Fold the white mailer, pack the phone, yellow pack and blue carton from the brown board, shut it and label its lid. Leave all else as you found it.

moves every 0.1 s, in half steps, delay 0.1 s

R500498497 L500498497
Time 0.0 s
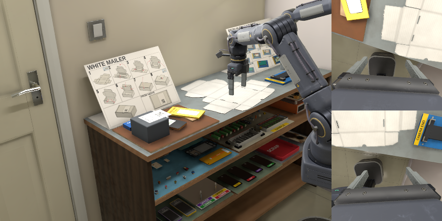C523 R638639684500600500560500580110e692555633 L570648638500600500560500580110e590570564

B504499496
B515496484
B530491468
B544486454
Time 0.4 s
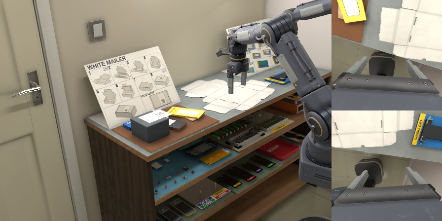C523 R640638690500600500563500578110e691555637 L570648646500600500563500577110e587570573

B553483445
B558481438
B558481438
L504498497 B552483444
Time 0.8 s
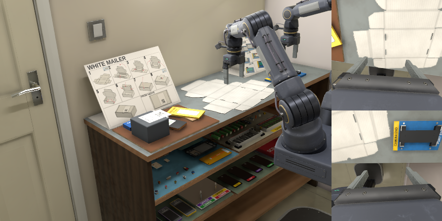C523 R649639713500600500575500566110e692555651 L573649681500600500575500566110e578570605

B544486453
B531490467
B517495482
hold
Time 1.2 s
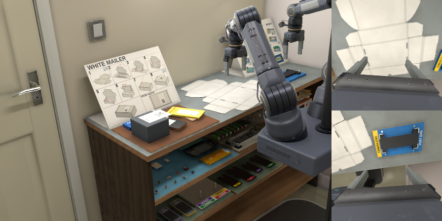C523 R658639726500600500581500558110e694555660 L579649702500600500581500558110e576569626

hold
hold
hold
hold
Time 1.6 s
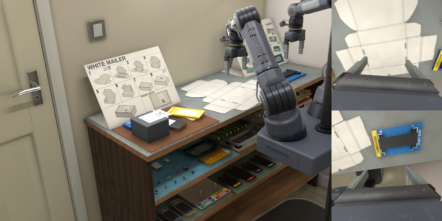C523 R658639725500600500581500558110e694555660 L579648702500600500581500558110e576570626

R501498498
hold
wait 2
E504500
E524502
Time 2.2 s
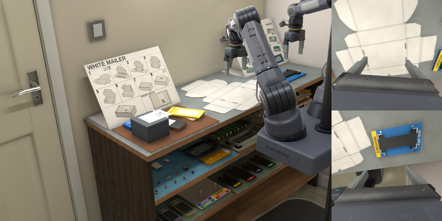C523 R658639725500600500581500558110e694555660 L579648702500600500581500558110e576570626

E555506
E585509
E603511
E599510
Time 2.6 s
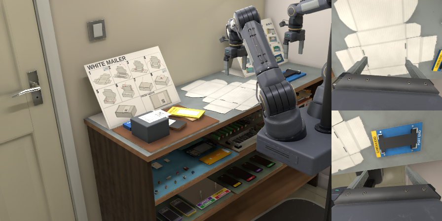C523 R658639725500600500581500558110e694555660 L579648702500600500581500558110e576570626

E574507
hold
hold
hold
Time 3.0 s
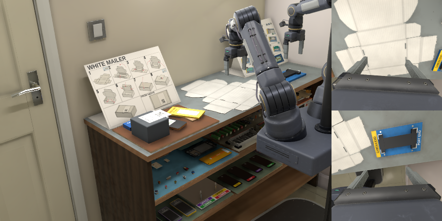C523 R658639725500600500581500558110e694555660 L579648702500600500581500558110e576570626

hold
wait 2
R493498495500498500460 L498498489500498500460
R464502484500490500460 L491492443500494500460
R431506468500482500460 L485486392500488500460
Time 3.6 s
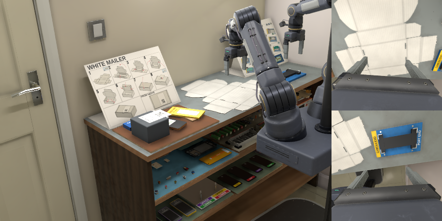C523 R657639725500600500581500559110e693555660 L579648700500600500581500559110e575567622

R413506461501478499460 L480480362501484499500
R408508459500478500460 L480482356500482500460
R410508463500478500460 L481482360500482500460
R417508465500478500460 L481484360499482501460
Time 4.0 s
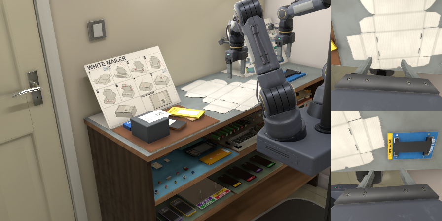C523 R639641718500600500571500571059e688556664 L575645673500600501574500567070e572556597

R446504476501486501460 L481482360497482500460
R478500488501494501462 L482484365497484500460
L488488413500490500466
L496496466
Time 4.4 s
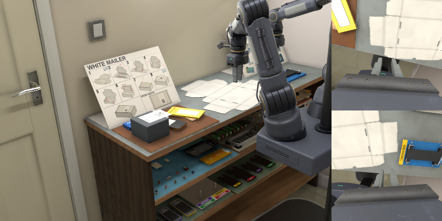C523 R630642714500600500565500576002e685556665 L571642646500600501565500576012e571553573

R501500501 L500498497
L501498501497500500500
L501498499
hold
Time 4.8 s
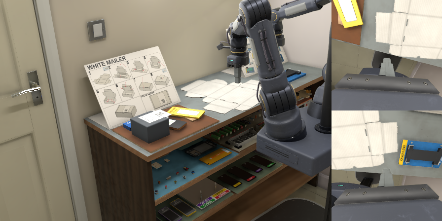C523 R630642714500600500565500576000e685556665 L571642645500600500565500576000e571553572

hold
L500498497
R503498497
hold
L501498499
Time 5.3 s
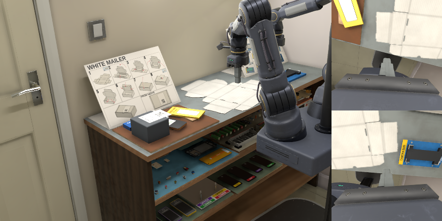C523 R630642714500600500565500576000e685556665 L571642645500600500565500576000e571553572

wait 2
R500502497 L500502497
R500512497e499514501 L500514497e500514500
R500528497e499532501 L500530497e500532500
R501544499e499544501 L501544499e500544500
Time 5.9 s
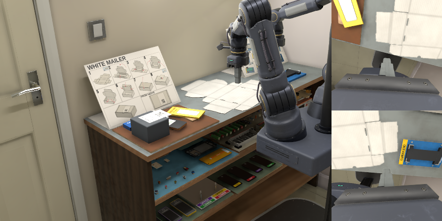C523 R630644714500600500565500576000e685559665 L571644645500600500565500576000e571555573

R500554500e496546504 L501552499e498546504
R501554499e496546504 L501552499e498544504
R500544497e499544501 L500546497e501544501
R501540499e500544500 L500542497e500544500
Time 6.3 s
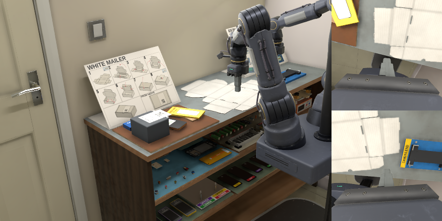C523 R630655714500600500565500576000e685568665 L571654645500600500565500576000e571565573

R500540497e499544501 L501542499e500544500
R501542499e499544501 L500540500e500544500
R501542499e500546500 L501542499e500544500
R501538499e500544500 L501538499e500544497
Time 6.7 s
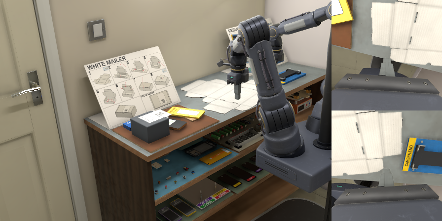C523 R630662714500600500565500576000e685575665 L571662645500600500565500576000e571571573

R500526497e501542499 L500528497e500542494
R499514499e501526499 Le500526494
L501502499
hold
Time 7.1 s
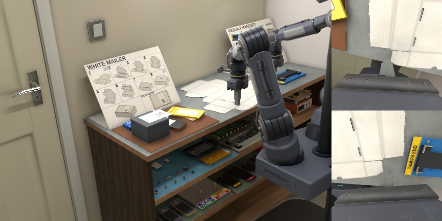C523 R630668714500600500565500576000e686583665 L571668644500600500565500576000e571579572

hold
hold
R501512499 L499510499
R501522499 L500522500
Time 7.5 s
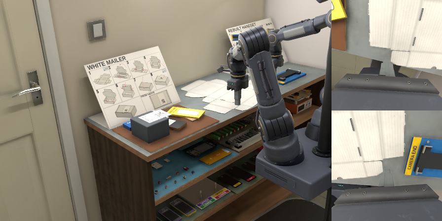C523 R630668714500600500565500576000e685583665 L571668645500600500565500576000e571579572

R503530500 L500530500
R501530499 L501530499
R500528500 L500528497
R500526500 L500526500
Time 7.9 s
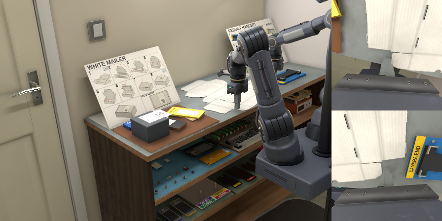C523 R630674714500600500565500576000e684583667 L571674645500600500565500576000e571579575

R500516500 L500516500
R501506499 L501506499
hold
hold
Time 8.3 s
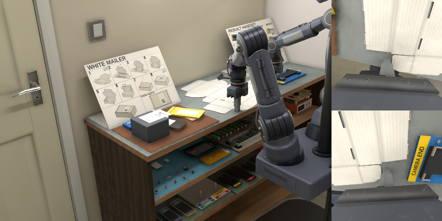C523 R630677714500600500565500576000e683584668 L571677645500600500565500576000e570579577

R495502491499500499500 L507502505
R491502484 L512500510
R489500483 L514500512
R492500485 L510500508
R489494485499500501500 L504494502
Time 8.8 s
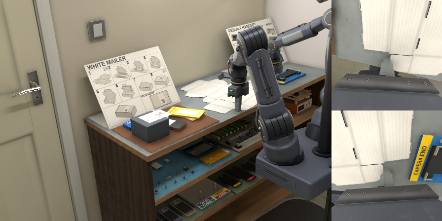C523 R629677713501600500565499576000e683584668 L572677646500600499565501576000e571579579

R485488481 L501488499
R483476478500500500500 L500476497500500500500
R480468475503498497500 L501466501497500503500
R476464473504498499500 L505462506497500503500
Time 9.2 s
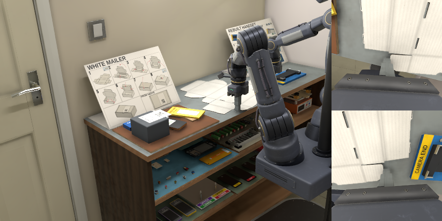C523 R628674711502600502565497576000e683583666 L571674645498600497565503576000e571579577

R476466473 L505466506
R487480485497500503500 L501480499506500497500
R500500500493500507500 L493500490509500495500
R511530509488500511500 L488528484510500491500
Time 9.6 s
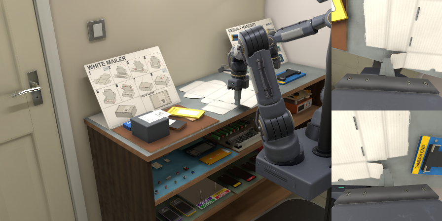C523 R625669709503600503565495576000e683582665 L571669645497600497564504576000e571579574

R512548510485500513500 L489548485513500488500
R504540502487500509500 L497540494512500489500
R496520493490500509500 L507518505512500492500
R489494485485500513500 L512492510516500488500
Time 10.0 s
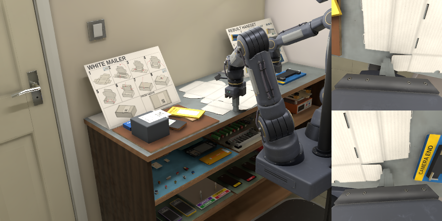C523 R627677710496600494565507576000e683584668 L569677643505600505564493576000e570579572

R489478483479500519500 L515478513524500481500
R483470478472500523500 L518470519529500476500
R477470472471500524500 L523470525529500476500
R468480462481498518500 L532480535521500484500
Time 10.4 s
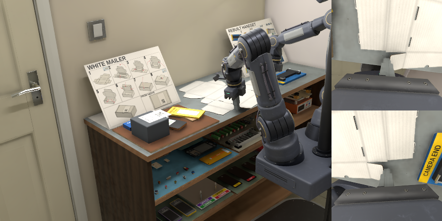C523 R625672708483597480563526573000e686584669 L571673645517596520562473574000e570580564

R460490450 L539490543
R465486456503500497500 L526496528
R471480462509502492500
R467488457509500492500
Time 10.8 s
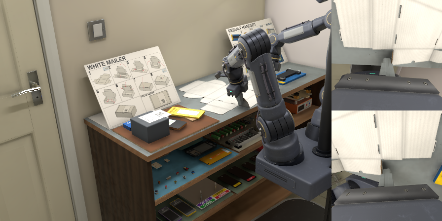C523 R618669700480595476562531572000e685583667 L577670652522594526561466572000e570580567

R460500450
R461522454499500501500
R466538460494500505500 L503500500499500501500
R481538476 L512490510494500505500
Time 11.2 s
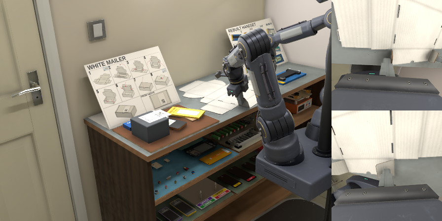C523 R611670692482596478562528573000e683583667 L577670652522594527561465572000e570580567

R496526490 L522482524490500509500
L534488537491500508500
L539502546497500503500
L538522544503500497500
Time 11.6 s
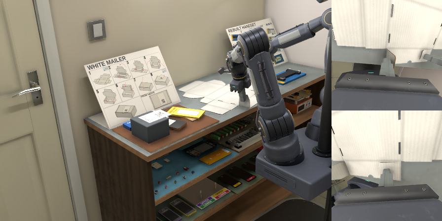C523 R609675689480595477562531572000e681584668 L582669658517596521562473573000e570579576

L534538537506500495500
L522536521
L510526508
L501510499501500499500
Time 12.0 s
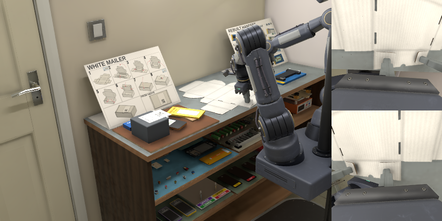C523 R609675689480595476562531572000e681584668 L587675664519595523562470573000e570580583

R503506500 L499504496
R515484513 L488484484
R528462528 L475462466
R543456547 L460456450
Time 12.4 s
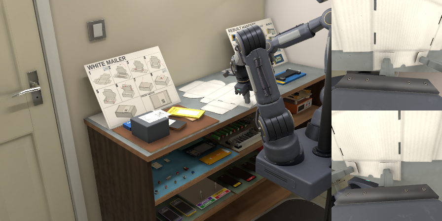C523 R610673691480595476562531572000e683584667 L586673663520595524562469573000e570580578

R543466559 L447466445499500501500
R509488578506500495500 L423488478493500507500
R467502595513500488500 L402500517487500512500
R440510603516500485500 L388508540482500513500
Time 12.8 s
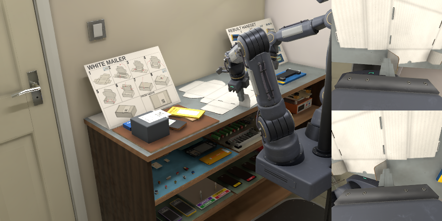C523 R615668705482596479562528573000e680586672 L573668656517596521562473573000e569580574

R436508605519500485500 L383508544482500513500
R439508602519500485500 L389508542484500515500
R437510603519500485500 L388510543485500516500
R440522598518500487500 L395522542484500515500
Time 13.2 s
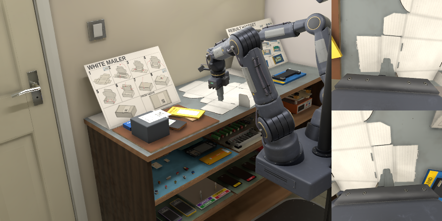C523 R602670726493599490565512575000e661595683 L549670665508599509564488576000e564584591

R444530587516500488500 L403532539484500515500
R463524555512500492500 L441524527
R486510521 L477508510
hold
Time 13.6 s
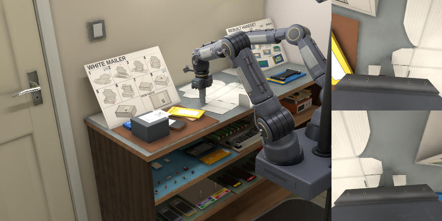C523 R593675741500600498565501576000e649604689 L533675672501600500565500576000e561589603

R501498499 L503498497
hold
hold
hold
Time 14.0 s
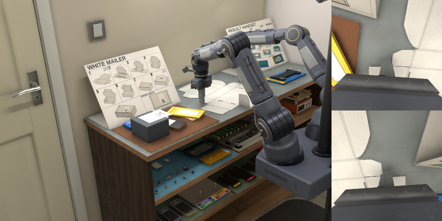C523 R592675741500600499565500576000e649604689 L533674672500600500565499576000e561589603

L503498500
hold
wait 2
R499508501 L500510503499500501500
R496518504 L501520507
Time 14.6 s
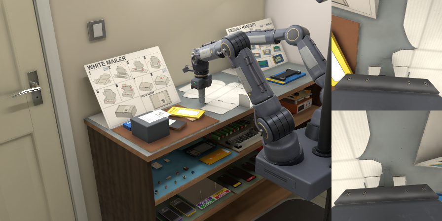C523 R592675741500600499565500576000e649604689 L533674672500600500565499576000e561589604

R492518500 L505518512
R491504490 L508504512
R491502487 L509500510
R491500487 L508498506
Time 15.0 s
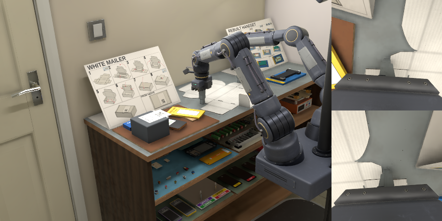C523 R591677741500600500565500576000e648605689 L534677674500600499565501576000e561590606

R495496486 L510494502
R497488481499498501500 L513486499
R500476479501498499500 L518474499500500500500
R497466476503498497500 L520466501497500503500
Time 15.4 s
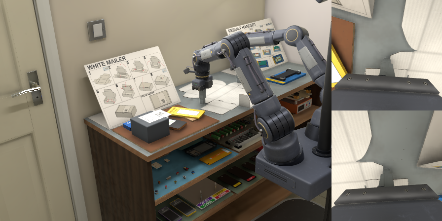C523 R591676741501600501565499576000e648604688 L534676674499600499565502576000e561590606

R494462473503500497500 L522462504496500504500
R494466473501500499500 L522466504
R501480486497498503500 L513480499504500499500
R508500500493498507500 L498500489509500495500
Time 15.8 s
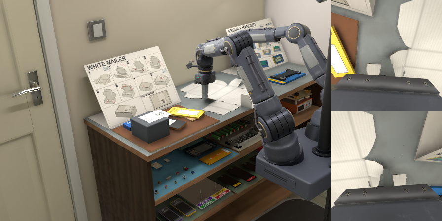C523 R592669737504600504565494576000e649600684 L537670674496600495564506576000e564588605

R514530512488500511500 L489530483510500491500
R512548510487502512500 L488548484513500488500
R506542503487500509500 L497540494512500489500
R495518491490500509500 L507516505510500491500
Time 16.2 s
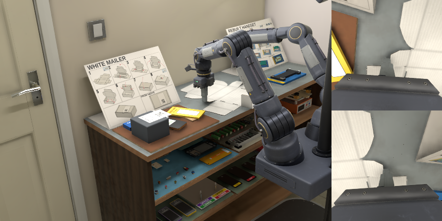C523 R594676739497600496565505576000e652603689 L536676671503600503564496576000e560588601

R489492485485500513500 L514492512516500488500
R489478483479500519500 L515478513524500481500
R483470478472500523500 L519470518529500476500
R479470471471500524500 L523470525529500476500
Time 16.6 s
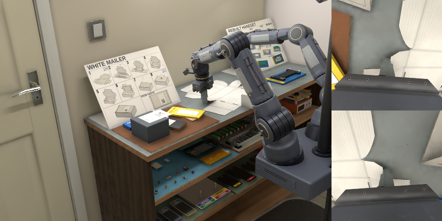C523 R592674737487598485564520575000e655604692 L538674673513598516563480575000e558587596

R469480460481500518500 L532480535519500485500
R461490451493498507500 L539490543
R465484459504500496500 L527494527501500499500
R472480463510500491500
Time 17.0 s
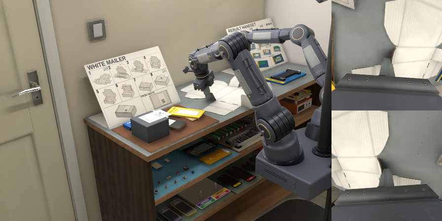C523 R586670730479594474561533572000e655604691 L543670680521594526561466572000e557588596

R467488457
R461500451 L501500499
R464524454497500503500
R469538460496500504500 L504498502
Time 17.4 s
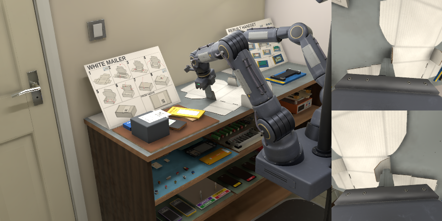C523 R579669722482596479562528573000e651602687 L544670680522594526561466572000e557588596

R483538478496500504500 L511490512494500505500
R493524490 L522482524490500509500
R501512499 L534488537491500508500
L540502544497500503500
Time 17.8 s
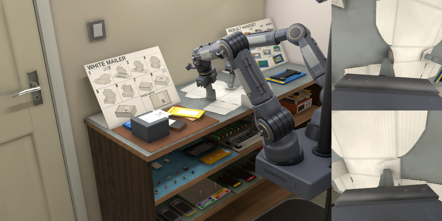C523 R575675718480595476561531573000e650602688 L546669683519596523562470573000e559588599

L539524546503500497500
L534538540506500495500
L520538522
L510524508
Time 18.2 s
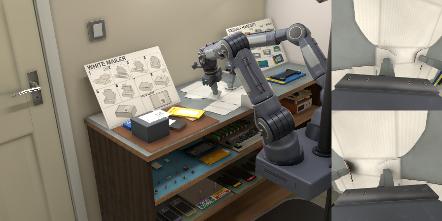C523 R575675718480595476561531573000e650602688 L554674692520595523561470573000e560591608

L503510500
R504506502 L500504497
R515484513 L489484485
R530462530 L476460468
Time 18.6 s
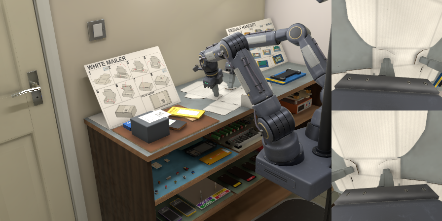C523 R575675718480595476561531573000e650602688 L554675692519595524561469573000e560591608

R543454547 L460454450
R549460550 L455460441
R548450532 L463450453
R541432498503496500540 L479432474501504501540
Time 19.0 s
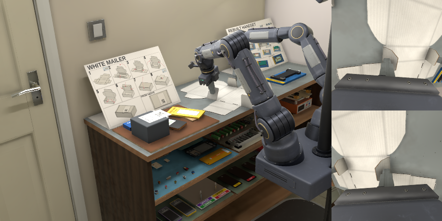C523 R584667727480595476561531572000e655602689 L546667683520595523561469573000e559587597

R535442441507476502540 L496446496502524509540
R530474394513454502540 L505478509502544517540
R529492368518440502540 L508496517500556521540
R531494361520436504540 L509498519502558523540
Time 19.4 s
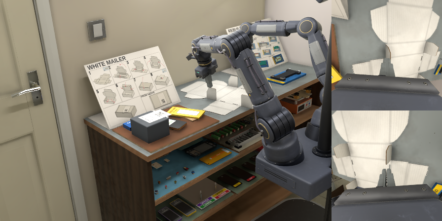C523 R590658717483596478549528582009e662594682 L545658682518596522573472562002e560587596

R532494363518438505540 L508498517502558523532
R535496363517438504540 L508498517502558523500
R540502369517440504532 L509498516502556523500
R547510371518438502500 L509498516502558523500
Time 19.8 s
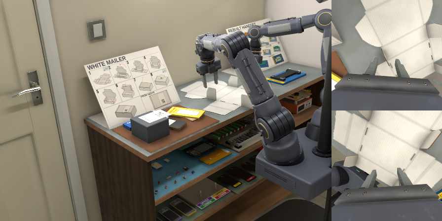C523 R597657686489598486502515599074e678583666 L546658686509598516597487521048e560589602

R553516374518438502500 L509498516503558521500
R554520375517438504500 L506498516503558521500
R548524375517440504500 L506498516502556523500
R533528378517440504500 L506496516502552520500
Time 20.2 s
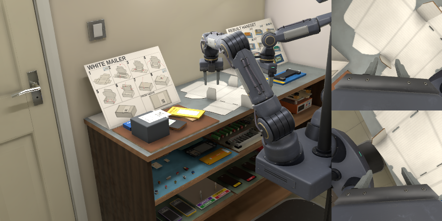C523 R608661659490599495459501591084e689580656 L548658690500599516598503480048e561589604

R490542388517438504500 L505498512501534513500
R452550406515442502500
R455538441508464500500
R480514475503486500500 L500498497
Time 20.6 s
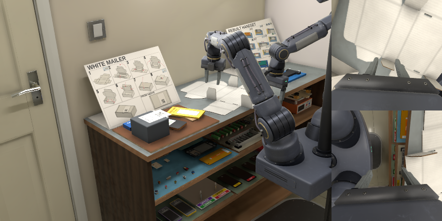C523 R604670638489599503425490566084e678580658 L548658692496599517591510461048e561590605

hold
hold
hold
hold
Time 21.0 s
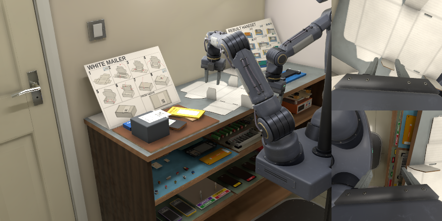C523 R604670637489599503424490564084e677580658 L548657692496598517591510461048e561589605

R500498503
hold
L500500497
R501500499
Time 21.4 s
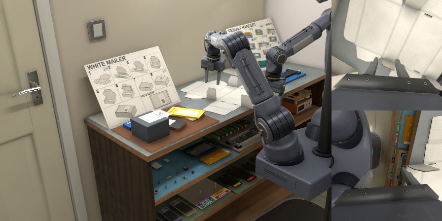C523 R603670638489599503424490564084e677580658 L548657692496599517592510461048e561589605

hold
hold
R488506508 L499530493
R477512516 L496558487500502500500
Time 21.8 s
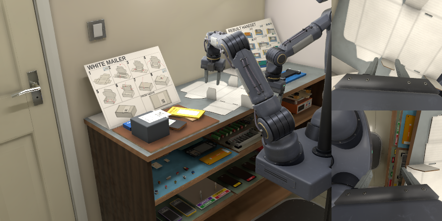C523 R603670638489599503424490564084e677580658 L548658692496598517592510461048e561589605

R475512517 L495554480
R484506512 L498526477
R491504508 L504510478
R491502508501500501500 L511508485
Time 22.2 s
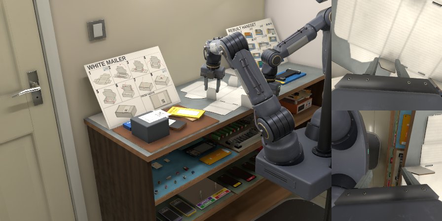C523 R599672641489599502424490564084e673581660 L547667688496599517591510460048e559589603

R488496511504500504500 L513502488
R484486515507500510500 L516498488
R478480520509500513500 L520494487
R475478526511502515500 L525490486495500494500
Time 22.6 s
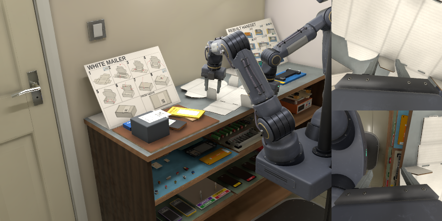C523 R597671642486599505424486564082e674580660 L548666686494598519591513461050e560588600

R467480532515502516500 L531488480492500491500
R464486538515502516500 L535488473489502491500
R463496539515500516500 L541490468488512492500
R463504539512500513500 L544494462488524492500
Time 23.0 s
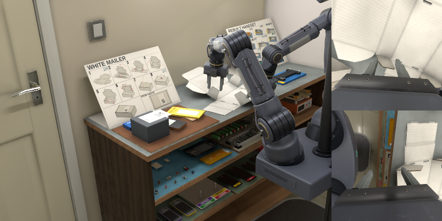C523 R591666647475596514427471562084e676580658 L552662683497599516591510459050e561586598

R466508537511502512500 L546500458488532492500
R472512531508502509500 L544506457488534492500
R479514525505502506500 L544512460488528492500
R486514518 L540516464489522494500
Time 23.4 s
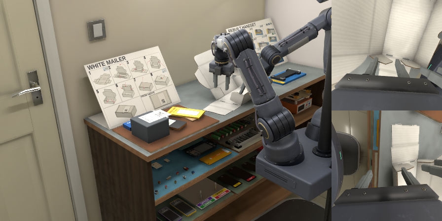C523 R584666654465591522431459559085e674580659 L560660676501599510581505441049e562585593

R495512510 L534520472
R500510506 L526520479
L516516488499502499500
L510514493499502501500
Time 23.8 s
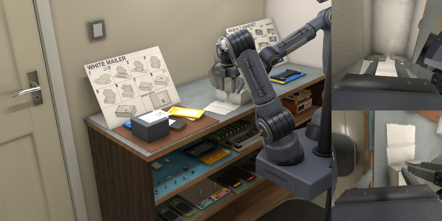C523 R583666656464590523431457559084e673580659 L565662671503600508577503436047e563584591

R504502499 L510522493499502501500
R508492500499500496460 L509530492
R526480511499500496460 L507532493
R543466529497504497460
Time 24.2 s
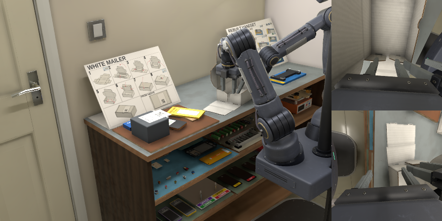C523 R583666656465591523431458559084e673580659 L565662671502600509576504435047e563584590

R554454562490526498500
R552450590486548497500
R554458613483560496460
R554474619483562496460
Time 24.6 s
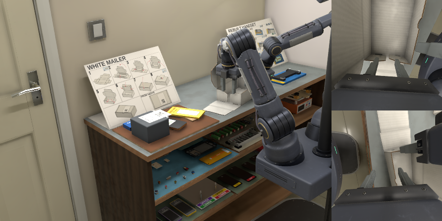C523 R594656670472593523445465575050e686580657 L565662671502600509576504435046e563584590

R556488624482564495460
R554498619482562495472
R555502620482562495500
R554504621483562496500
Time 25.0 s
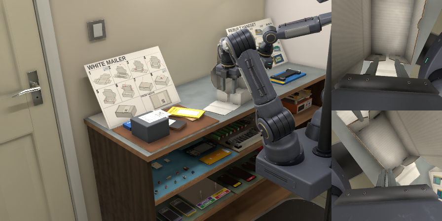C523 R605654695484597520483478596000e686581660 L565662671502600509576504435046e563584590

R554512624483564496500
R552522623483562496500
R550536620482562495500
R544548611483562496500
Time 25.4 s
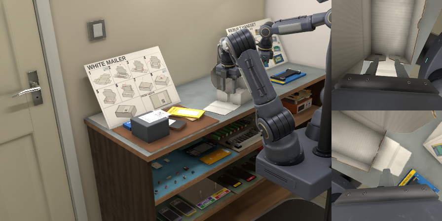C523 R616658720494599511526491596000e680584670 L565662671502600509576504435046e563584590

R538574590485562495500
R534590564485558495500
R518566532490536498500
R507524510
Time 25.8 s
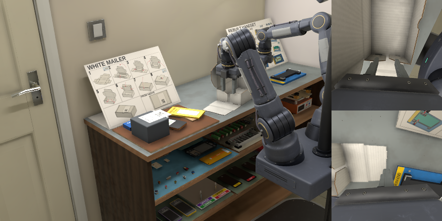C523 R624673737500600500563500577000e672592681 L565662671502600509576504435046e563584590

hold
hold
hold
hold
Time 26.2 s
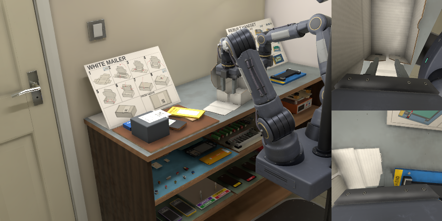C523 R624674738500600500565500576000e672591681 L565662671502600509576504435046e563584590

hold
R500498497
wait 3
R497510500
R493520498
R490518492
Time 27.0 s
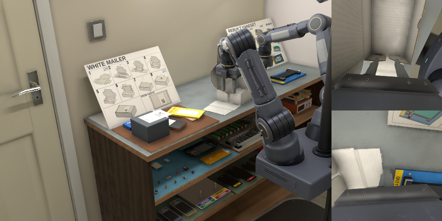C523 R623676738500600500565500576000e672591681 L565662671502600509576504435046e563584590

R489506488
R491500487
R489500485
R491494487499498499500
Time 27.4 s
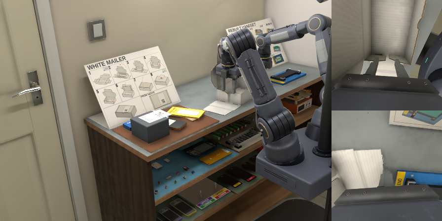C523 R623677737500600501565499576000e671592681 L566662671502600508576504435046e563584590

R491484487499498499500
R488472487501500499500
R485464484503500497500
R480458478506498495500
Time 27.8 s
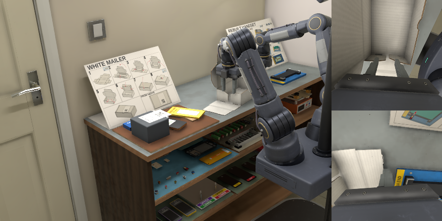C523 R622672736503600503565495576000e671590680 L566662671502600509576504435046e563584590

R476454473507498493500
R469456463509500495500
R468464462507500496500
R484490482497500503500
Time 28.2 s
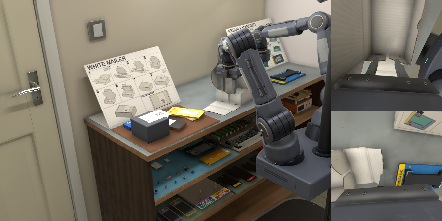C523 R618663731509599510564486576000e670587675 L566662671502600509576504435046e563584590

R509518513485500511500
R527538532481500515500
R527542532482500516500
R519546521485500513500
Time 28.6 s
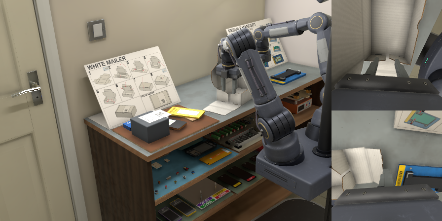C523 R621669736501600500564500576000e672590680 L566663671502600509576504435046e563584590

R509546510488500511500
R501530499
R500510497
hold
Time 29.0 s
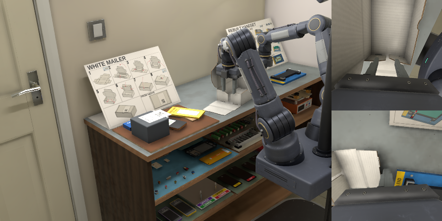C523 R623676737496600494564507576000e672593683 L566663671502600509576504435046e563584590

hold
R493490490496500504500
R485478478491500508540
R480466472487500512540
R477460469485500513540
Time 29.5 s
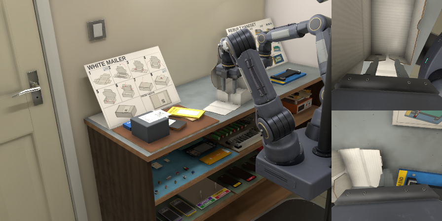C523 R621674735493599492564511576000e673592683 L566663671502600509576504435046e563584590

R472456463484500512540
R465452459487500512537
R462448456491500511500
R461448454497500508500
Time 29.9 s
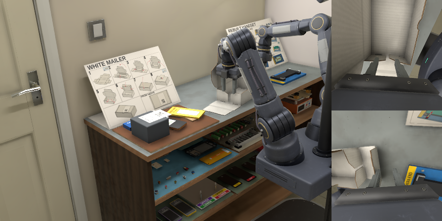C523 R616663728484597481563525574049e675591680 L566663671502600509576504435046e563584590

R457454450501500507500
R454464447503500506500
R457482447503500506500
R460496450
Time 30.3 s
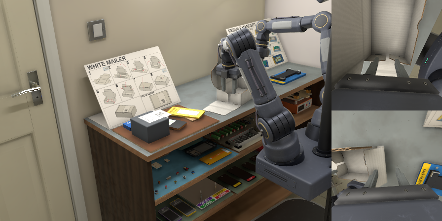C523 R607655718479596481561527574050e675588675 L566663671502600509576504435046e563584590

R464510454503500503500
R468518462
R476522471
R483524478501500501496
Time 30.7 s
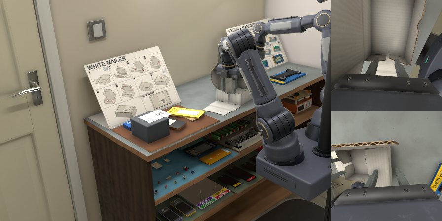C523 R600657710477596483561528575050e674586674 L566663671502600509576504435046e563584590

R488528484510500502500
R489530488518500502486
R490530495531504501500
R491530505541506503484
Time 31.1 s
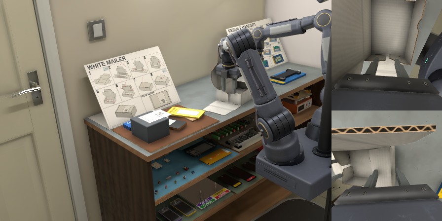C523 R597663707476597492561521576040e675585671 L566663671502600509576504435046e563584590

R487530509545508508500
R484530512546508512497
R484524515537504520500
R482518516528502528500
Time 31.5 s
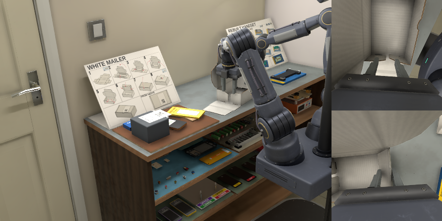C523 R596668709473594521565502576029e676582665 L566663671502600509576504435046e563584590

R482514519524500529500
R482508519523500528500
R483504520520500525500
R488500519515500519471 L503524492494500500460
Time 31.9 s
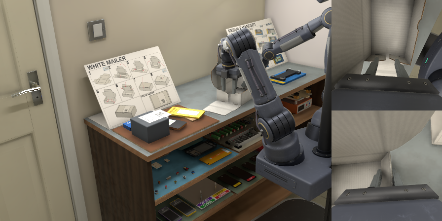C523 R592670713454580539564500576029e677581662 L566663671502600509576504436046e563584590

R498502518509500510500 L503500492496500501460
R506504516506502503500 L503476492497500500460
R508504512 L503474494497500500460
R504502504 L501482499500500500460
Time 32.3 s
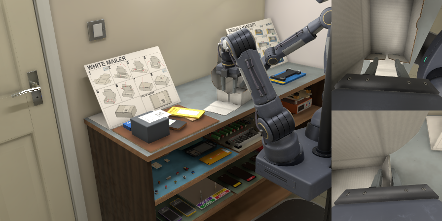C523 R591671716449575543564500576011e676581661 L566660670503600507577503436038e563584590

L501496499500500500469
hold
hold
hold
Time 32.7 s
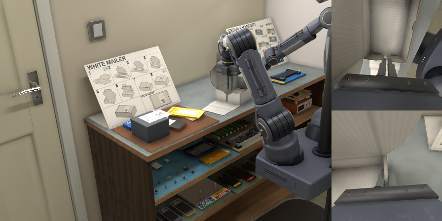C523 R591671716449574543565500576008e676581661 L566659670503600507577502436005e563583589

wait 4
R501502499
hold
hold
R503508500504500496509 L492486488
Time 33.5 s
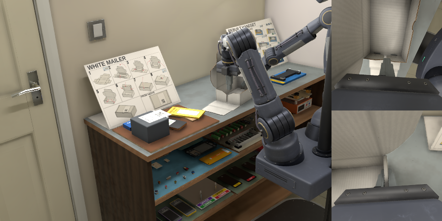C523 R591671716449574543565500576008e676580661 L566659670503600507577502436000e563583590

R506512503510500491500 L481476476500496500500
R506522503e468498491 L469486463500472500500
R506530503e462500491 L460504456497444500500
R504534504506502495509e458500490 L457516453496430498500
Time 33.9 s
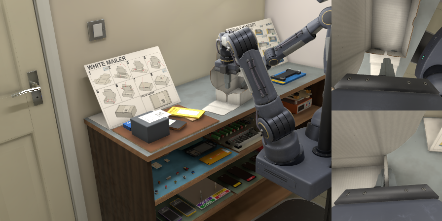C523 R592672716451574545564496577011e674580660 L562656665502600507584502446000e564582583

R504534504 L456518451496426498500
R503530506506500500509 L457516450496428498500
R501502501500500500509 L505498506500506500500
R486500494499496501509
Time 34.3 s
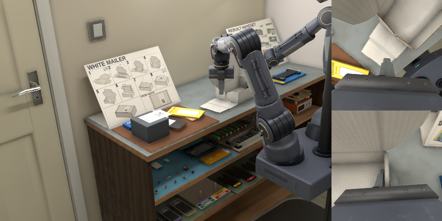C523 R596674719458577548569493572014e675581662 L552659654500600505600500492000e565581578

R479496500505494509497
hold
R501500507507500505509
hold
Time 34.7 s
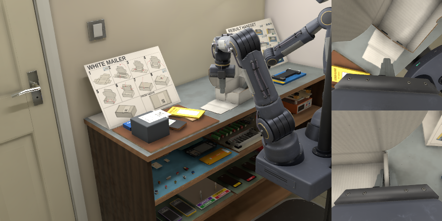C523 R594674717457578545568495573012e675581661 L556658659501600506596501474000e565582580

R503500503503500503497
R503498503
R503496503 L501500499
hold
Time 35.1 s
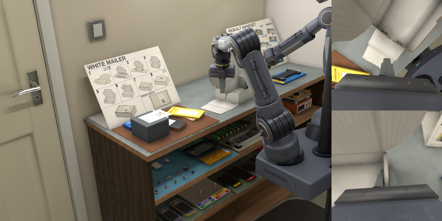C523 R594673717456578545568496573011e675581661 L556658659501600506596501473000e565582580

hold
R503500503 L478506482499470499500
R503504503 L456514467497440500500
R501508501 L443520458496426498500
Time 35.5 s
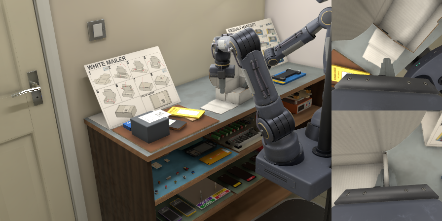C523 R594673717455577545568496573010e675581661 L555659658501600505598500480000e565582580

R501510501 L445522461496426498500
R503510503 L449532462496424498500
L459542467497426500500
L467554473497424500500
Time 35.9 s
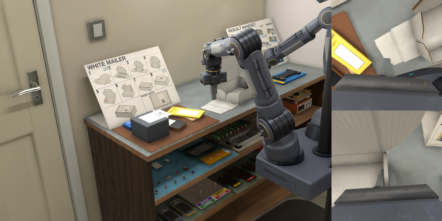C523 R594673717455577545568497573010e675581661 L544664650500600502595499533000e564581577

L480558481496430498500
L489540488497454500500
hold
hold
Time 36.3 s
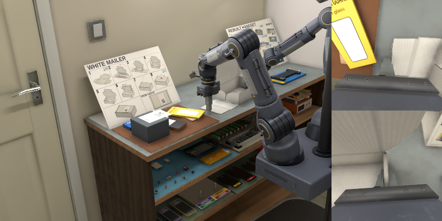C523 R594673717455577545568497573010e675581661 L539674646500600500570500571000e563582580

L501498499500500500500
R503512503504500499506 L501500501
R503516503 L501510501
R503518503 L501518504
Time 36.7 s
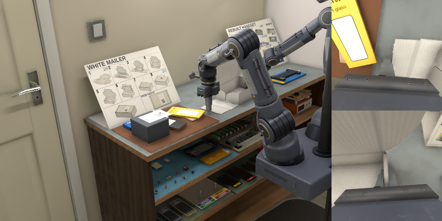C523 R594673717455577545568497573010e675581661 L539675646500600500569500572000e563582580

R503520503 L505516506
R503518503504500499500 L509506510
L512500510
L508500509
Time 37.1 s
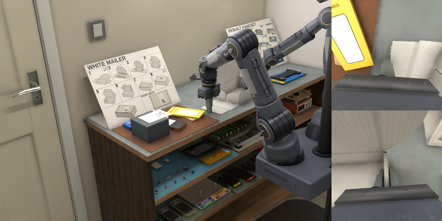C523 R594674717457579544567496574016e675581662 L539677647499600499569501573000e563583582

L508494509500500500500
L508484509500500500500
L511472509499500501500
L514462512496500504500
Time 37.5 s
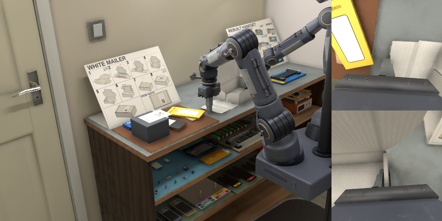C523 R594674717457579543568497574016e675581663 L539675648498600497568503573000e563582582

L519456518494502505500
L524454524495502507500
L532456533494500508500
L537462534494500505500
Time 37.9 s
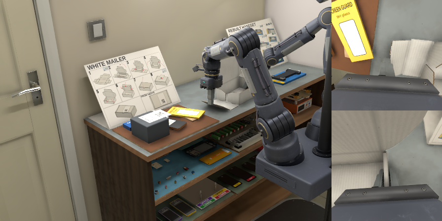C523 R594674717457579543568497574016e675581663 L542666651492599492568512572000e565582584

L516488515503502497500
L489518485513502488500
L470536467518500484500
L472542466518500484500
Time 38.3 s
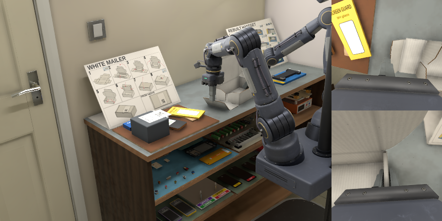C523 R594674717457579543568497574016e675581663 L541667650497600497569505573000e565582581

L481546476515500487500
L491544490512500489500
L499530499
hold
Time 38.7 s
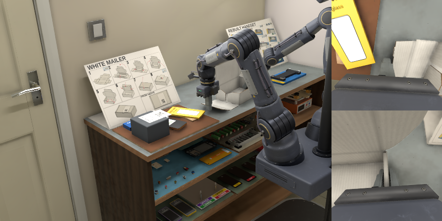C523 R594674717457579543568497574016e675581663 L539675647505600505569493572000e563582579

hold
hold
L511490506504500496500
L523478514509500492540
L527466518513500488540
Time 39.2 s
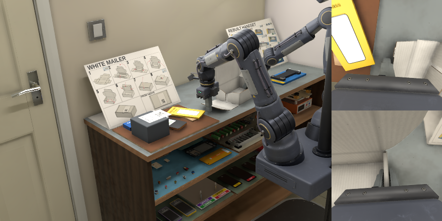C523 R594674717457579543568497574016e675581662 L540674648506600507568491572000e563582578

L529460523515502487540
L533456530513502485540
L539452537513500485540
L542450540512500492534
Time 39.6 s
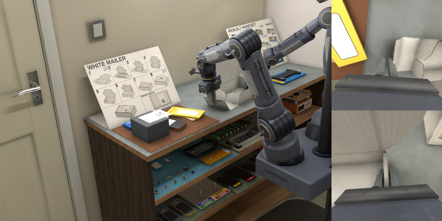C523 R594674717456579543568497574016e675581663 L545667652514598515568479571016e564582575

L543448544511500498500
L545454546507500502500
L547464549506500503500
L546482547
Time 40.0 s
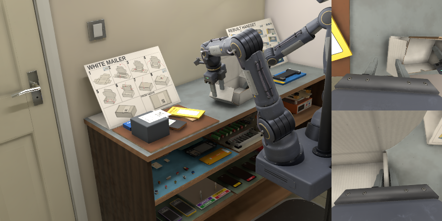C523 R594674717457579543568497574016e675581662 L554656662517596522567473569050e565581576

L543498544503500503500
L541512542503500503500
L537520534
L527524527501502501500
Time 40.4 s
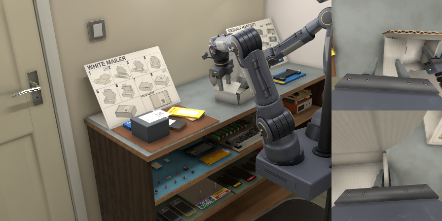C523 R594674717457579543568497574016e675581662 L562656670515596524567473569050e566581581

L520524519501502501496
L515526513502500509500
L511530509501498518486
L502532509499496531500
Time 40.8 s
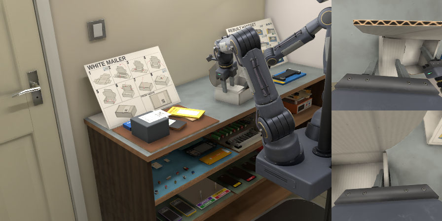C523 R594674717457579543568497574016e675581662 L567661675511596525568475568050e567581586

L494532508498494542484
L487530509502494547500
L485530513508494547500
L480524513517494539500
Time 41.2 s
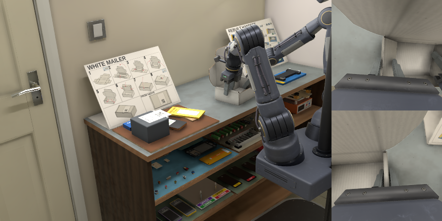C523 R594674717457579543568497574016e675581662 L565667676481595525570496571031e573580591

L477518513524496532500
L477510513526498528500
L477506513524500527500
L480504510518500519500
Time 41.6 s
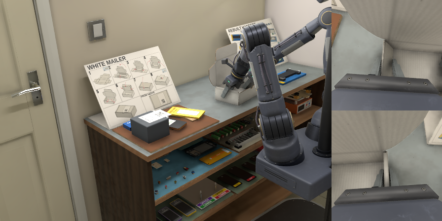C523 R594674717457579543568497574016e675581662 L561670679460583538569500572030e579579591

hold
L492500500503498503500
hold
hold
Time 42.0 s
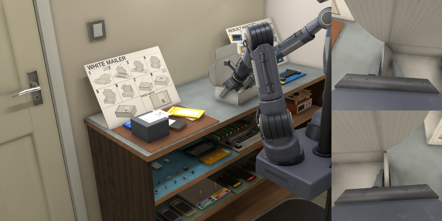C523 R594674717457579543567496574016e675581662 L560670680455578543569499572030e580579592

R500500500500500500500 L500500500500500500500
hold
hold
hold
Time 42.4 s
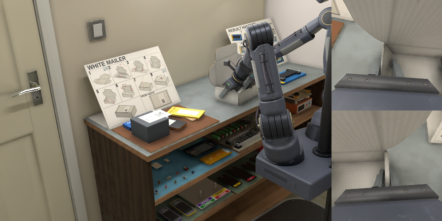C523 R594674716458581541567497574016e676582663 L560671681456578544569499572030e580579592

R500500503 L500498497
L500498497500500500490
R500506506507502505500 L490502495504500504490
R500516508510502508500 L480506493507498510490
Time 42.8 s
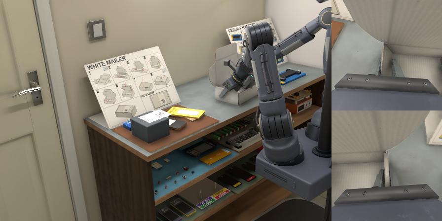C523 R594674716457580543567496574016e675581662 L560670681455578544569499572030e580579591

R501520507508502506500 L480504493505498509490
L485504495503498506479
hold
hold
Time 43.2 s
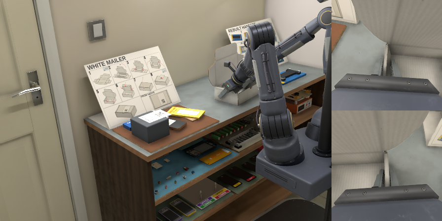C523 R593674717456578545568496574016e674581661 L558671680452574547569499572021e581579592

L496500498
hold
hold
L497504500494498505497
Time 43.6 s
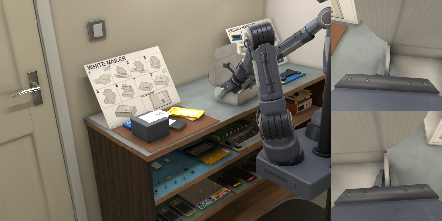C523 R594674716457579544568497573016e675581662 L557671679452574547570500572008e581579592

L494508497490498509500
L496516496490496509500
L496524496491496508509
L496530496
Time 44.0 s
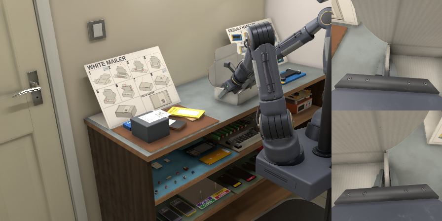C523 R594674716457579544569497573016e674581662 L557672679451574545570503571010e581579593

L496528498496496504509
L496526498
L494520500500498506509
hold
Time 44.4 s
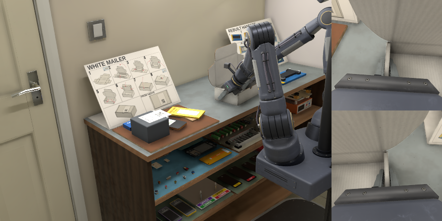C523 R594674716457579544568497573016e674581662 L557673679451576543570505572011e581579594

hold
hold
hold
R504506510508498506510 L494506500501498507514
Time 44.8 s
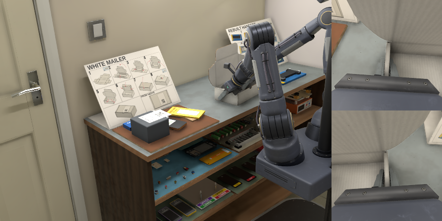C523 R594674716457579544569496573016e674581662 L557674679451576542570505572012e581579594

R502496509 L494496500503498506500
R501486510509502513500 L496488501510500502500
R498476507510508520500 L497482503513502496500
R500460503 L501468499510502496500
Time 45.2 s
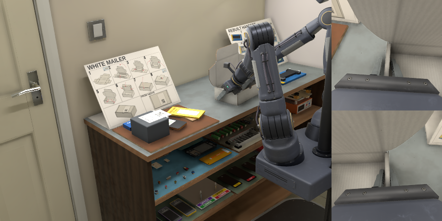C523 R594673717455577545569498572021e675581660 L556672679451575544570503572026e580579591

R501444499 L503452497503500497500
R507432499493502493500 L507436493492498491500
R514432495482496481496 L505432485481498482540
R521444497483474478500 L491436449478498476540
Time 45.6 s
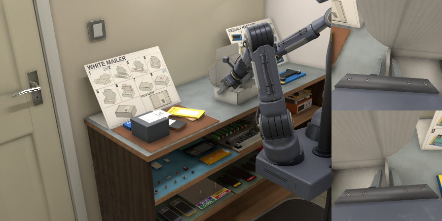C523 R594664717454576547571499571026e681580658 L557664679454577544570500572026e578578586

R531464504494452481500 L470450411483496478540
R538472512499440484500 L453468392485494481540
R539474516499436484500 L442486388484494482540
R537472520498436483500 L433506391484492482540
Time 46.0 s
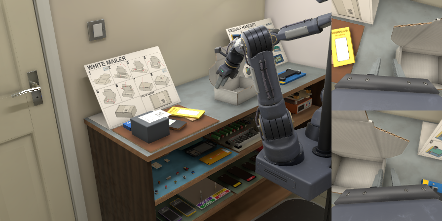C523 R601654718455586526544495590022e689581660 L550652661467589531567499574048e572579565

R533472521501436483500 L426518395484492482529
R524470527501436483500 L426524397485492481500
R514470533499436484500 L423524397485492481500
R498470537499436484500 L423524397484492482500
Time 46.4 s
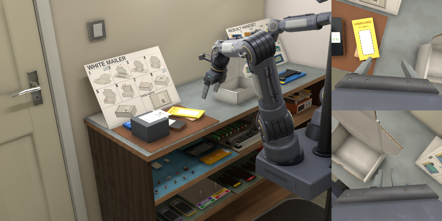C523 R607648723459591506499493600022e686584668 L535656640479596520563498577085e572581555

R488472535501438483500 L425524400484494482500
R484474536501440483500 L424526402484494482500
R481474536499440484500 L419530406484492482500
R480474537499440484500 L415534415485492484500
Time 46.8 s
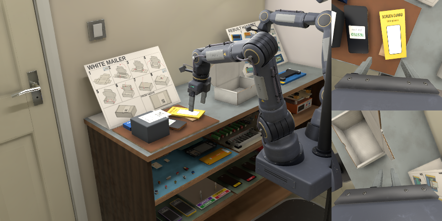C523 R605642731471595490456496590022e673592682 L519661620491599509559498581085e572581557

R480474534499442484500 L414536427485494484500
R488482522501462489500 L443526452489496491500
L475512479494498497500
hold
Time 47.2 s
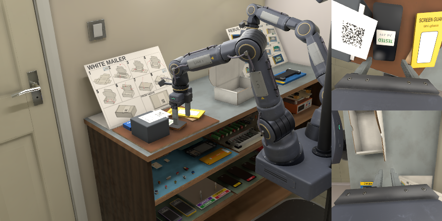C523 R601638737484597481430502571022e659601690 L505667608500600500556500583085e567581567

R504498499501500501500
hold
hold
hold
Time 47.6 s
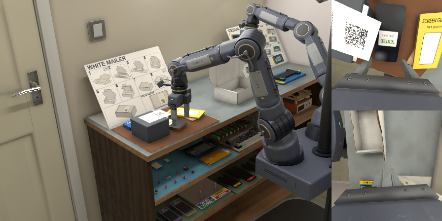C523 R601638737484597482429501570022e659601690 L505667607500600500556500583085e567581567

hold
hold
R503498497 L503498500
hold
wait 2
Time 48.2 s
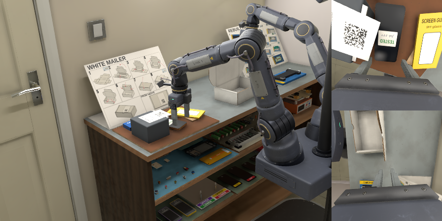C523 R601638737484597482429501570022e660600689 L505667607500600500556500583085e567581567

L500516497
L499530496
L499532496
L500524497
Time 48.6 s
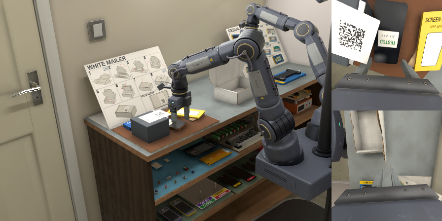C523 R601638737484597482429501570022e659600689 L505672607500600500556500583085e566581569

L501512499
hold
hold
L501498499500502500480
hold
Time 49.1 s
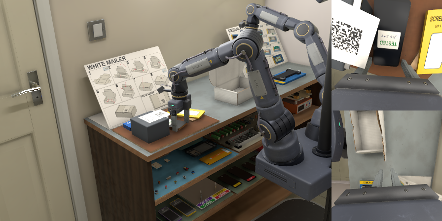C523 R601638737484597482429501570022e660600689 L505673607500600500556500583085e565581570

L501498499500500500500
hold
hold
hold
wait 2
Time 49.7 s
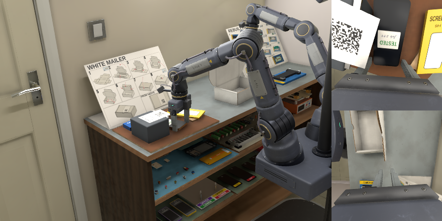C523 R601638737484597482429501570022e660600689 L505673607500600500556500583073e565581570

hold
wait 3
L501494499500500500490
L501486499
L507472505
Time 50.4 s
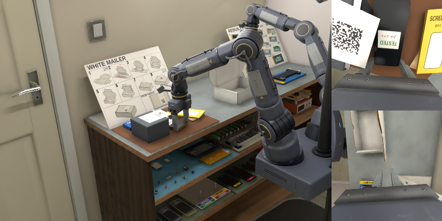C523 R601638737484597482429501570022e660600689 L505672607500600500556500583071e565581570

L515458511
L516460512
L511476506
hold
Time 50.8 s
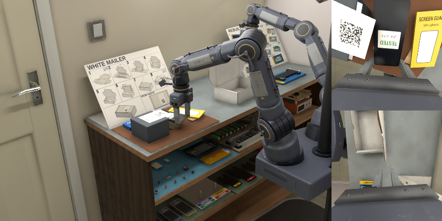C523 R601638737484597482429501570022e660600689 L507666609500600500556500583071e567581567

hold
hold
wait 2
L527490524501512501500
L554480548501526501500
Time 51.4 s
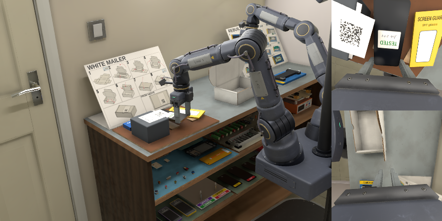C523 R601638737484597482429501570022e660600689 L508666610500600500558500581071e568581566

L569472561501548501500
L568470563500564500500
L562470562500572500500
L565472565500576500500
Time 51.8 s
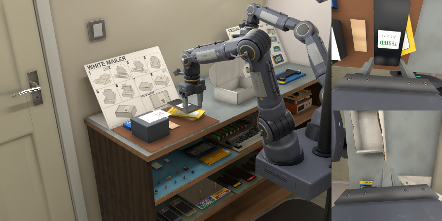C523 R601638737484597482429501570022e660600689 L522660623500600500586500551071e569580564

L562474562500574500500
L562474562500572500500
L562478565501572499500
L565486568501574499500
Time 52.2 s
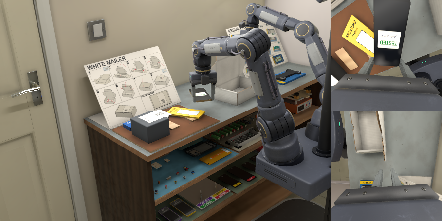C523 R601638737484597482429501570022e660600689 L535655637500600500600500500071e569580568

L562492568500572500500e505496544
L560494569501574501500
L562496571501576501500
L560496569501570499500
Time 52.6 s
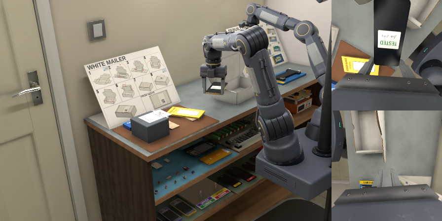C523 R601638737484597482429501570022e660600689 L547654651499600500586501449071e570579578

L559498571501548499500
L558502572501526499500
L556504571501510499500
L556506573
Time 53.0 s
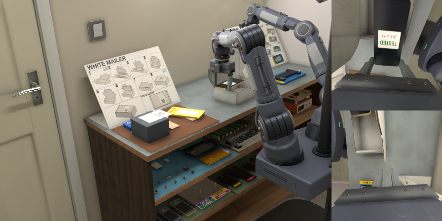C523 R601638737484597482429501570022e660600689 L559655666500600500572500430071e571581590

L555506572
L552506569
L533502543
hold
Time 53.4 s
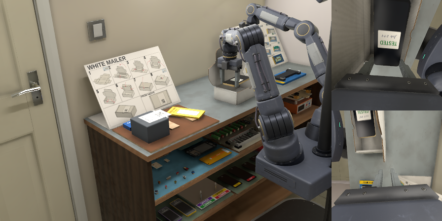C523 R602638737484597482429501570022e660600689 L569656679500600500572500430071e574583602

R500498497
hold
hold
hold
hold
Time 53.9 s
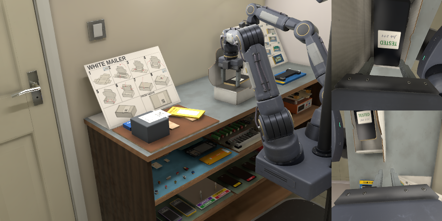C523 R601638737484597482429501570022e660600689 L569656679500600500572500430071e574583602

L497498497
hold
hold
hold
L500532500500502500500
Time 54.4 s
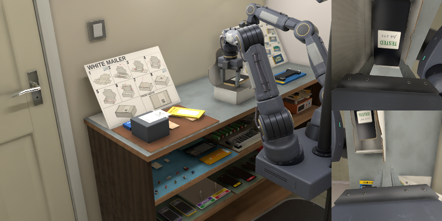C523 R601638737484597482429501570022e660600689 L569656679500600500572500430071e574583602

L500568503500506500500
L498588504500506500500
L498582504501506499500e500514530
L499556501e502510523
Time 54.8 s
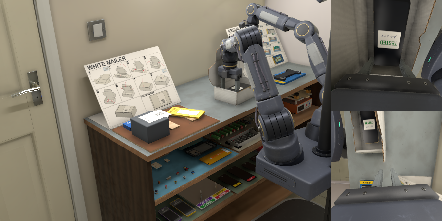C523 R601638737484597482429501570022e660600689 L568670680500600500569500428071e573585606

L500532500501502501510
L500514497
hold
L500498497
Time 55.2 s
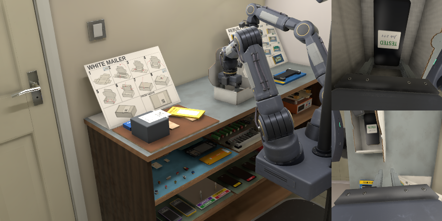C523 R601638737484597482429501570022e660600689 L568676681500600500568500427071e574586609

hold
hold
L500494500
L501478499
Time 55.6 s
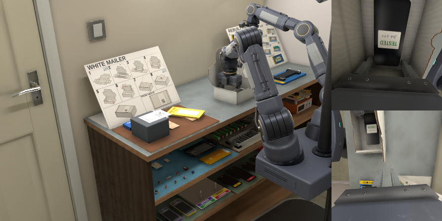C523 R601638737484597482429501570022e660600689 L568676681500600500568500427081e574586609

L500454497
L500428497
L500414497500500500514
L505424487
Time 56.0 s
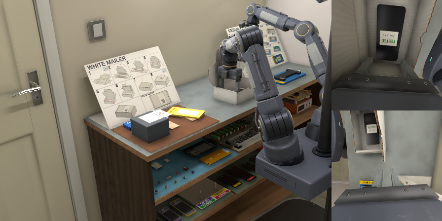C523 R601638737484597482429501570022e660600689 L568663680500600500568501427081e574584605

L505448473
L495468462
L482482457
L471492456
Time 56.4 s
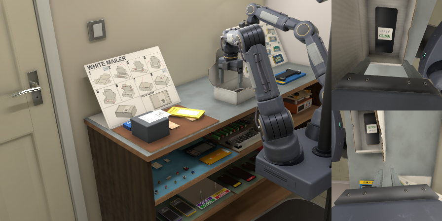C523 R601638737484597482429501570022e660600689 L568656675499600500568501427095e574582599

L468498459
L462500461
L461502466
L458504468
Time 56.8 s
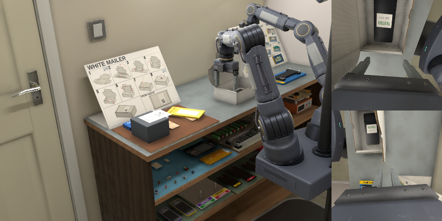C523 R601638737484597482429501570022e660601690 L560656666500600500568500427095e571581590

L456506472
L452506474
L454508477500496500500
L454508477500480500500
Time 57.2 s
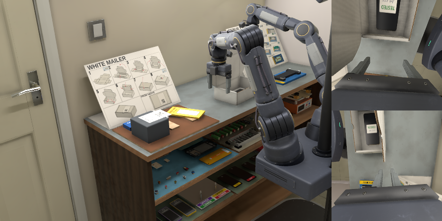C523 R601638737484597482429501570022e660601690 L550657661500600500569500428095e569581587

L453508478500460500500
L453506478500444500500
L453506478500436500500
L453506478500430500500
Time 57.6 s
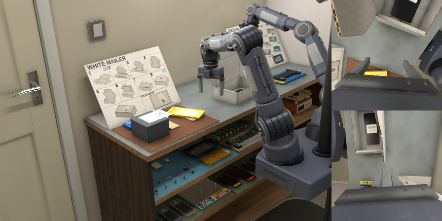C523 R601638737484597482429501570022e660600689 L540659657500600500590500457095e568581586

L456506478500430500500
L456508478500430500500
L454508477500430500500
L454508477500430500500
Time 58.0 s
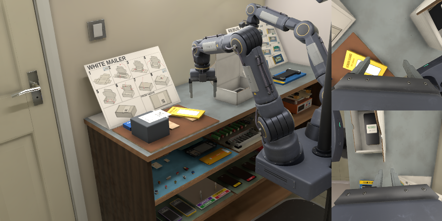C523 R601638737484597482429501570022e660600689 L531661653500600500600500505095e567581586

L455510474501430501500
L457512471501430501500e502500509
L460514468500430500500
L463514469500430500500
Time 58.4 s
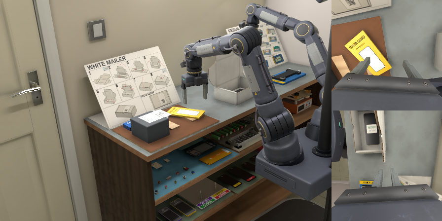C523 R601638737484597482429501570022e660600689 L522663647500600500585500553095e567581587

L463516466500430500500
L465516464500430500500
L466516466500434500500
L480510478500458500500
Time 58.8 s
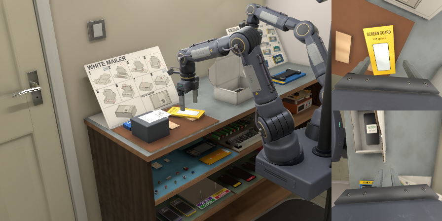C523 R601638737484597482429501570022e660600689 L515666641500600500554500584095e566582588

L493502490500482500500
L501498499
hold
hold
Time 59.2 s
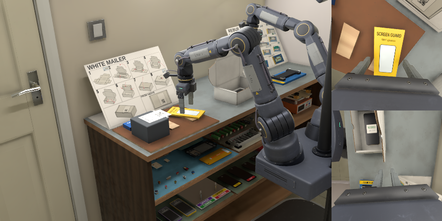C523 R601638737484597482429501570022e660600689 L513667639500600500542500591095e566582588

hold
L503498500
hold
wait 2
L501514499
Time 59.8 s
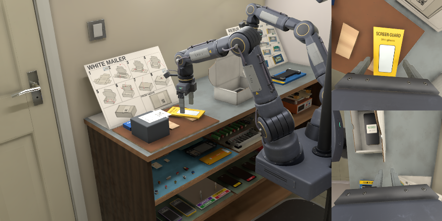C523 R601638737484597482429501570022e660600689 L513667640500600500543500590095e566582588

L501526499
L501530499
L501522499500500500497
L501512499
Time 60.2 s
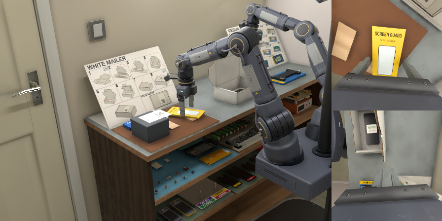C523 R601638737484597482429501570022e660600689 L513672640500600500543500590095e565583590

hold
hold
L500498497500500500497
hold
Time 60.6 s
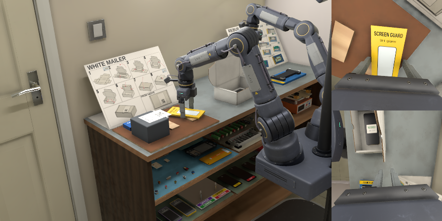C523 R601638737484597482429501570022e660600689 L513673640500600500543500590092e565583590

L500498500500500500497
hold
L501500499500500500497
hold
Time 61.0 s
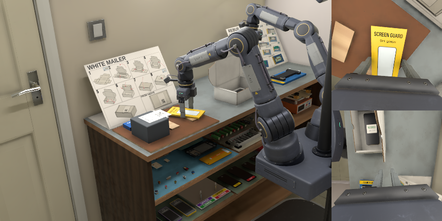C523 R601638737484597482429501570022e660600689 L513673640500600500543500590084e565583590

L501498499501500501497
L501498499
L501498499500500500497
hold
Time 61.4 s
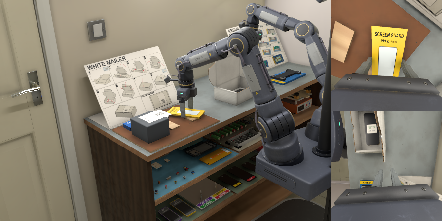C523 R601638737484597482429501570022e660600689 L513673640500600500543500590081e565583590

hold
L501488499
L503476500
L518458508500504500500
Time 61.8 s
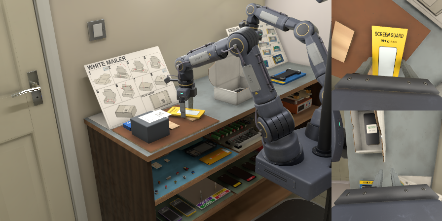C523 R601638737484597482429501570022e660600689 L513672640500600500543500590081e565582589

L536446516499512501500
L554446521501536501500
L564454523500562500500
L570462523500576500500
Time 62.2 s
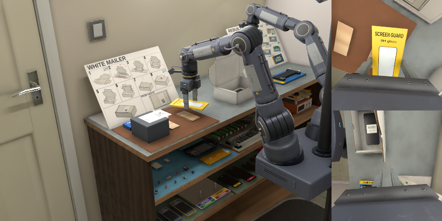C523 R601638737484597482429501570022e660600689 L519663643500600500553500585081e568581585

L571466527500578500500
L569474529500576500500
L569480534499578499500
L568488539500576500500
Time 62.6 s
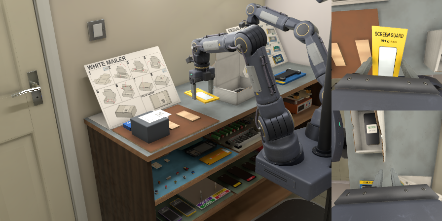C523 R601638737484597482429501570022e660600690 L534657648500600500589500545081e570580581

L569494546500578500500
L566498546500576500500
L566498548500578500500
L563498551500578500500
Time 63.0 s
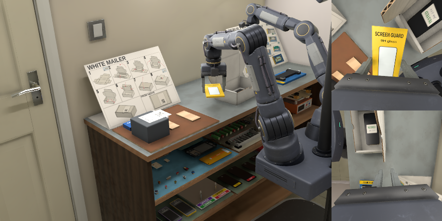C523 R601638737484597482429501570022e659600690 L549655659500600500599500484081e571580586

L560500554500574500500e509506546
L557502556501574499500e510508550
L555502558501566499500
L553502558500542500500
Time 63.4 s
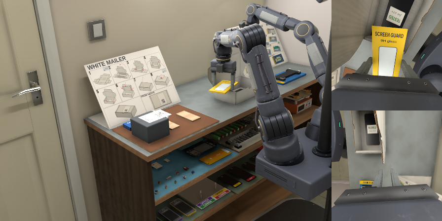C523 R601638737484597482429501570022e659600689 L560655668500600500581500441081e573581593

L554502559
L554502559
L553502558501500499500
L555502558
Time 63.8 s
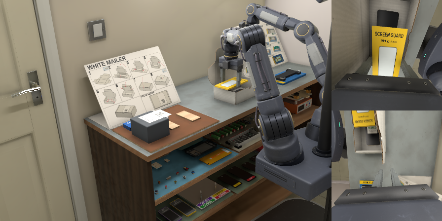C523 R601638737484597482429501570022e660600689 L572656682500600499569500427081e577584607

L553500555
L532500533
L511500512
L499498499
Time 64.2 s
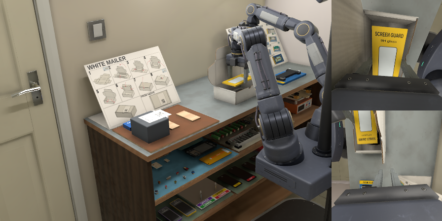C523 R602638737484597482429501570022e660600689 L580657692500600500568500427081e580587614

hold
hold
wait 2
L497498497
hold
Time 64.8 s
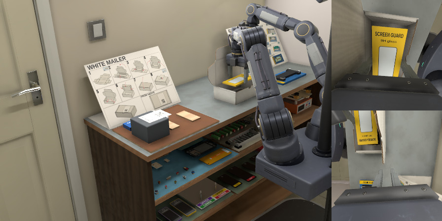C523 R601638737484597482429501570022e660600689 L580657692500600500568500427081e580587614

hold
hold
L500528497500502500500
L499560499
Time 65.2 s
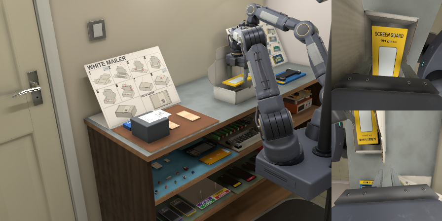C523 R601638737484597482429501570022e660600689 L580657692500600500568500427081e580587614

L499578501500504500500
L499572501501504501500
L500554500501504501500
L500532497500502500510
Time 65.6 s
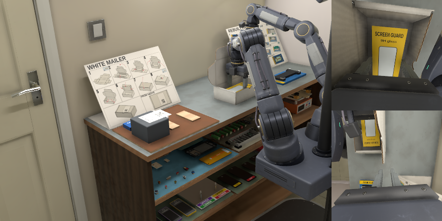C523 R601638737484597482429501570022e660600689 L580672692500600500566500425081e579590617

L500512497
hold
hold
hold
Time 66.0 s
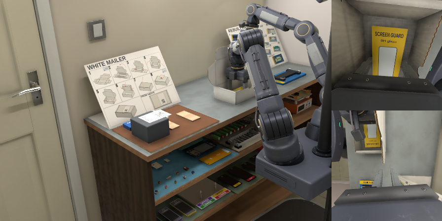C523 R601638737484597482429501570022e660600689 L580674692500600500566500425088e578590618

hold
L501496499
L501478499
L501456499
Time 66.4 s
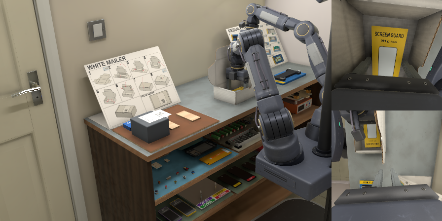C523 R601638737484597482429501570022e660600689 L580673692500600500566500425091e579590618

L499432499
L498424491500500500519
L483430461
L464444428
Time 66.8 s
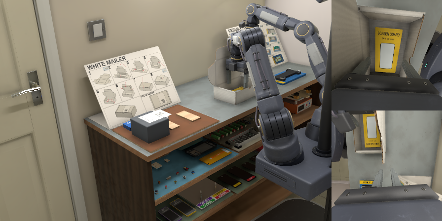C523 R602638737484597482429501570022e660600689 L579659690500600500566500425091e578587612

L436468406
L417486405e473476417
L399498410
L393500421
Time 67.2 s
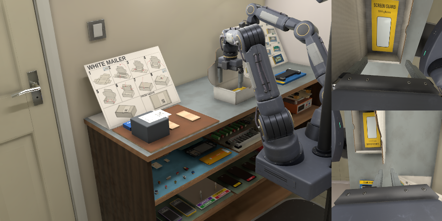C523 R601638737484597482429501570022e660600689 L565655673500600500566500425110e574582598

L384502435
L381504446
L376506450500498500500
L376504450500492500500
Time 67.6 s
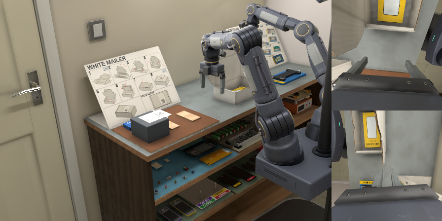C523 R601638737484597482429501570022e660600690 L541656660500600500566500425110e568581588

L378504452499470501500
L376504450500446503500
L376504450501430501500
L376504450501428501500
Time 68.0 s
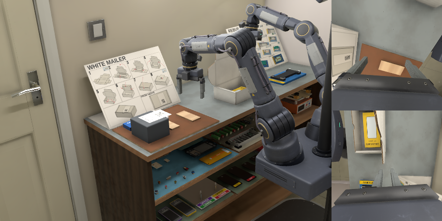C523 R601638737484597482429501570022e660600689 L516657651500600500583500444110e562584588

L379506453500430500500
L378504452500430500500e457534542
L376504450500428500500
L376504450500428503500
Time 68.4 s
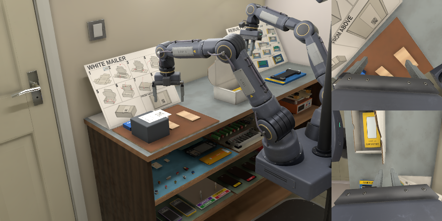C523 R601638737484597482429501570022e660600689 L490658641501600500600499492110e554589594

L381510449500432503500
L384514444499432501500
L391526434500430500500
L406532429501434501500
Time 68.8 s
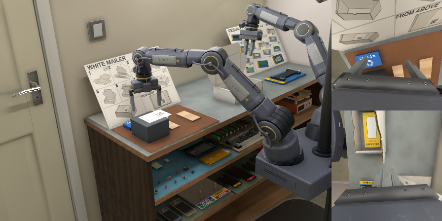C523 R601638737484597482429501570022e660600689 L463662628501600500588500547110e536606600

L443524449501458501500
hold
hold
hold
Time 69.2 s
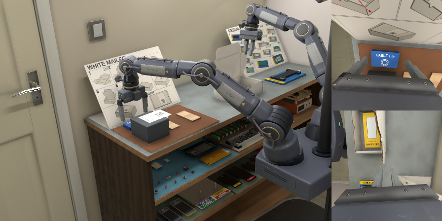C523 R601638737484597482429501570022e660600689 L455665622500600500578500563110e530612599

hold
hold
L503496500
L504496502
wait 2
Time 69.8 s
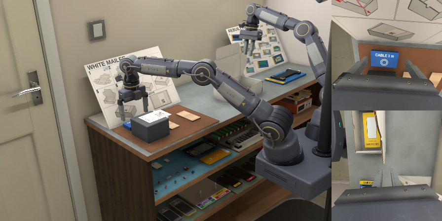C523 R601638737484597482429501570022e660600689 L455665622500600500578500562110e530612599

hold
L494498500
L487502501
L489526499500498500500
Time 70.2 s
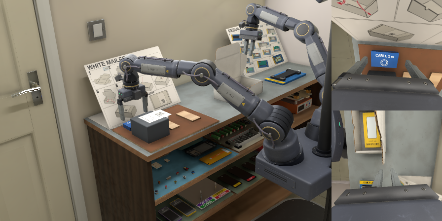C523 R601638737484597482429501570022e660600689 L454665622500600500578500562110e529615599

L497548500
L503546500
L504530499500500500497
hold
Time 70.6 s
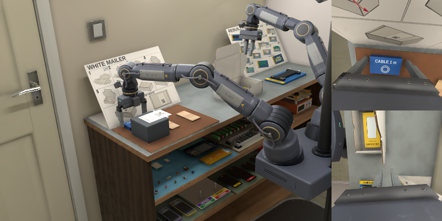C523 R601638737484597482429501570022e660600689 L453674622500600500578500563110e529615600

L501502499
hold
L501498499500500500497
hold
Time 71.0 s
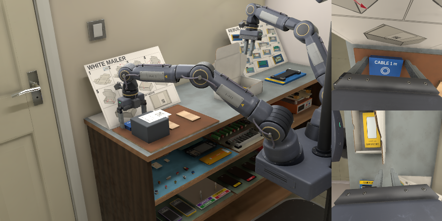C523 R601638737484597482429501570022e660600689 L453674622500600500578500563104e528615600

L503498500501500501497
L503498500
L503496500500500500497
L501498499
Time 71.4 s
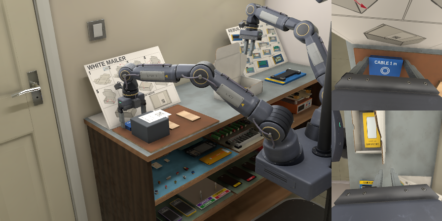C523 R601638737484597482429501570022e660600689 L453674622500600500578500563098e529615600

L501500499500500500497
hold
L504496499499500501497
hold
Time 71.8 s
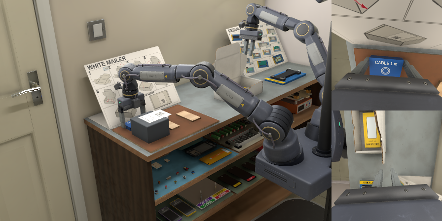C523 R601638737484597482429501570022e660600689 L453674622500600500578500563092e529615600

L501498499500500500497
hold
L501498499
L503490500
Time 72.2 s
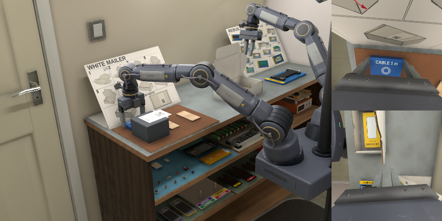C523 R601638737484597482429501570022e660600689 L453674622500600500578500563091e529615600

L508476503
L534452526
L567436550
L596440567
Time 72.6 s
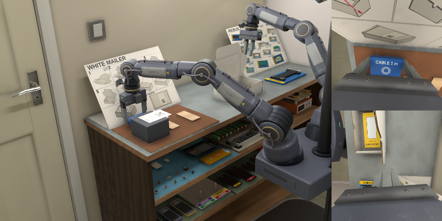C523 R601638737484597482429501570022e660600689 L457668626500600500578500563090e530613600

L609458563
L619474551500498500500
L627480536
L632484529500498500500e585436471
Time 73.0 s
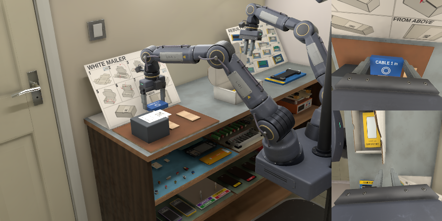C523 R601638737484597482429501570022e660600689 L483660638499600500577500564090e551592599

L631486525
L635486526
L633486525500498497500
L635486529
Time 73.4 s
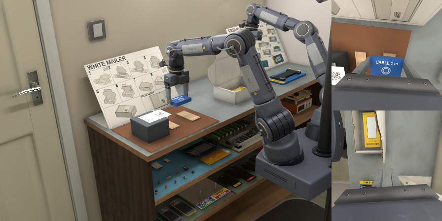C523 R601638737484597482429501570022e659601689 L510657644499600500577500564090e566583590

L630488533500498500500
L624490547500498500500
L622494559
L616496568499498499500
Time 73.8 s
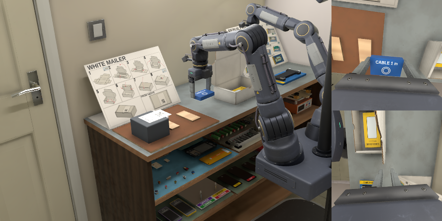C523 R601638737484597482429501570022e659601690 L536655653499600500576500565090e573579586

L613498573
L604498581
L596500591e538510574
L589504598e541518584
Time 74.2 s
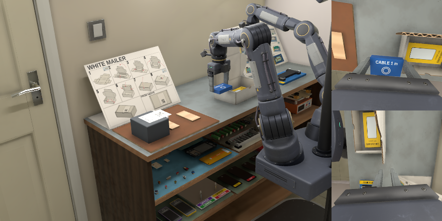C523 R601638737484597482429501570022e659600690 L558655670499600499575501566090e579580597

L587504602
L587504602
L581504594
L552504560
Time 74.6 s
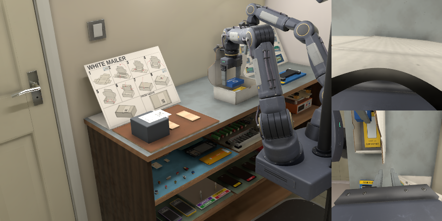C523 R601638737484597482429501570022e659601689 L575656691499600499575501566090e588586615

L519500521
hold
hold
hold
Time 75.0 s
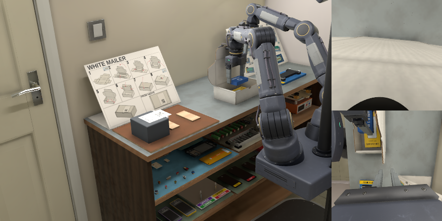C523 R601638737484597482429501570022e660600689 L578657694500600500575501566090e589588617

hold
L497498497
L496498496
hold
hold
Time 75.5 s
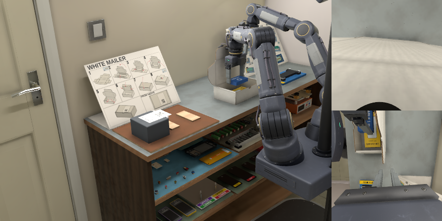C523 R602638737484597482429501570022e660601689 L577657694500600500575500566090e589588617

hold
L499524499
L500550500
L500564500
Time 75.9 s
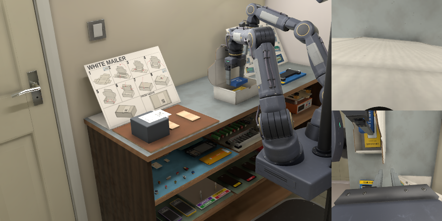C523 R601638737484597482429501570022e660601689 L577662694500600500575501566090e588588618

L501558499
L500544497
L500528497501500499510
L499512499
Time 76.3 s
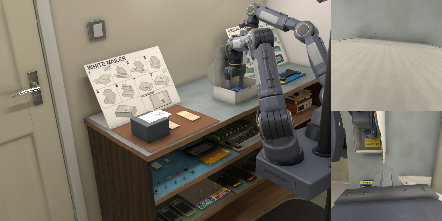C523 R601638737484597482429501570022e660601689 L577671694500600500575500566091e588589620

hold
hold
L500496497
L500478497
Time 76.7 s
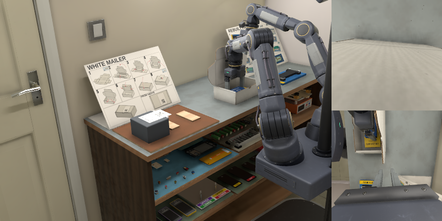C523 R601638737484597482429501570022e660601689 L577672694500600500575500566100e588590620

L501456499
L501444499
L499444493500504500497
L487452471503522500500
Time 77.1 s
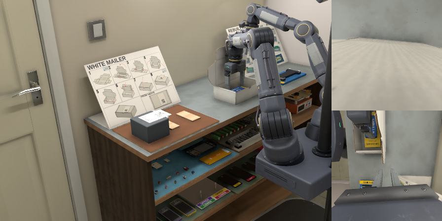C523 R602638737484597482429501570022e660601689 L577664694500600500575500566100e588588618

L475460449507540499500
L468464435510552499500
L466464433510554499500
L463464436508556500497
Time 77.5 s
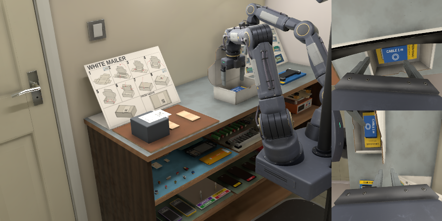C523 R601638737484597482429501570022e660601689 L572656684501600505591497542097e583583607

L457466441510556499500
L450470448510554499497
L444470454507552499500
L440470455507554499497
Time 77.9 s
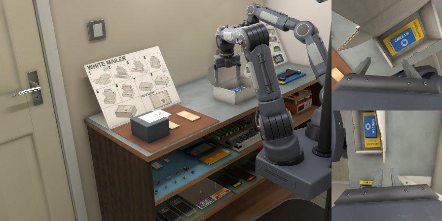C523 R601638737484597482429501570022e659601690 L561648672506599511600494499091e574580589

L438470459508556500500
L436470469510556499497
L437472484510554499500
L439476513510554499497
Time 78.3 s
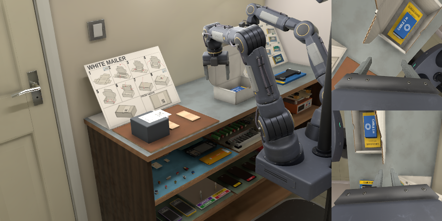C523 R601638737484597482429501570022e659601690 L548642666512598515592495461085e569580584

L446478539508554500500e480518561
L454482556508554500497
L461486558508552500500
L476492536507534499497
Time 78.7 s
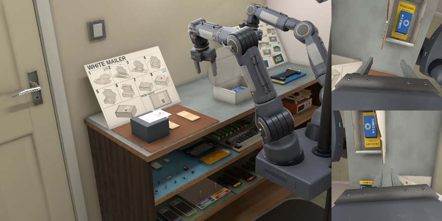C523 R601638737484597482429501570022e659601689 L538639675518597515570498429079e564585597

L491496514
L501496499501502501497
hold
L501500499500500500497
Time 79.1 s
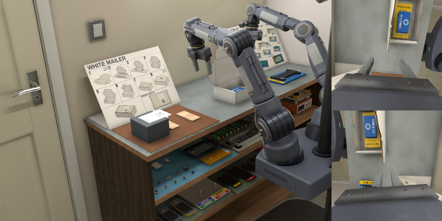C523 R601638737484597482429501570022e660600689 L537638677519597515566499425073e563586599

L503500500500498500460
R499498493500504500500 L506500503500498500460
R498500486500506500500 L512498508500498500462
R497500481500508500500 L515498508
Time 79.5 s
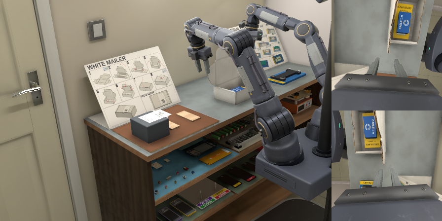C523 R601638736484597482430502572022e660600689 L538638678519597515567499425027e563587600

R498498483500508500500 L517498509500498500500
R498498483500508500500 L515498508
R494498481500508500500 L516498512500498500500
R481498476 L525498518
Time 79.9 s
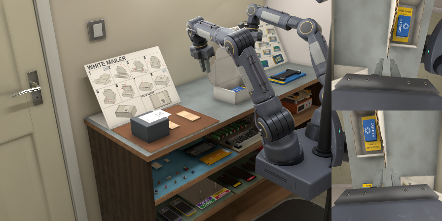C523 R600638733483597483435502576022e663597686 L541638681519597515567498426018e564587601

R472498469500504500478 L531498526500496500482
R479500474500512500500 L526498517501488501500
R497498481501528501500 L518500502501472501500
R509498481503560500500 L518498487500440500500
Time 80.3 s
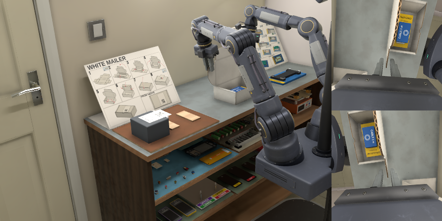C523 R596638728482597484440502580013e662596685 L545638684517597516572499430016e565587603

R513496472501588499500 L528498483500412500500
R510498464501606499500 L533496486500394500500
R505498461501614499500 L537496490499386501500
R495498462500616497500 L538498500499384501500
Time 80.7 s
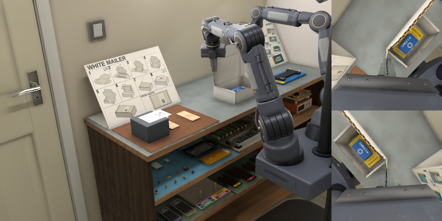C523 R598638722476597502509501600002e672585671 L552638682502597523600499496002e574581593

R489498464500614497500 L536498507499386501500e556490514
R483498469501610499500 L532498514500390500500e559496533
R479498474501604499500 L529498517500396500500
R480498481500588500500 L522498515500414500500
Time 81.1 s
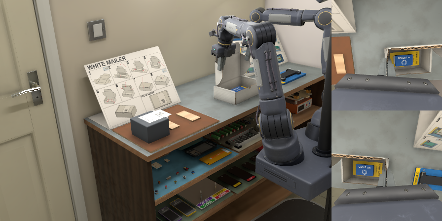C523 R595638716485597518576500565002e670582664 L558638684484597517573500568002e586580598

R484500488500560500520 L514498512500442500520
R496498496500514500500 L504498502500486500500
R508498503500472500500 L495498491500528500500
R519498512499432501500 L484498482501568499500
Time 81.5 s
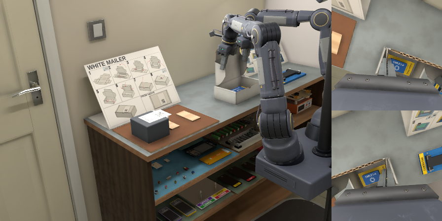C523 R593638715489597520585500552002e667582663 L559638685482597514562500578002e588580600

R525498518499406501500 L477498478501594499500
R533496524499390501500 L470496470501608499500
R543492526499390501500 L468492459503608500500
R567494526499406501500 L465492437503594500500
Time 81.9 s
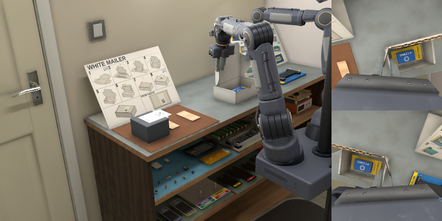C523 R600637720478597506531501595022e675583668 L554638679496597523598499519022e577579590

R577496525500426503518 L465496426503574500518
R551500532498434513500 L463500453512566495500
R507502537493436522500 L462502497520566490500
R478506541489434526500 L459504526525566486500
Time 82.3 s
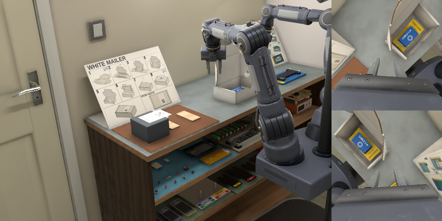C523 R609637726470595492482503598040e679586673 L546637671512595529595497470040e570580582

R469504537489434529500 L467504535526566487500
R465502529489434529500 L474504537528566486500
R466502522490438528500 L481502536526562487500
R477502513493460520500 L488502525519540491500
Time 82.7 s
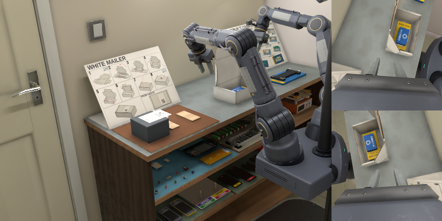C523 R602638733461586468439503579040e671598689 L540638679537586534571497430040e561585592

L497500508507516496500
R502496496501498501500 L503496497
hold
hold
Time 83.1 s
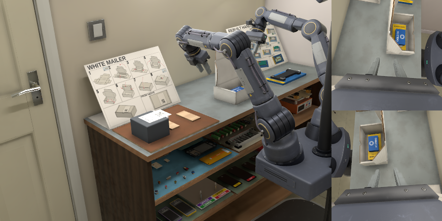C523 R601638734461585464434501575040e669600691 L540638680541585534566499425040e559587594

hold
R500498497
R499498496 L503500497
R499496496 L504500499
hold
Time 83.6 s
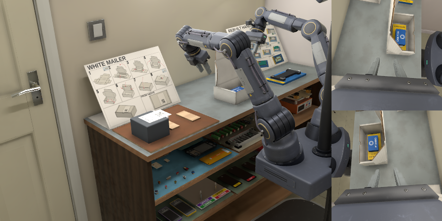C523 R601638734461585465434501575040e669600691 L540639680541585534566499425040e559586594

hold
hold
R474500472 L530498518e514498512
R450500448500498500500 L558498537501498501500
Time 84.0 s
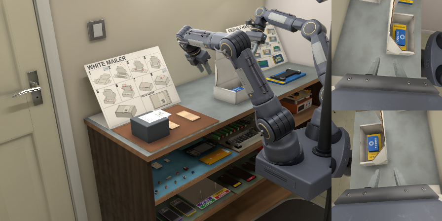C523 R601638734461585465434501575040e669600691 L540639680541585534566499425040e559586594

R448498440 L566498540
R464498452 L552498528
R471498456 L547498522
R475498461500500500460 L542498519500500500460
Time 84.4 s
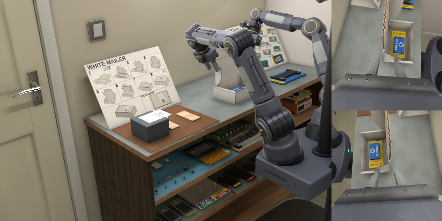C523 R591638723461585464433501575040e668596687 L552639688540585535567499426040e563585597

R480498469 L532498517
R483498478 L523500517
R485498492 L509498513
R487498501 L499498511
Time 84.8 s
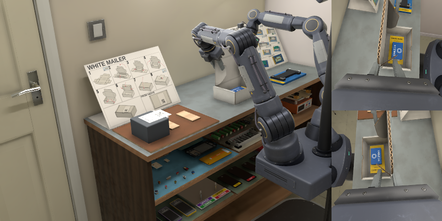C523 R587638718461585464433501575013e667595685 L558639691540585535567499425020e565585599

R490500507 L492498510
R491500508 L492500510
hold
hold
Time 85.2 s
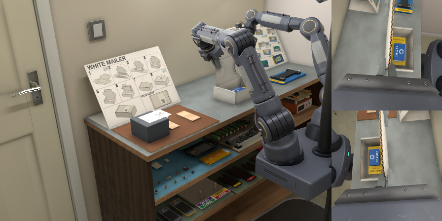C523 R585638719462585464433501574005e664597687 L557638693540585534566499425005e564586601

R499500499
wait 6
R499500499500502500540 L500500500501498499540
R499500499500502500540
R499500499501502501540
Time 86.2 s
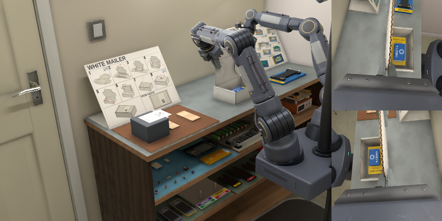C523 R585638719462585463433502574005e664597687 L556638693541585534565499424005e564587601

R500500497501502501540 L500500500500496500500
R501500499501502501533
R503498500500502500500
hold
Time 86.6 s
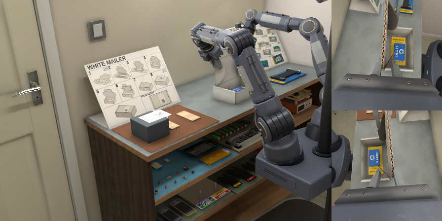C523 R585638719461585464433501574045e664597687 L556639694540585534566499425038e564587601

L501498499
R503500500500500500529 L500498497500500500529
R514500506 L492498485
R529498514 L480498472
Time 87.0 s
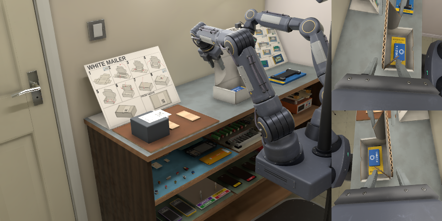C523 R585638719462585464433501574060e664597687 L556639694540585534567499425060e564586601

R547498528 L465498456
R555494537 L456498448
R548476535 L454502447
R529452520504500499460 L467510452
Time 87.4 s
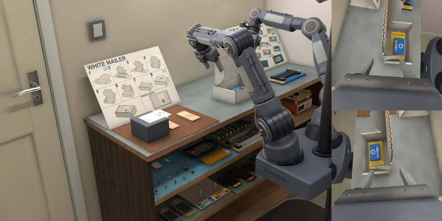C523 R595637726461585464433501575074e668597688 L549638685540585535567499425074e562585594

R511432498520502490460 L495530456495500507500
R501418480541504479460 L522550456492500512500
R486414467552506474500 L541558462491500517500
R471420465554506473460 L544562471489500518500
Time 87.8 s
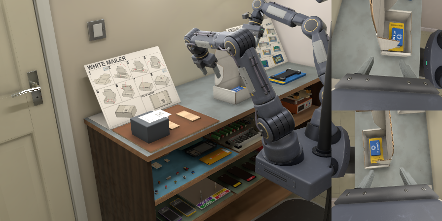C523 R597623725469593482434493575062e665591680 L549646676535588532567500426074e564583587

R451436464549506474460 L549564485488500516500
R437454463542504478460 L547560495489500515500
R427478461526502487500 L531536499492500510500e518496514
R427494458
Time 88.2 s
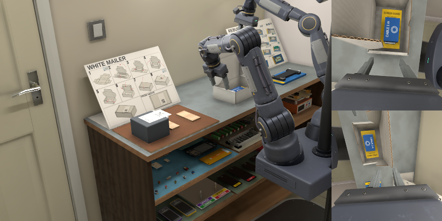C523 R588612719484598511435481574034e655589672 L557657673526593526567502426074e567582587

R455504474 L503500500
R482502489
R501498499
hold
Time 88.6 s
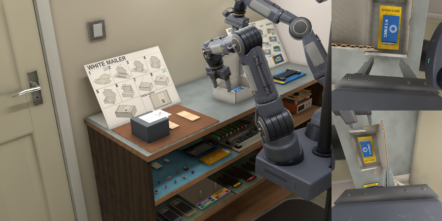C523 R577612713486598516435479573000e645591669 L559659673524594524567502425074e568581588

hold
R501500499
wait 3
L501498499
hold
R504500499
hold
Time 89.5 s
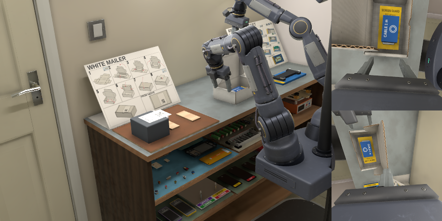C523 R577612713486598516435479573000e645591669 L559659673525594524567502425074e568581588

R503498500
hold
hold
R497500506 L507502510
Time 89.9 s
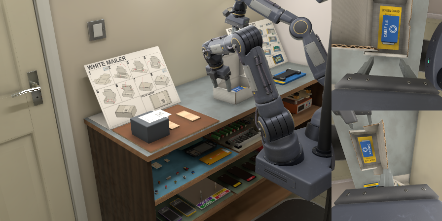C523 R578612714486598516435479573000e645591669 L559659673525594524567502425074e568581588

R494502511500498500500 L509504519500498500500
R495516510 L509514516
R501528501 L504520504
R512522489 L503524497
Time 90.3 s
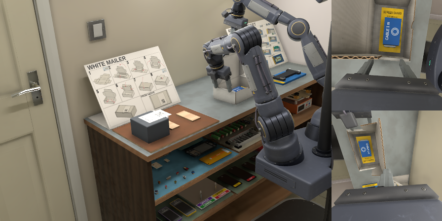C523 R577614715486598515434479572000e645592670 L560661676525594524567501426074e568582591

R519514480 L499530496
R522520477 L499532496
R524526476
R524538476
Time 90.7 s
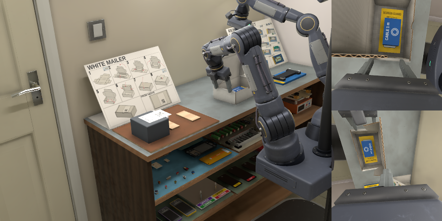C523 R580615711485598516434478572000e652588669 L560661676527593525567501426074e567582591

R521550478 L499530496498500507500
R515564484
R512562489
R506556495
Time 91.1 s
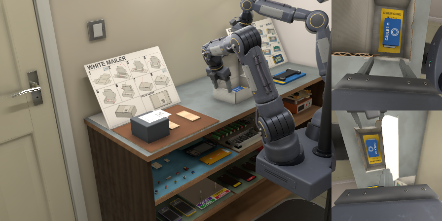C523 R585624706486598515434479572000e662584666 L560661676527593525567501426074e567582591

R500552500
R495546507
R494534508
R497516506
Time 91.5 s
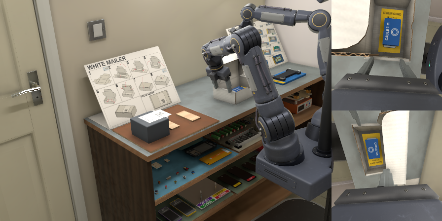C523 R584632707486598515434479572000e664584667 L560661676527593525567501426074e567582591

R501494499
R504466496
R506442495500500500540
R503430497500500500540
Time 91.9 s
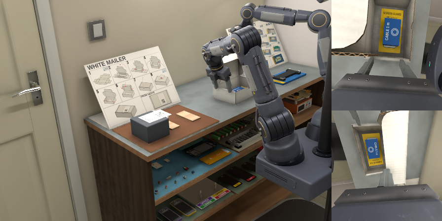C523 R585629707486598515434479572000e663584667 L560661676527593525567501426074e567582591

R494432500497500500540
R472458502489500499540
R452490501482498501540
R462506500486498499540
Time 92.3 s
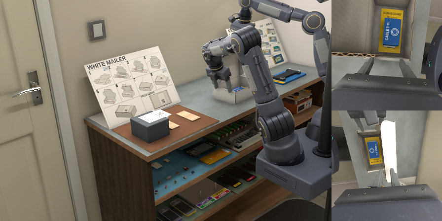C523 R580619707486599508434484573034e654588669 L560661676527593525567501426074e567582591

R483504499493498501540
R499500499499500501540
hold
hold
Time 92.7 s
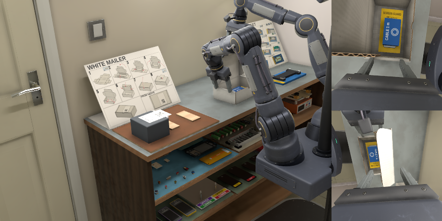C523 R578619707486599505434486573088e651589670 L560661676527593525567501426074e567582591

hold
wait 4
R499536499
R500570497
R508578490
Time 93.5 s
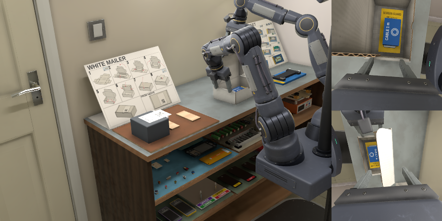C523 R578624706486599505434486573088e654588670 L560661676527593525567501426074e567582591

R515556481
R528532469
R539514457
R548508446495498494500
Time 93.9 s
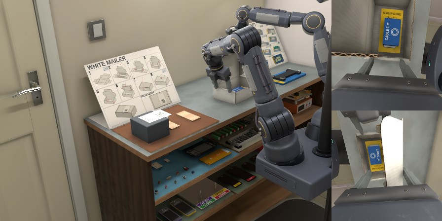C523 R582634702485599506434486574088e663585668 L560661676527593525567500426074e567582591

R551514443489498488500
R546524447484500485500
R540532455482500484500
R530534467484500485500
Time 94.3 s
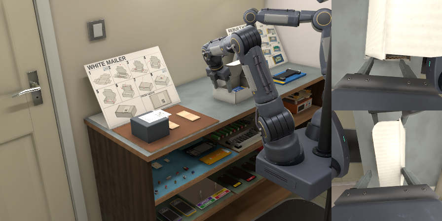C523 R591638691493600498433497574088e669583665 L560661676527593525567501426074e567582591

R521532478488500490470
R509520489492500494500
R500506500
R497500503497500497500
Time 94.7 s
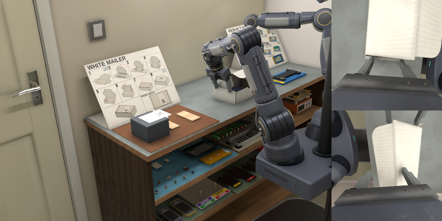C523 R595643688499600491433506574088e668583666 L560661676527593525567501426074e567582591

R499500501
hold
hold
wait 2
R496514504518500516500
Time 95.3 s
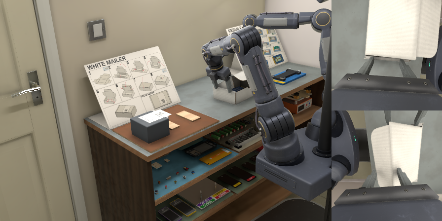C523 R594643688500599490433507574058e667583667 L560661676527593525567501426074e567582591

R492526510531500528500
R488528514526500522500
R482526519
R478522523500500500500
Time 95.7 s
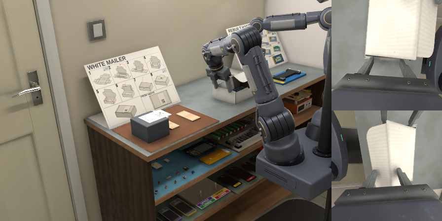C523 R593647690487599505433487573058e673582664 L560661676527593525567501426074e567582591

R478518523
R481516520503500503500
R487518515507500507500
R494522505515500513500
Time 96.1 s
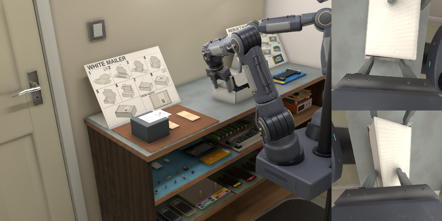C523 R589651694486599506433487573059e670583666 L560661676527593525567501426074e567582591

R500526500520500519500
R504526496523500522497
R504526496522500521509
R503516497514500512500
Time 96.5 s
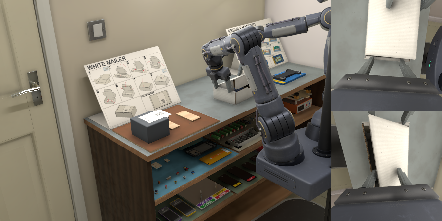C523 R589655694475595517436470571059e676581662 L560661676527593525567501426074e567582591

hold
hold
R500502500
hold
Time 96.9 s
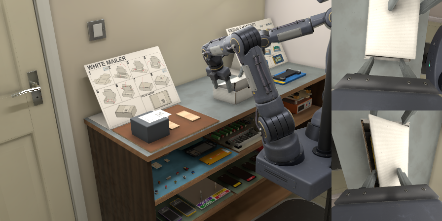C523 R589657694469592523438462568058e679580661 L560661676527593525567501426074e567582591

hold
R507498493489500488500
R515494484477500478500
R521494478467500470500
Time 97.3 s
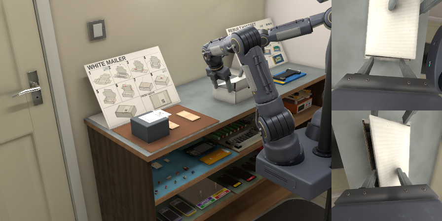C523 R590657693476596517435472571059e677581662 L560661676527593525567501426074e567582591

R519498477463500469500
R514508482465500470500
R508510490475500479500
hold
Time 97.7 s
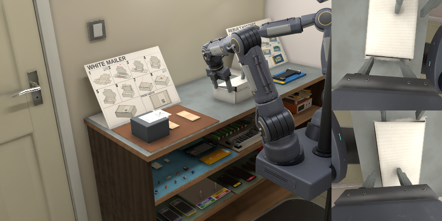C523 R593657690495600495433500574058e669584667 L560661676527593525567500426074e567582591

hold
R500500500500500500500 L501500499500500500500
hold
hold
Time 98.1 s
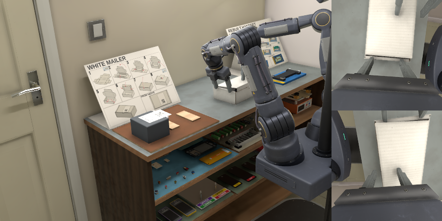C523 R593657690495600494433501574058e668584668 L560661676528593525567499426074e567582591

hold
hold
R503510494496500496500 L499516496500500506500
R505522493492500491500 L497526494497500508460
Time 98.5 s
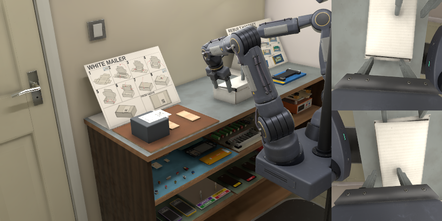C523 R593658690496600494433502574058e668584668 L560661676527593525568501426074e567582591

R505526493 L492510488497500508460
R503520494 L485486481497498508460
R502506496 L477456466498484521500
R503498497 L478430455496466531461
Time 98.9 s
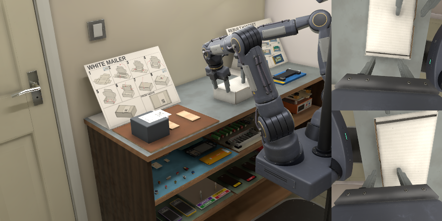C523 R593661689499600491433506574058e666585669 L557658673519595524571504429050e569581587

R503492497 L470430446494454538500
R501486499 L460440442493450539500
R499470499 L449458438492452539500
R499460499 L439474433491452541500
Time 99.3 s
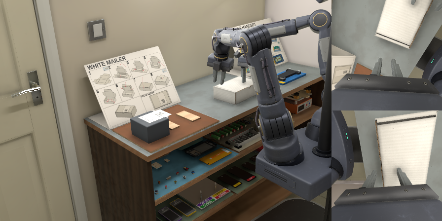C523 R593658689499600491433506574058e666585669 L549646662485597521586523455025e574578573

R502470496 L435492435491452538500
L434502436491452538500
L432506435492452539500
L434506436491452541500
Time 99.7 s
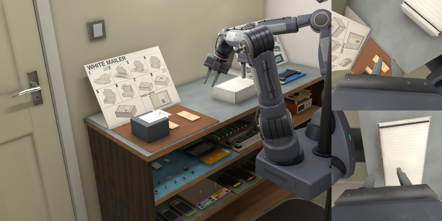C523 R594654689499600491433506574058e667584668 L536645649455589505588545483025e574578569

L432506435491452541500
L432506437493452539500
L434506436493452539500
L435508438493452539500
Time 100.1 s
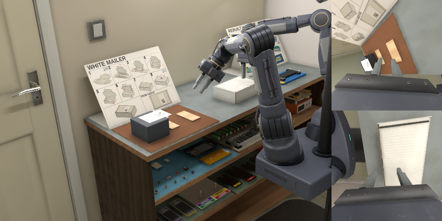C523 R593654689499600491433506574058e667584668 L523646637436576485576565505025e575578572

L432510437493452539500e515500564
L432512437493452539500
L435516440493452539500
L433524439493454536500
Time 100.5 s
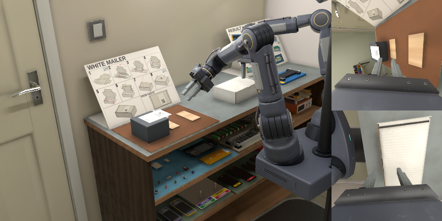C523 R594654689499600491433506574058e667584668 L509649625428555457550584523025e577578584

L433528442495472524500
L437528446
R501498499 L463518466
L488506487
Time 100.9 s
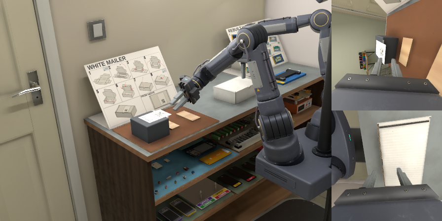C523 R593654689499600491433506574058e667584668 L495655613430543443533590527025e574581597

L500500500
hold
R501500501500504500478 L497500497
R501498513500522500500 L482502481
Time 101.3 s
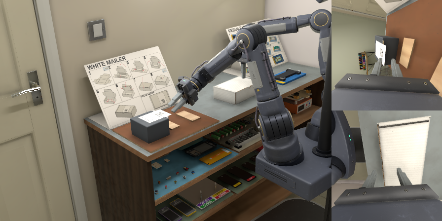C523 R594654689499600491433507574058e667584668 L495655613429543444534590527025e574582597

R500496527501542499500 L465504467500498500474
R501494534503552497500 L465504467
R503494536503554497500 L473500476
R504494537503554497500 L488498487
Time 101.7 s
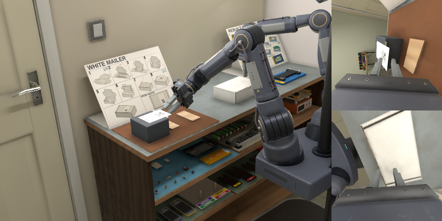C523 R593653694498600492457506590036e666584668 L489656608430543443534590527021e572582596

R503494536503556497500
R503496536503556497500
R500496535503554497500 L504506502
R501496537503554497500 L511498506
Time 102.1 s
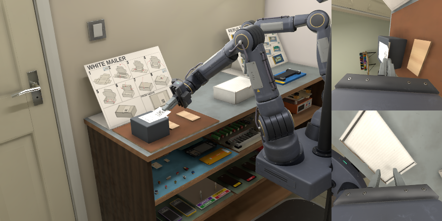C523 R594653702497600495495505600036e664585668 L487654607429541443532591526001e571582595

R501494537503556497500 L523484517
R503494536503556497500 L552458539
R505494536503556497500 L575434559503504497500
R504494534503554497500 L589440568501520499500
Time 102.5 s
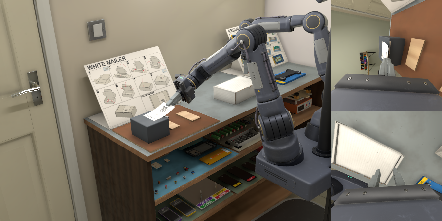C523 R594652711498600498538503592036e660586669 L496647614429543444534590527000e575580591

R503494536503554497500 L596456575501538499500
R501494534503554497500 L598474575501546499500
R501496534503552497500 L602484580500550500500
R500498521501532499500 L601490581500550500500
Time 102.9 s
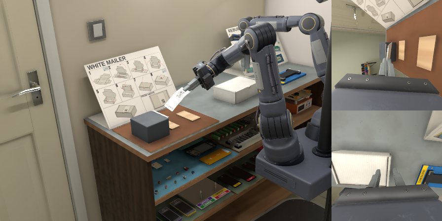C523 R594651717500600499567501574036e657587670 L513641627418544464540590518000e579578583

L604492584500550500500
L601492581499548499500
L602492583499550499500
L601490581500550500500
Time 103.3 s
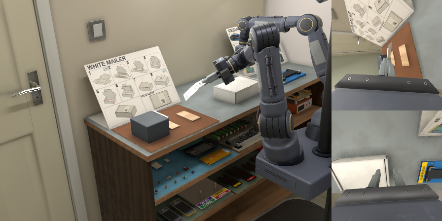C523 R594651719500600500574500567036e655588671 L534639644410544495544590502000e582577578

L602490583500550500500
L598494581500550500500
L599498585500552497500e524498511
L595502584500550497500
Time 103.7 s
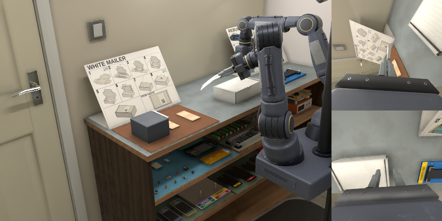C523 R594651719500600500574500568036e655588671 L557638664416544530542590484000e586576579

L595504587500550500500
L598506590500550500500
L596508588500548500500
R501498499 L595506587500540500500
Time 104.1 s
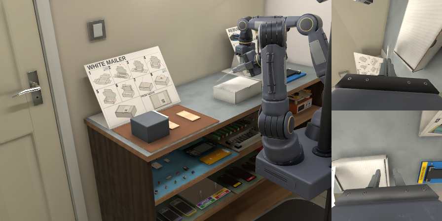C523 R594651719500600500574500568036e656588671 L577639682431545557534589471000e591576585

L588506582500530500500
L556504552501518499500
L523502519
hold
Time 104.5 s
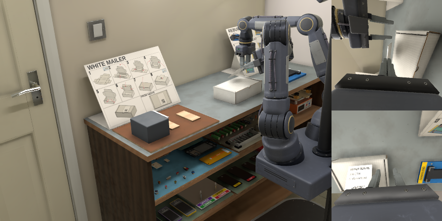C523 R594651719500600500574500568036e656588671 L589640694440545566530589466000e596577591

hold
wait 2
L497498497
R499498499 L496498498
hold
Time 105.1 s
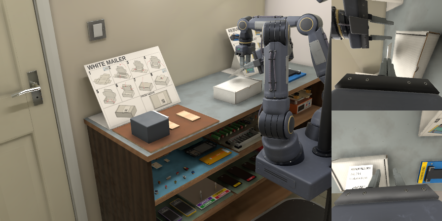C523 R594651719500600500574500568036e656588671 L589640693440545566530589467000e595577591

hold
R500500497
hold
L500508497
L497522497
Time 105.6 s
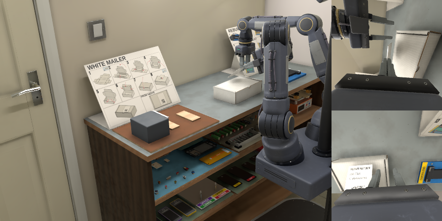C523 R594651719500600500574500568036e655588671 L589640693440545566530589467000e595577591

L497530497499500499500
L500526497
R489500488 L506528492
R469506469 L511534485
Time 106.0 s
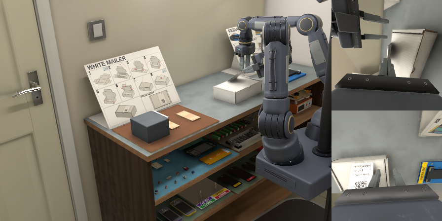C523 R594651719500600500574500568036e655588671 L588646693440546566530589466000e596578593

R451512452 L514538482
R447516448500502500500 L513536485
R449520449 L509532489
R450524451 L506526492
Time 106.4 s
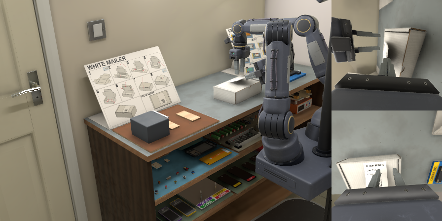C523 R584654710500600500574500567036e651588669 L591653690440546566530589466000e599578595

R461530463 L503518494500500500516
R481534479
R496532496
R501522499
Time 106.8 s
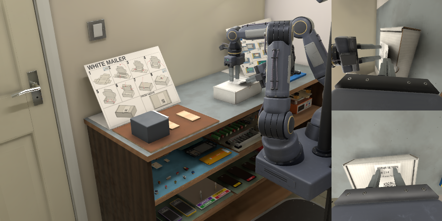C523 R578660704500600500574500567036e646590667 L591657690440545566530589466007e601579597

R500508500 L505498493
R501494499 L513500485
R515486484 L518494470
R537482458 L515486454
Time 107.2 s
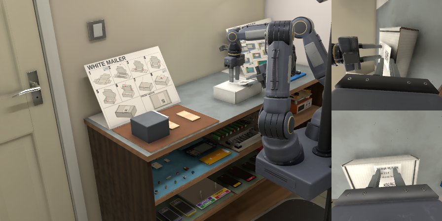C523 R579660704500600500574500567036e647589667 L593656687440546566530589466016e601579595

R543492450 L493476436496500498540
R527512470 L462468426490500492540
R506522492 L435466426485498487540
R500520500 L421464431482498486540
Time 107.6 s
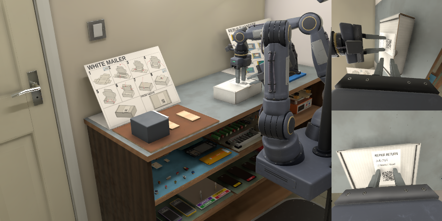C523 R584661697500600500574500567036e653585664 L587651673443552563535585461032e589576580

R499504499 L416462441482500486540
R500492500 L410460449482500486540
R513484485 L407460455482500486540
R537480458 L407458455482498486530
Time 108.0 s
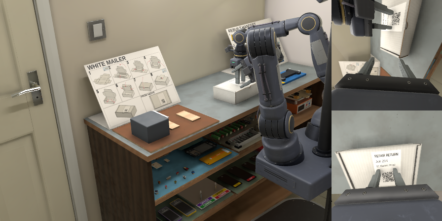C523 R585660697500600500574500567036e654585664 L569643663449565556543576451085e573580560

R543492450 L409458453482498486500
R528512469 L407458455482500486500
R509524492 L429470467486500491500
R501520501 L463484483493500495500
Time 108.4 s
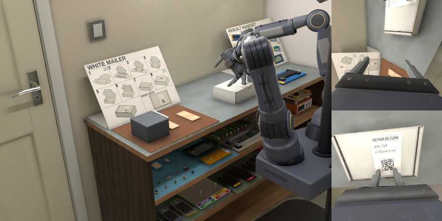C523 R591661690500600500574500567036e660582661 L551635654456576548550565443100e568584549

R503504500
R503490500
R504460502500500500540
R507420502500500500540
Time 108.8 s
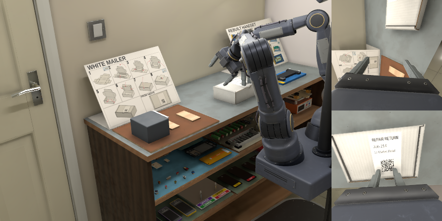C523 R591660690500600500574500567036e660582661 L550635653456577547550564442100e568584548

R525402510500500500540
R554414521500500500540
R579432533500500500540
R590448537500500500537
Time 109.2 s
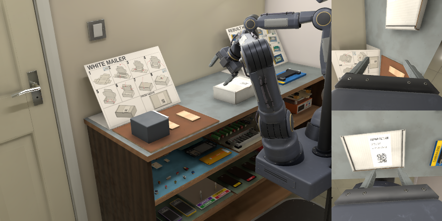C523 R600641694499600500574500567076e670580659 L550635653456576547550564442100e568584548

R593452540
R596456540
R576464530 L501498499
R539482516
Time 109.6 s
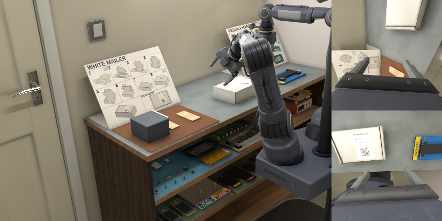C523 R618633702499600500574501567100e682579657 L550635653456576547550564442100e568584548

hold
R499500499
hold
hold
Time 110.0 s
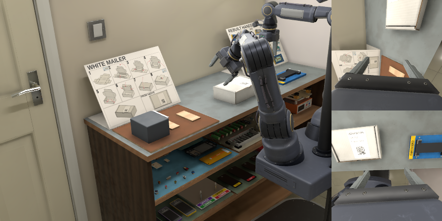C523 R619632703500600500574500567100e682579657 L550635653456576547550564442100e568584548

hold
L504498499
hold
hold
hold
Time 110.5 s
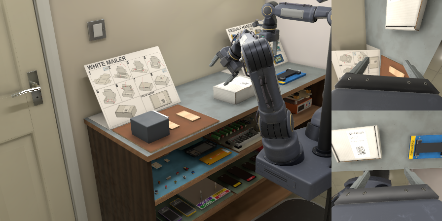C523 R619632703500600500574500567100e682579657 L550635654456576547550564442100e568584548

hold
hold
hold
hold
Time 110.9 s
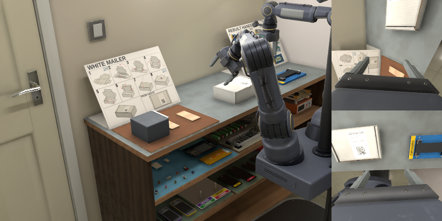C523 R619632703500600500574500567100e682579657 L550635654456576547550564442100e568584548

hold
hold
hold
hold
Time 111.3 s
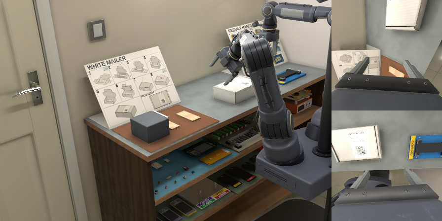C523 R619632703500600500574500567100e682579657 L550635654456576547550564442100e568584548

done
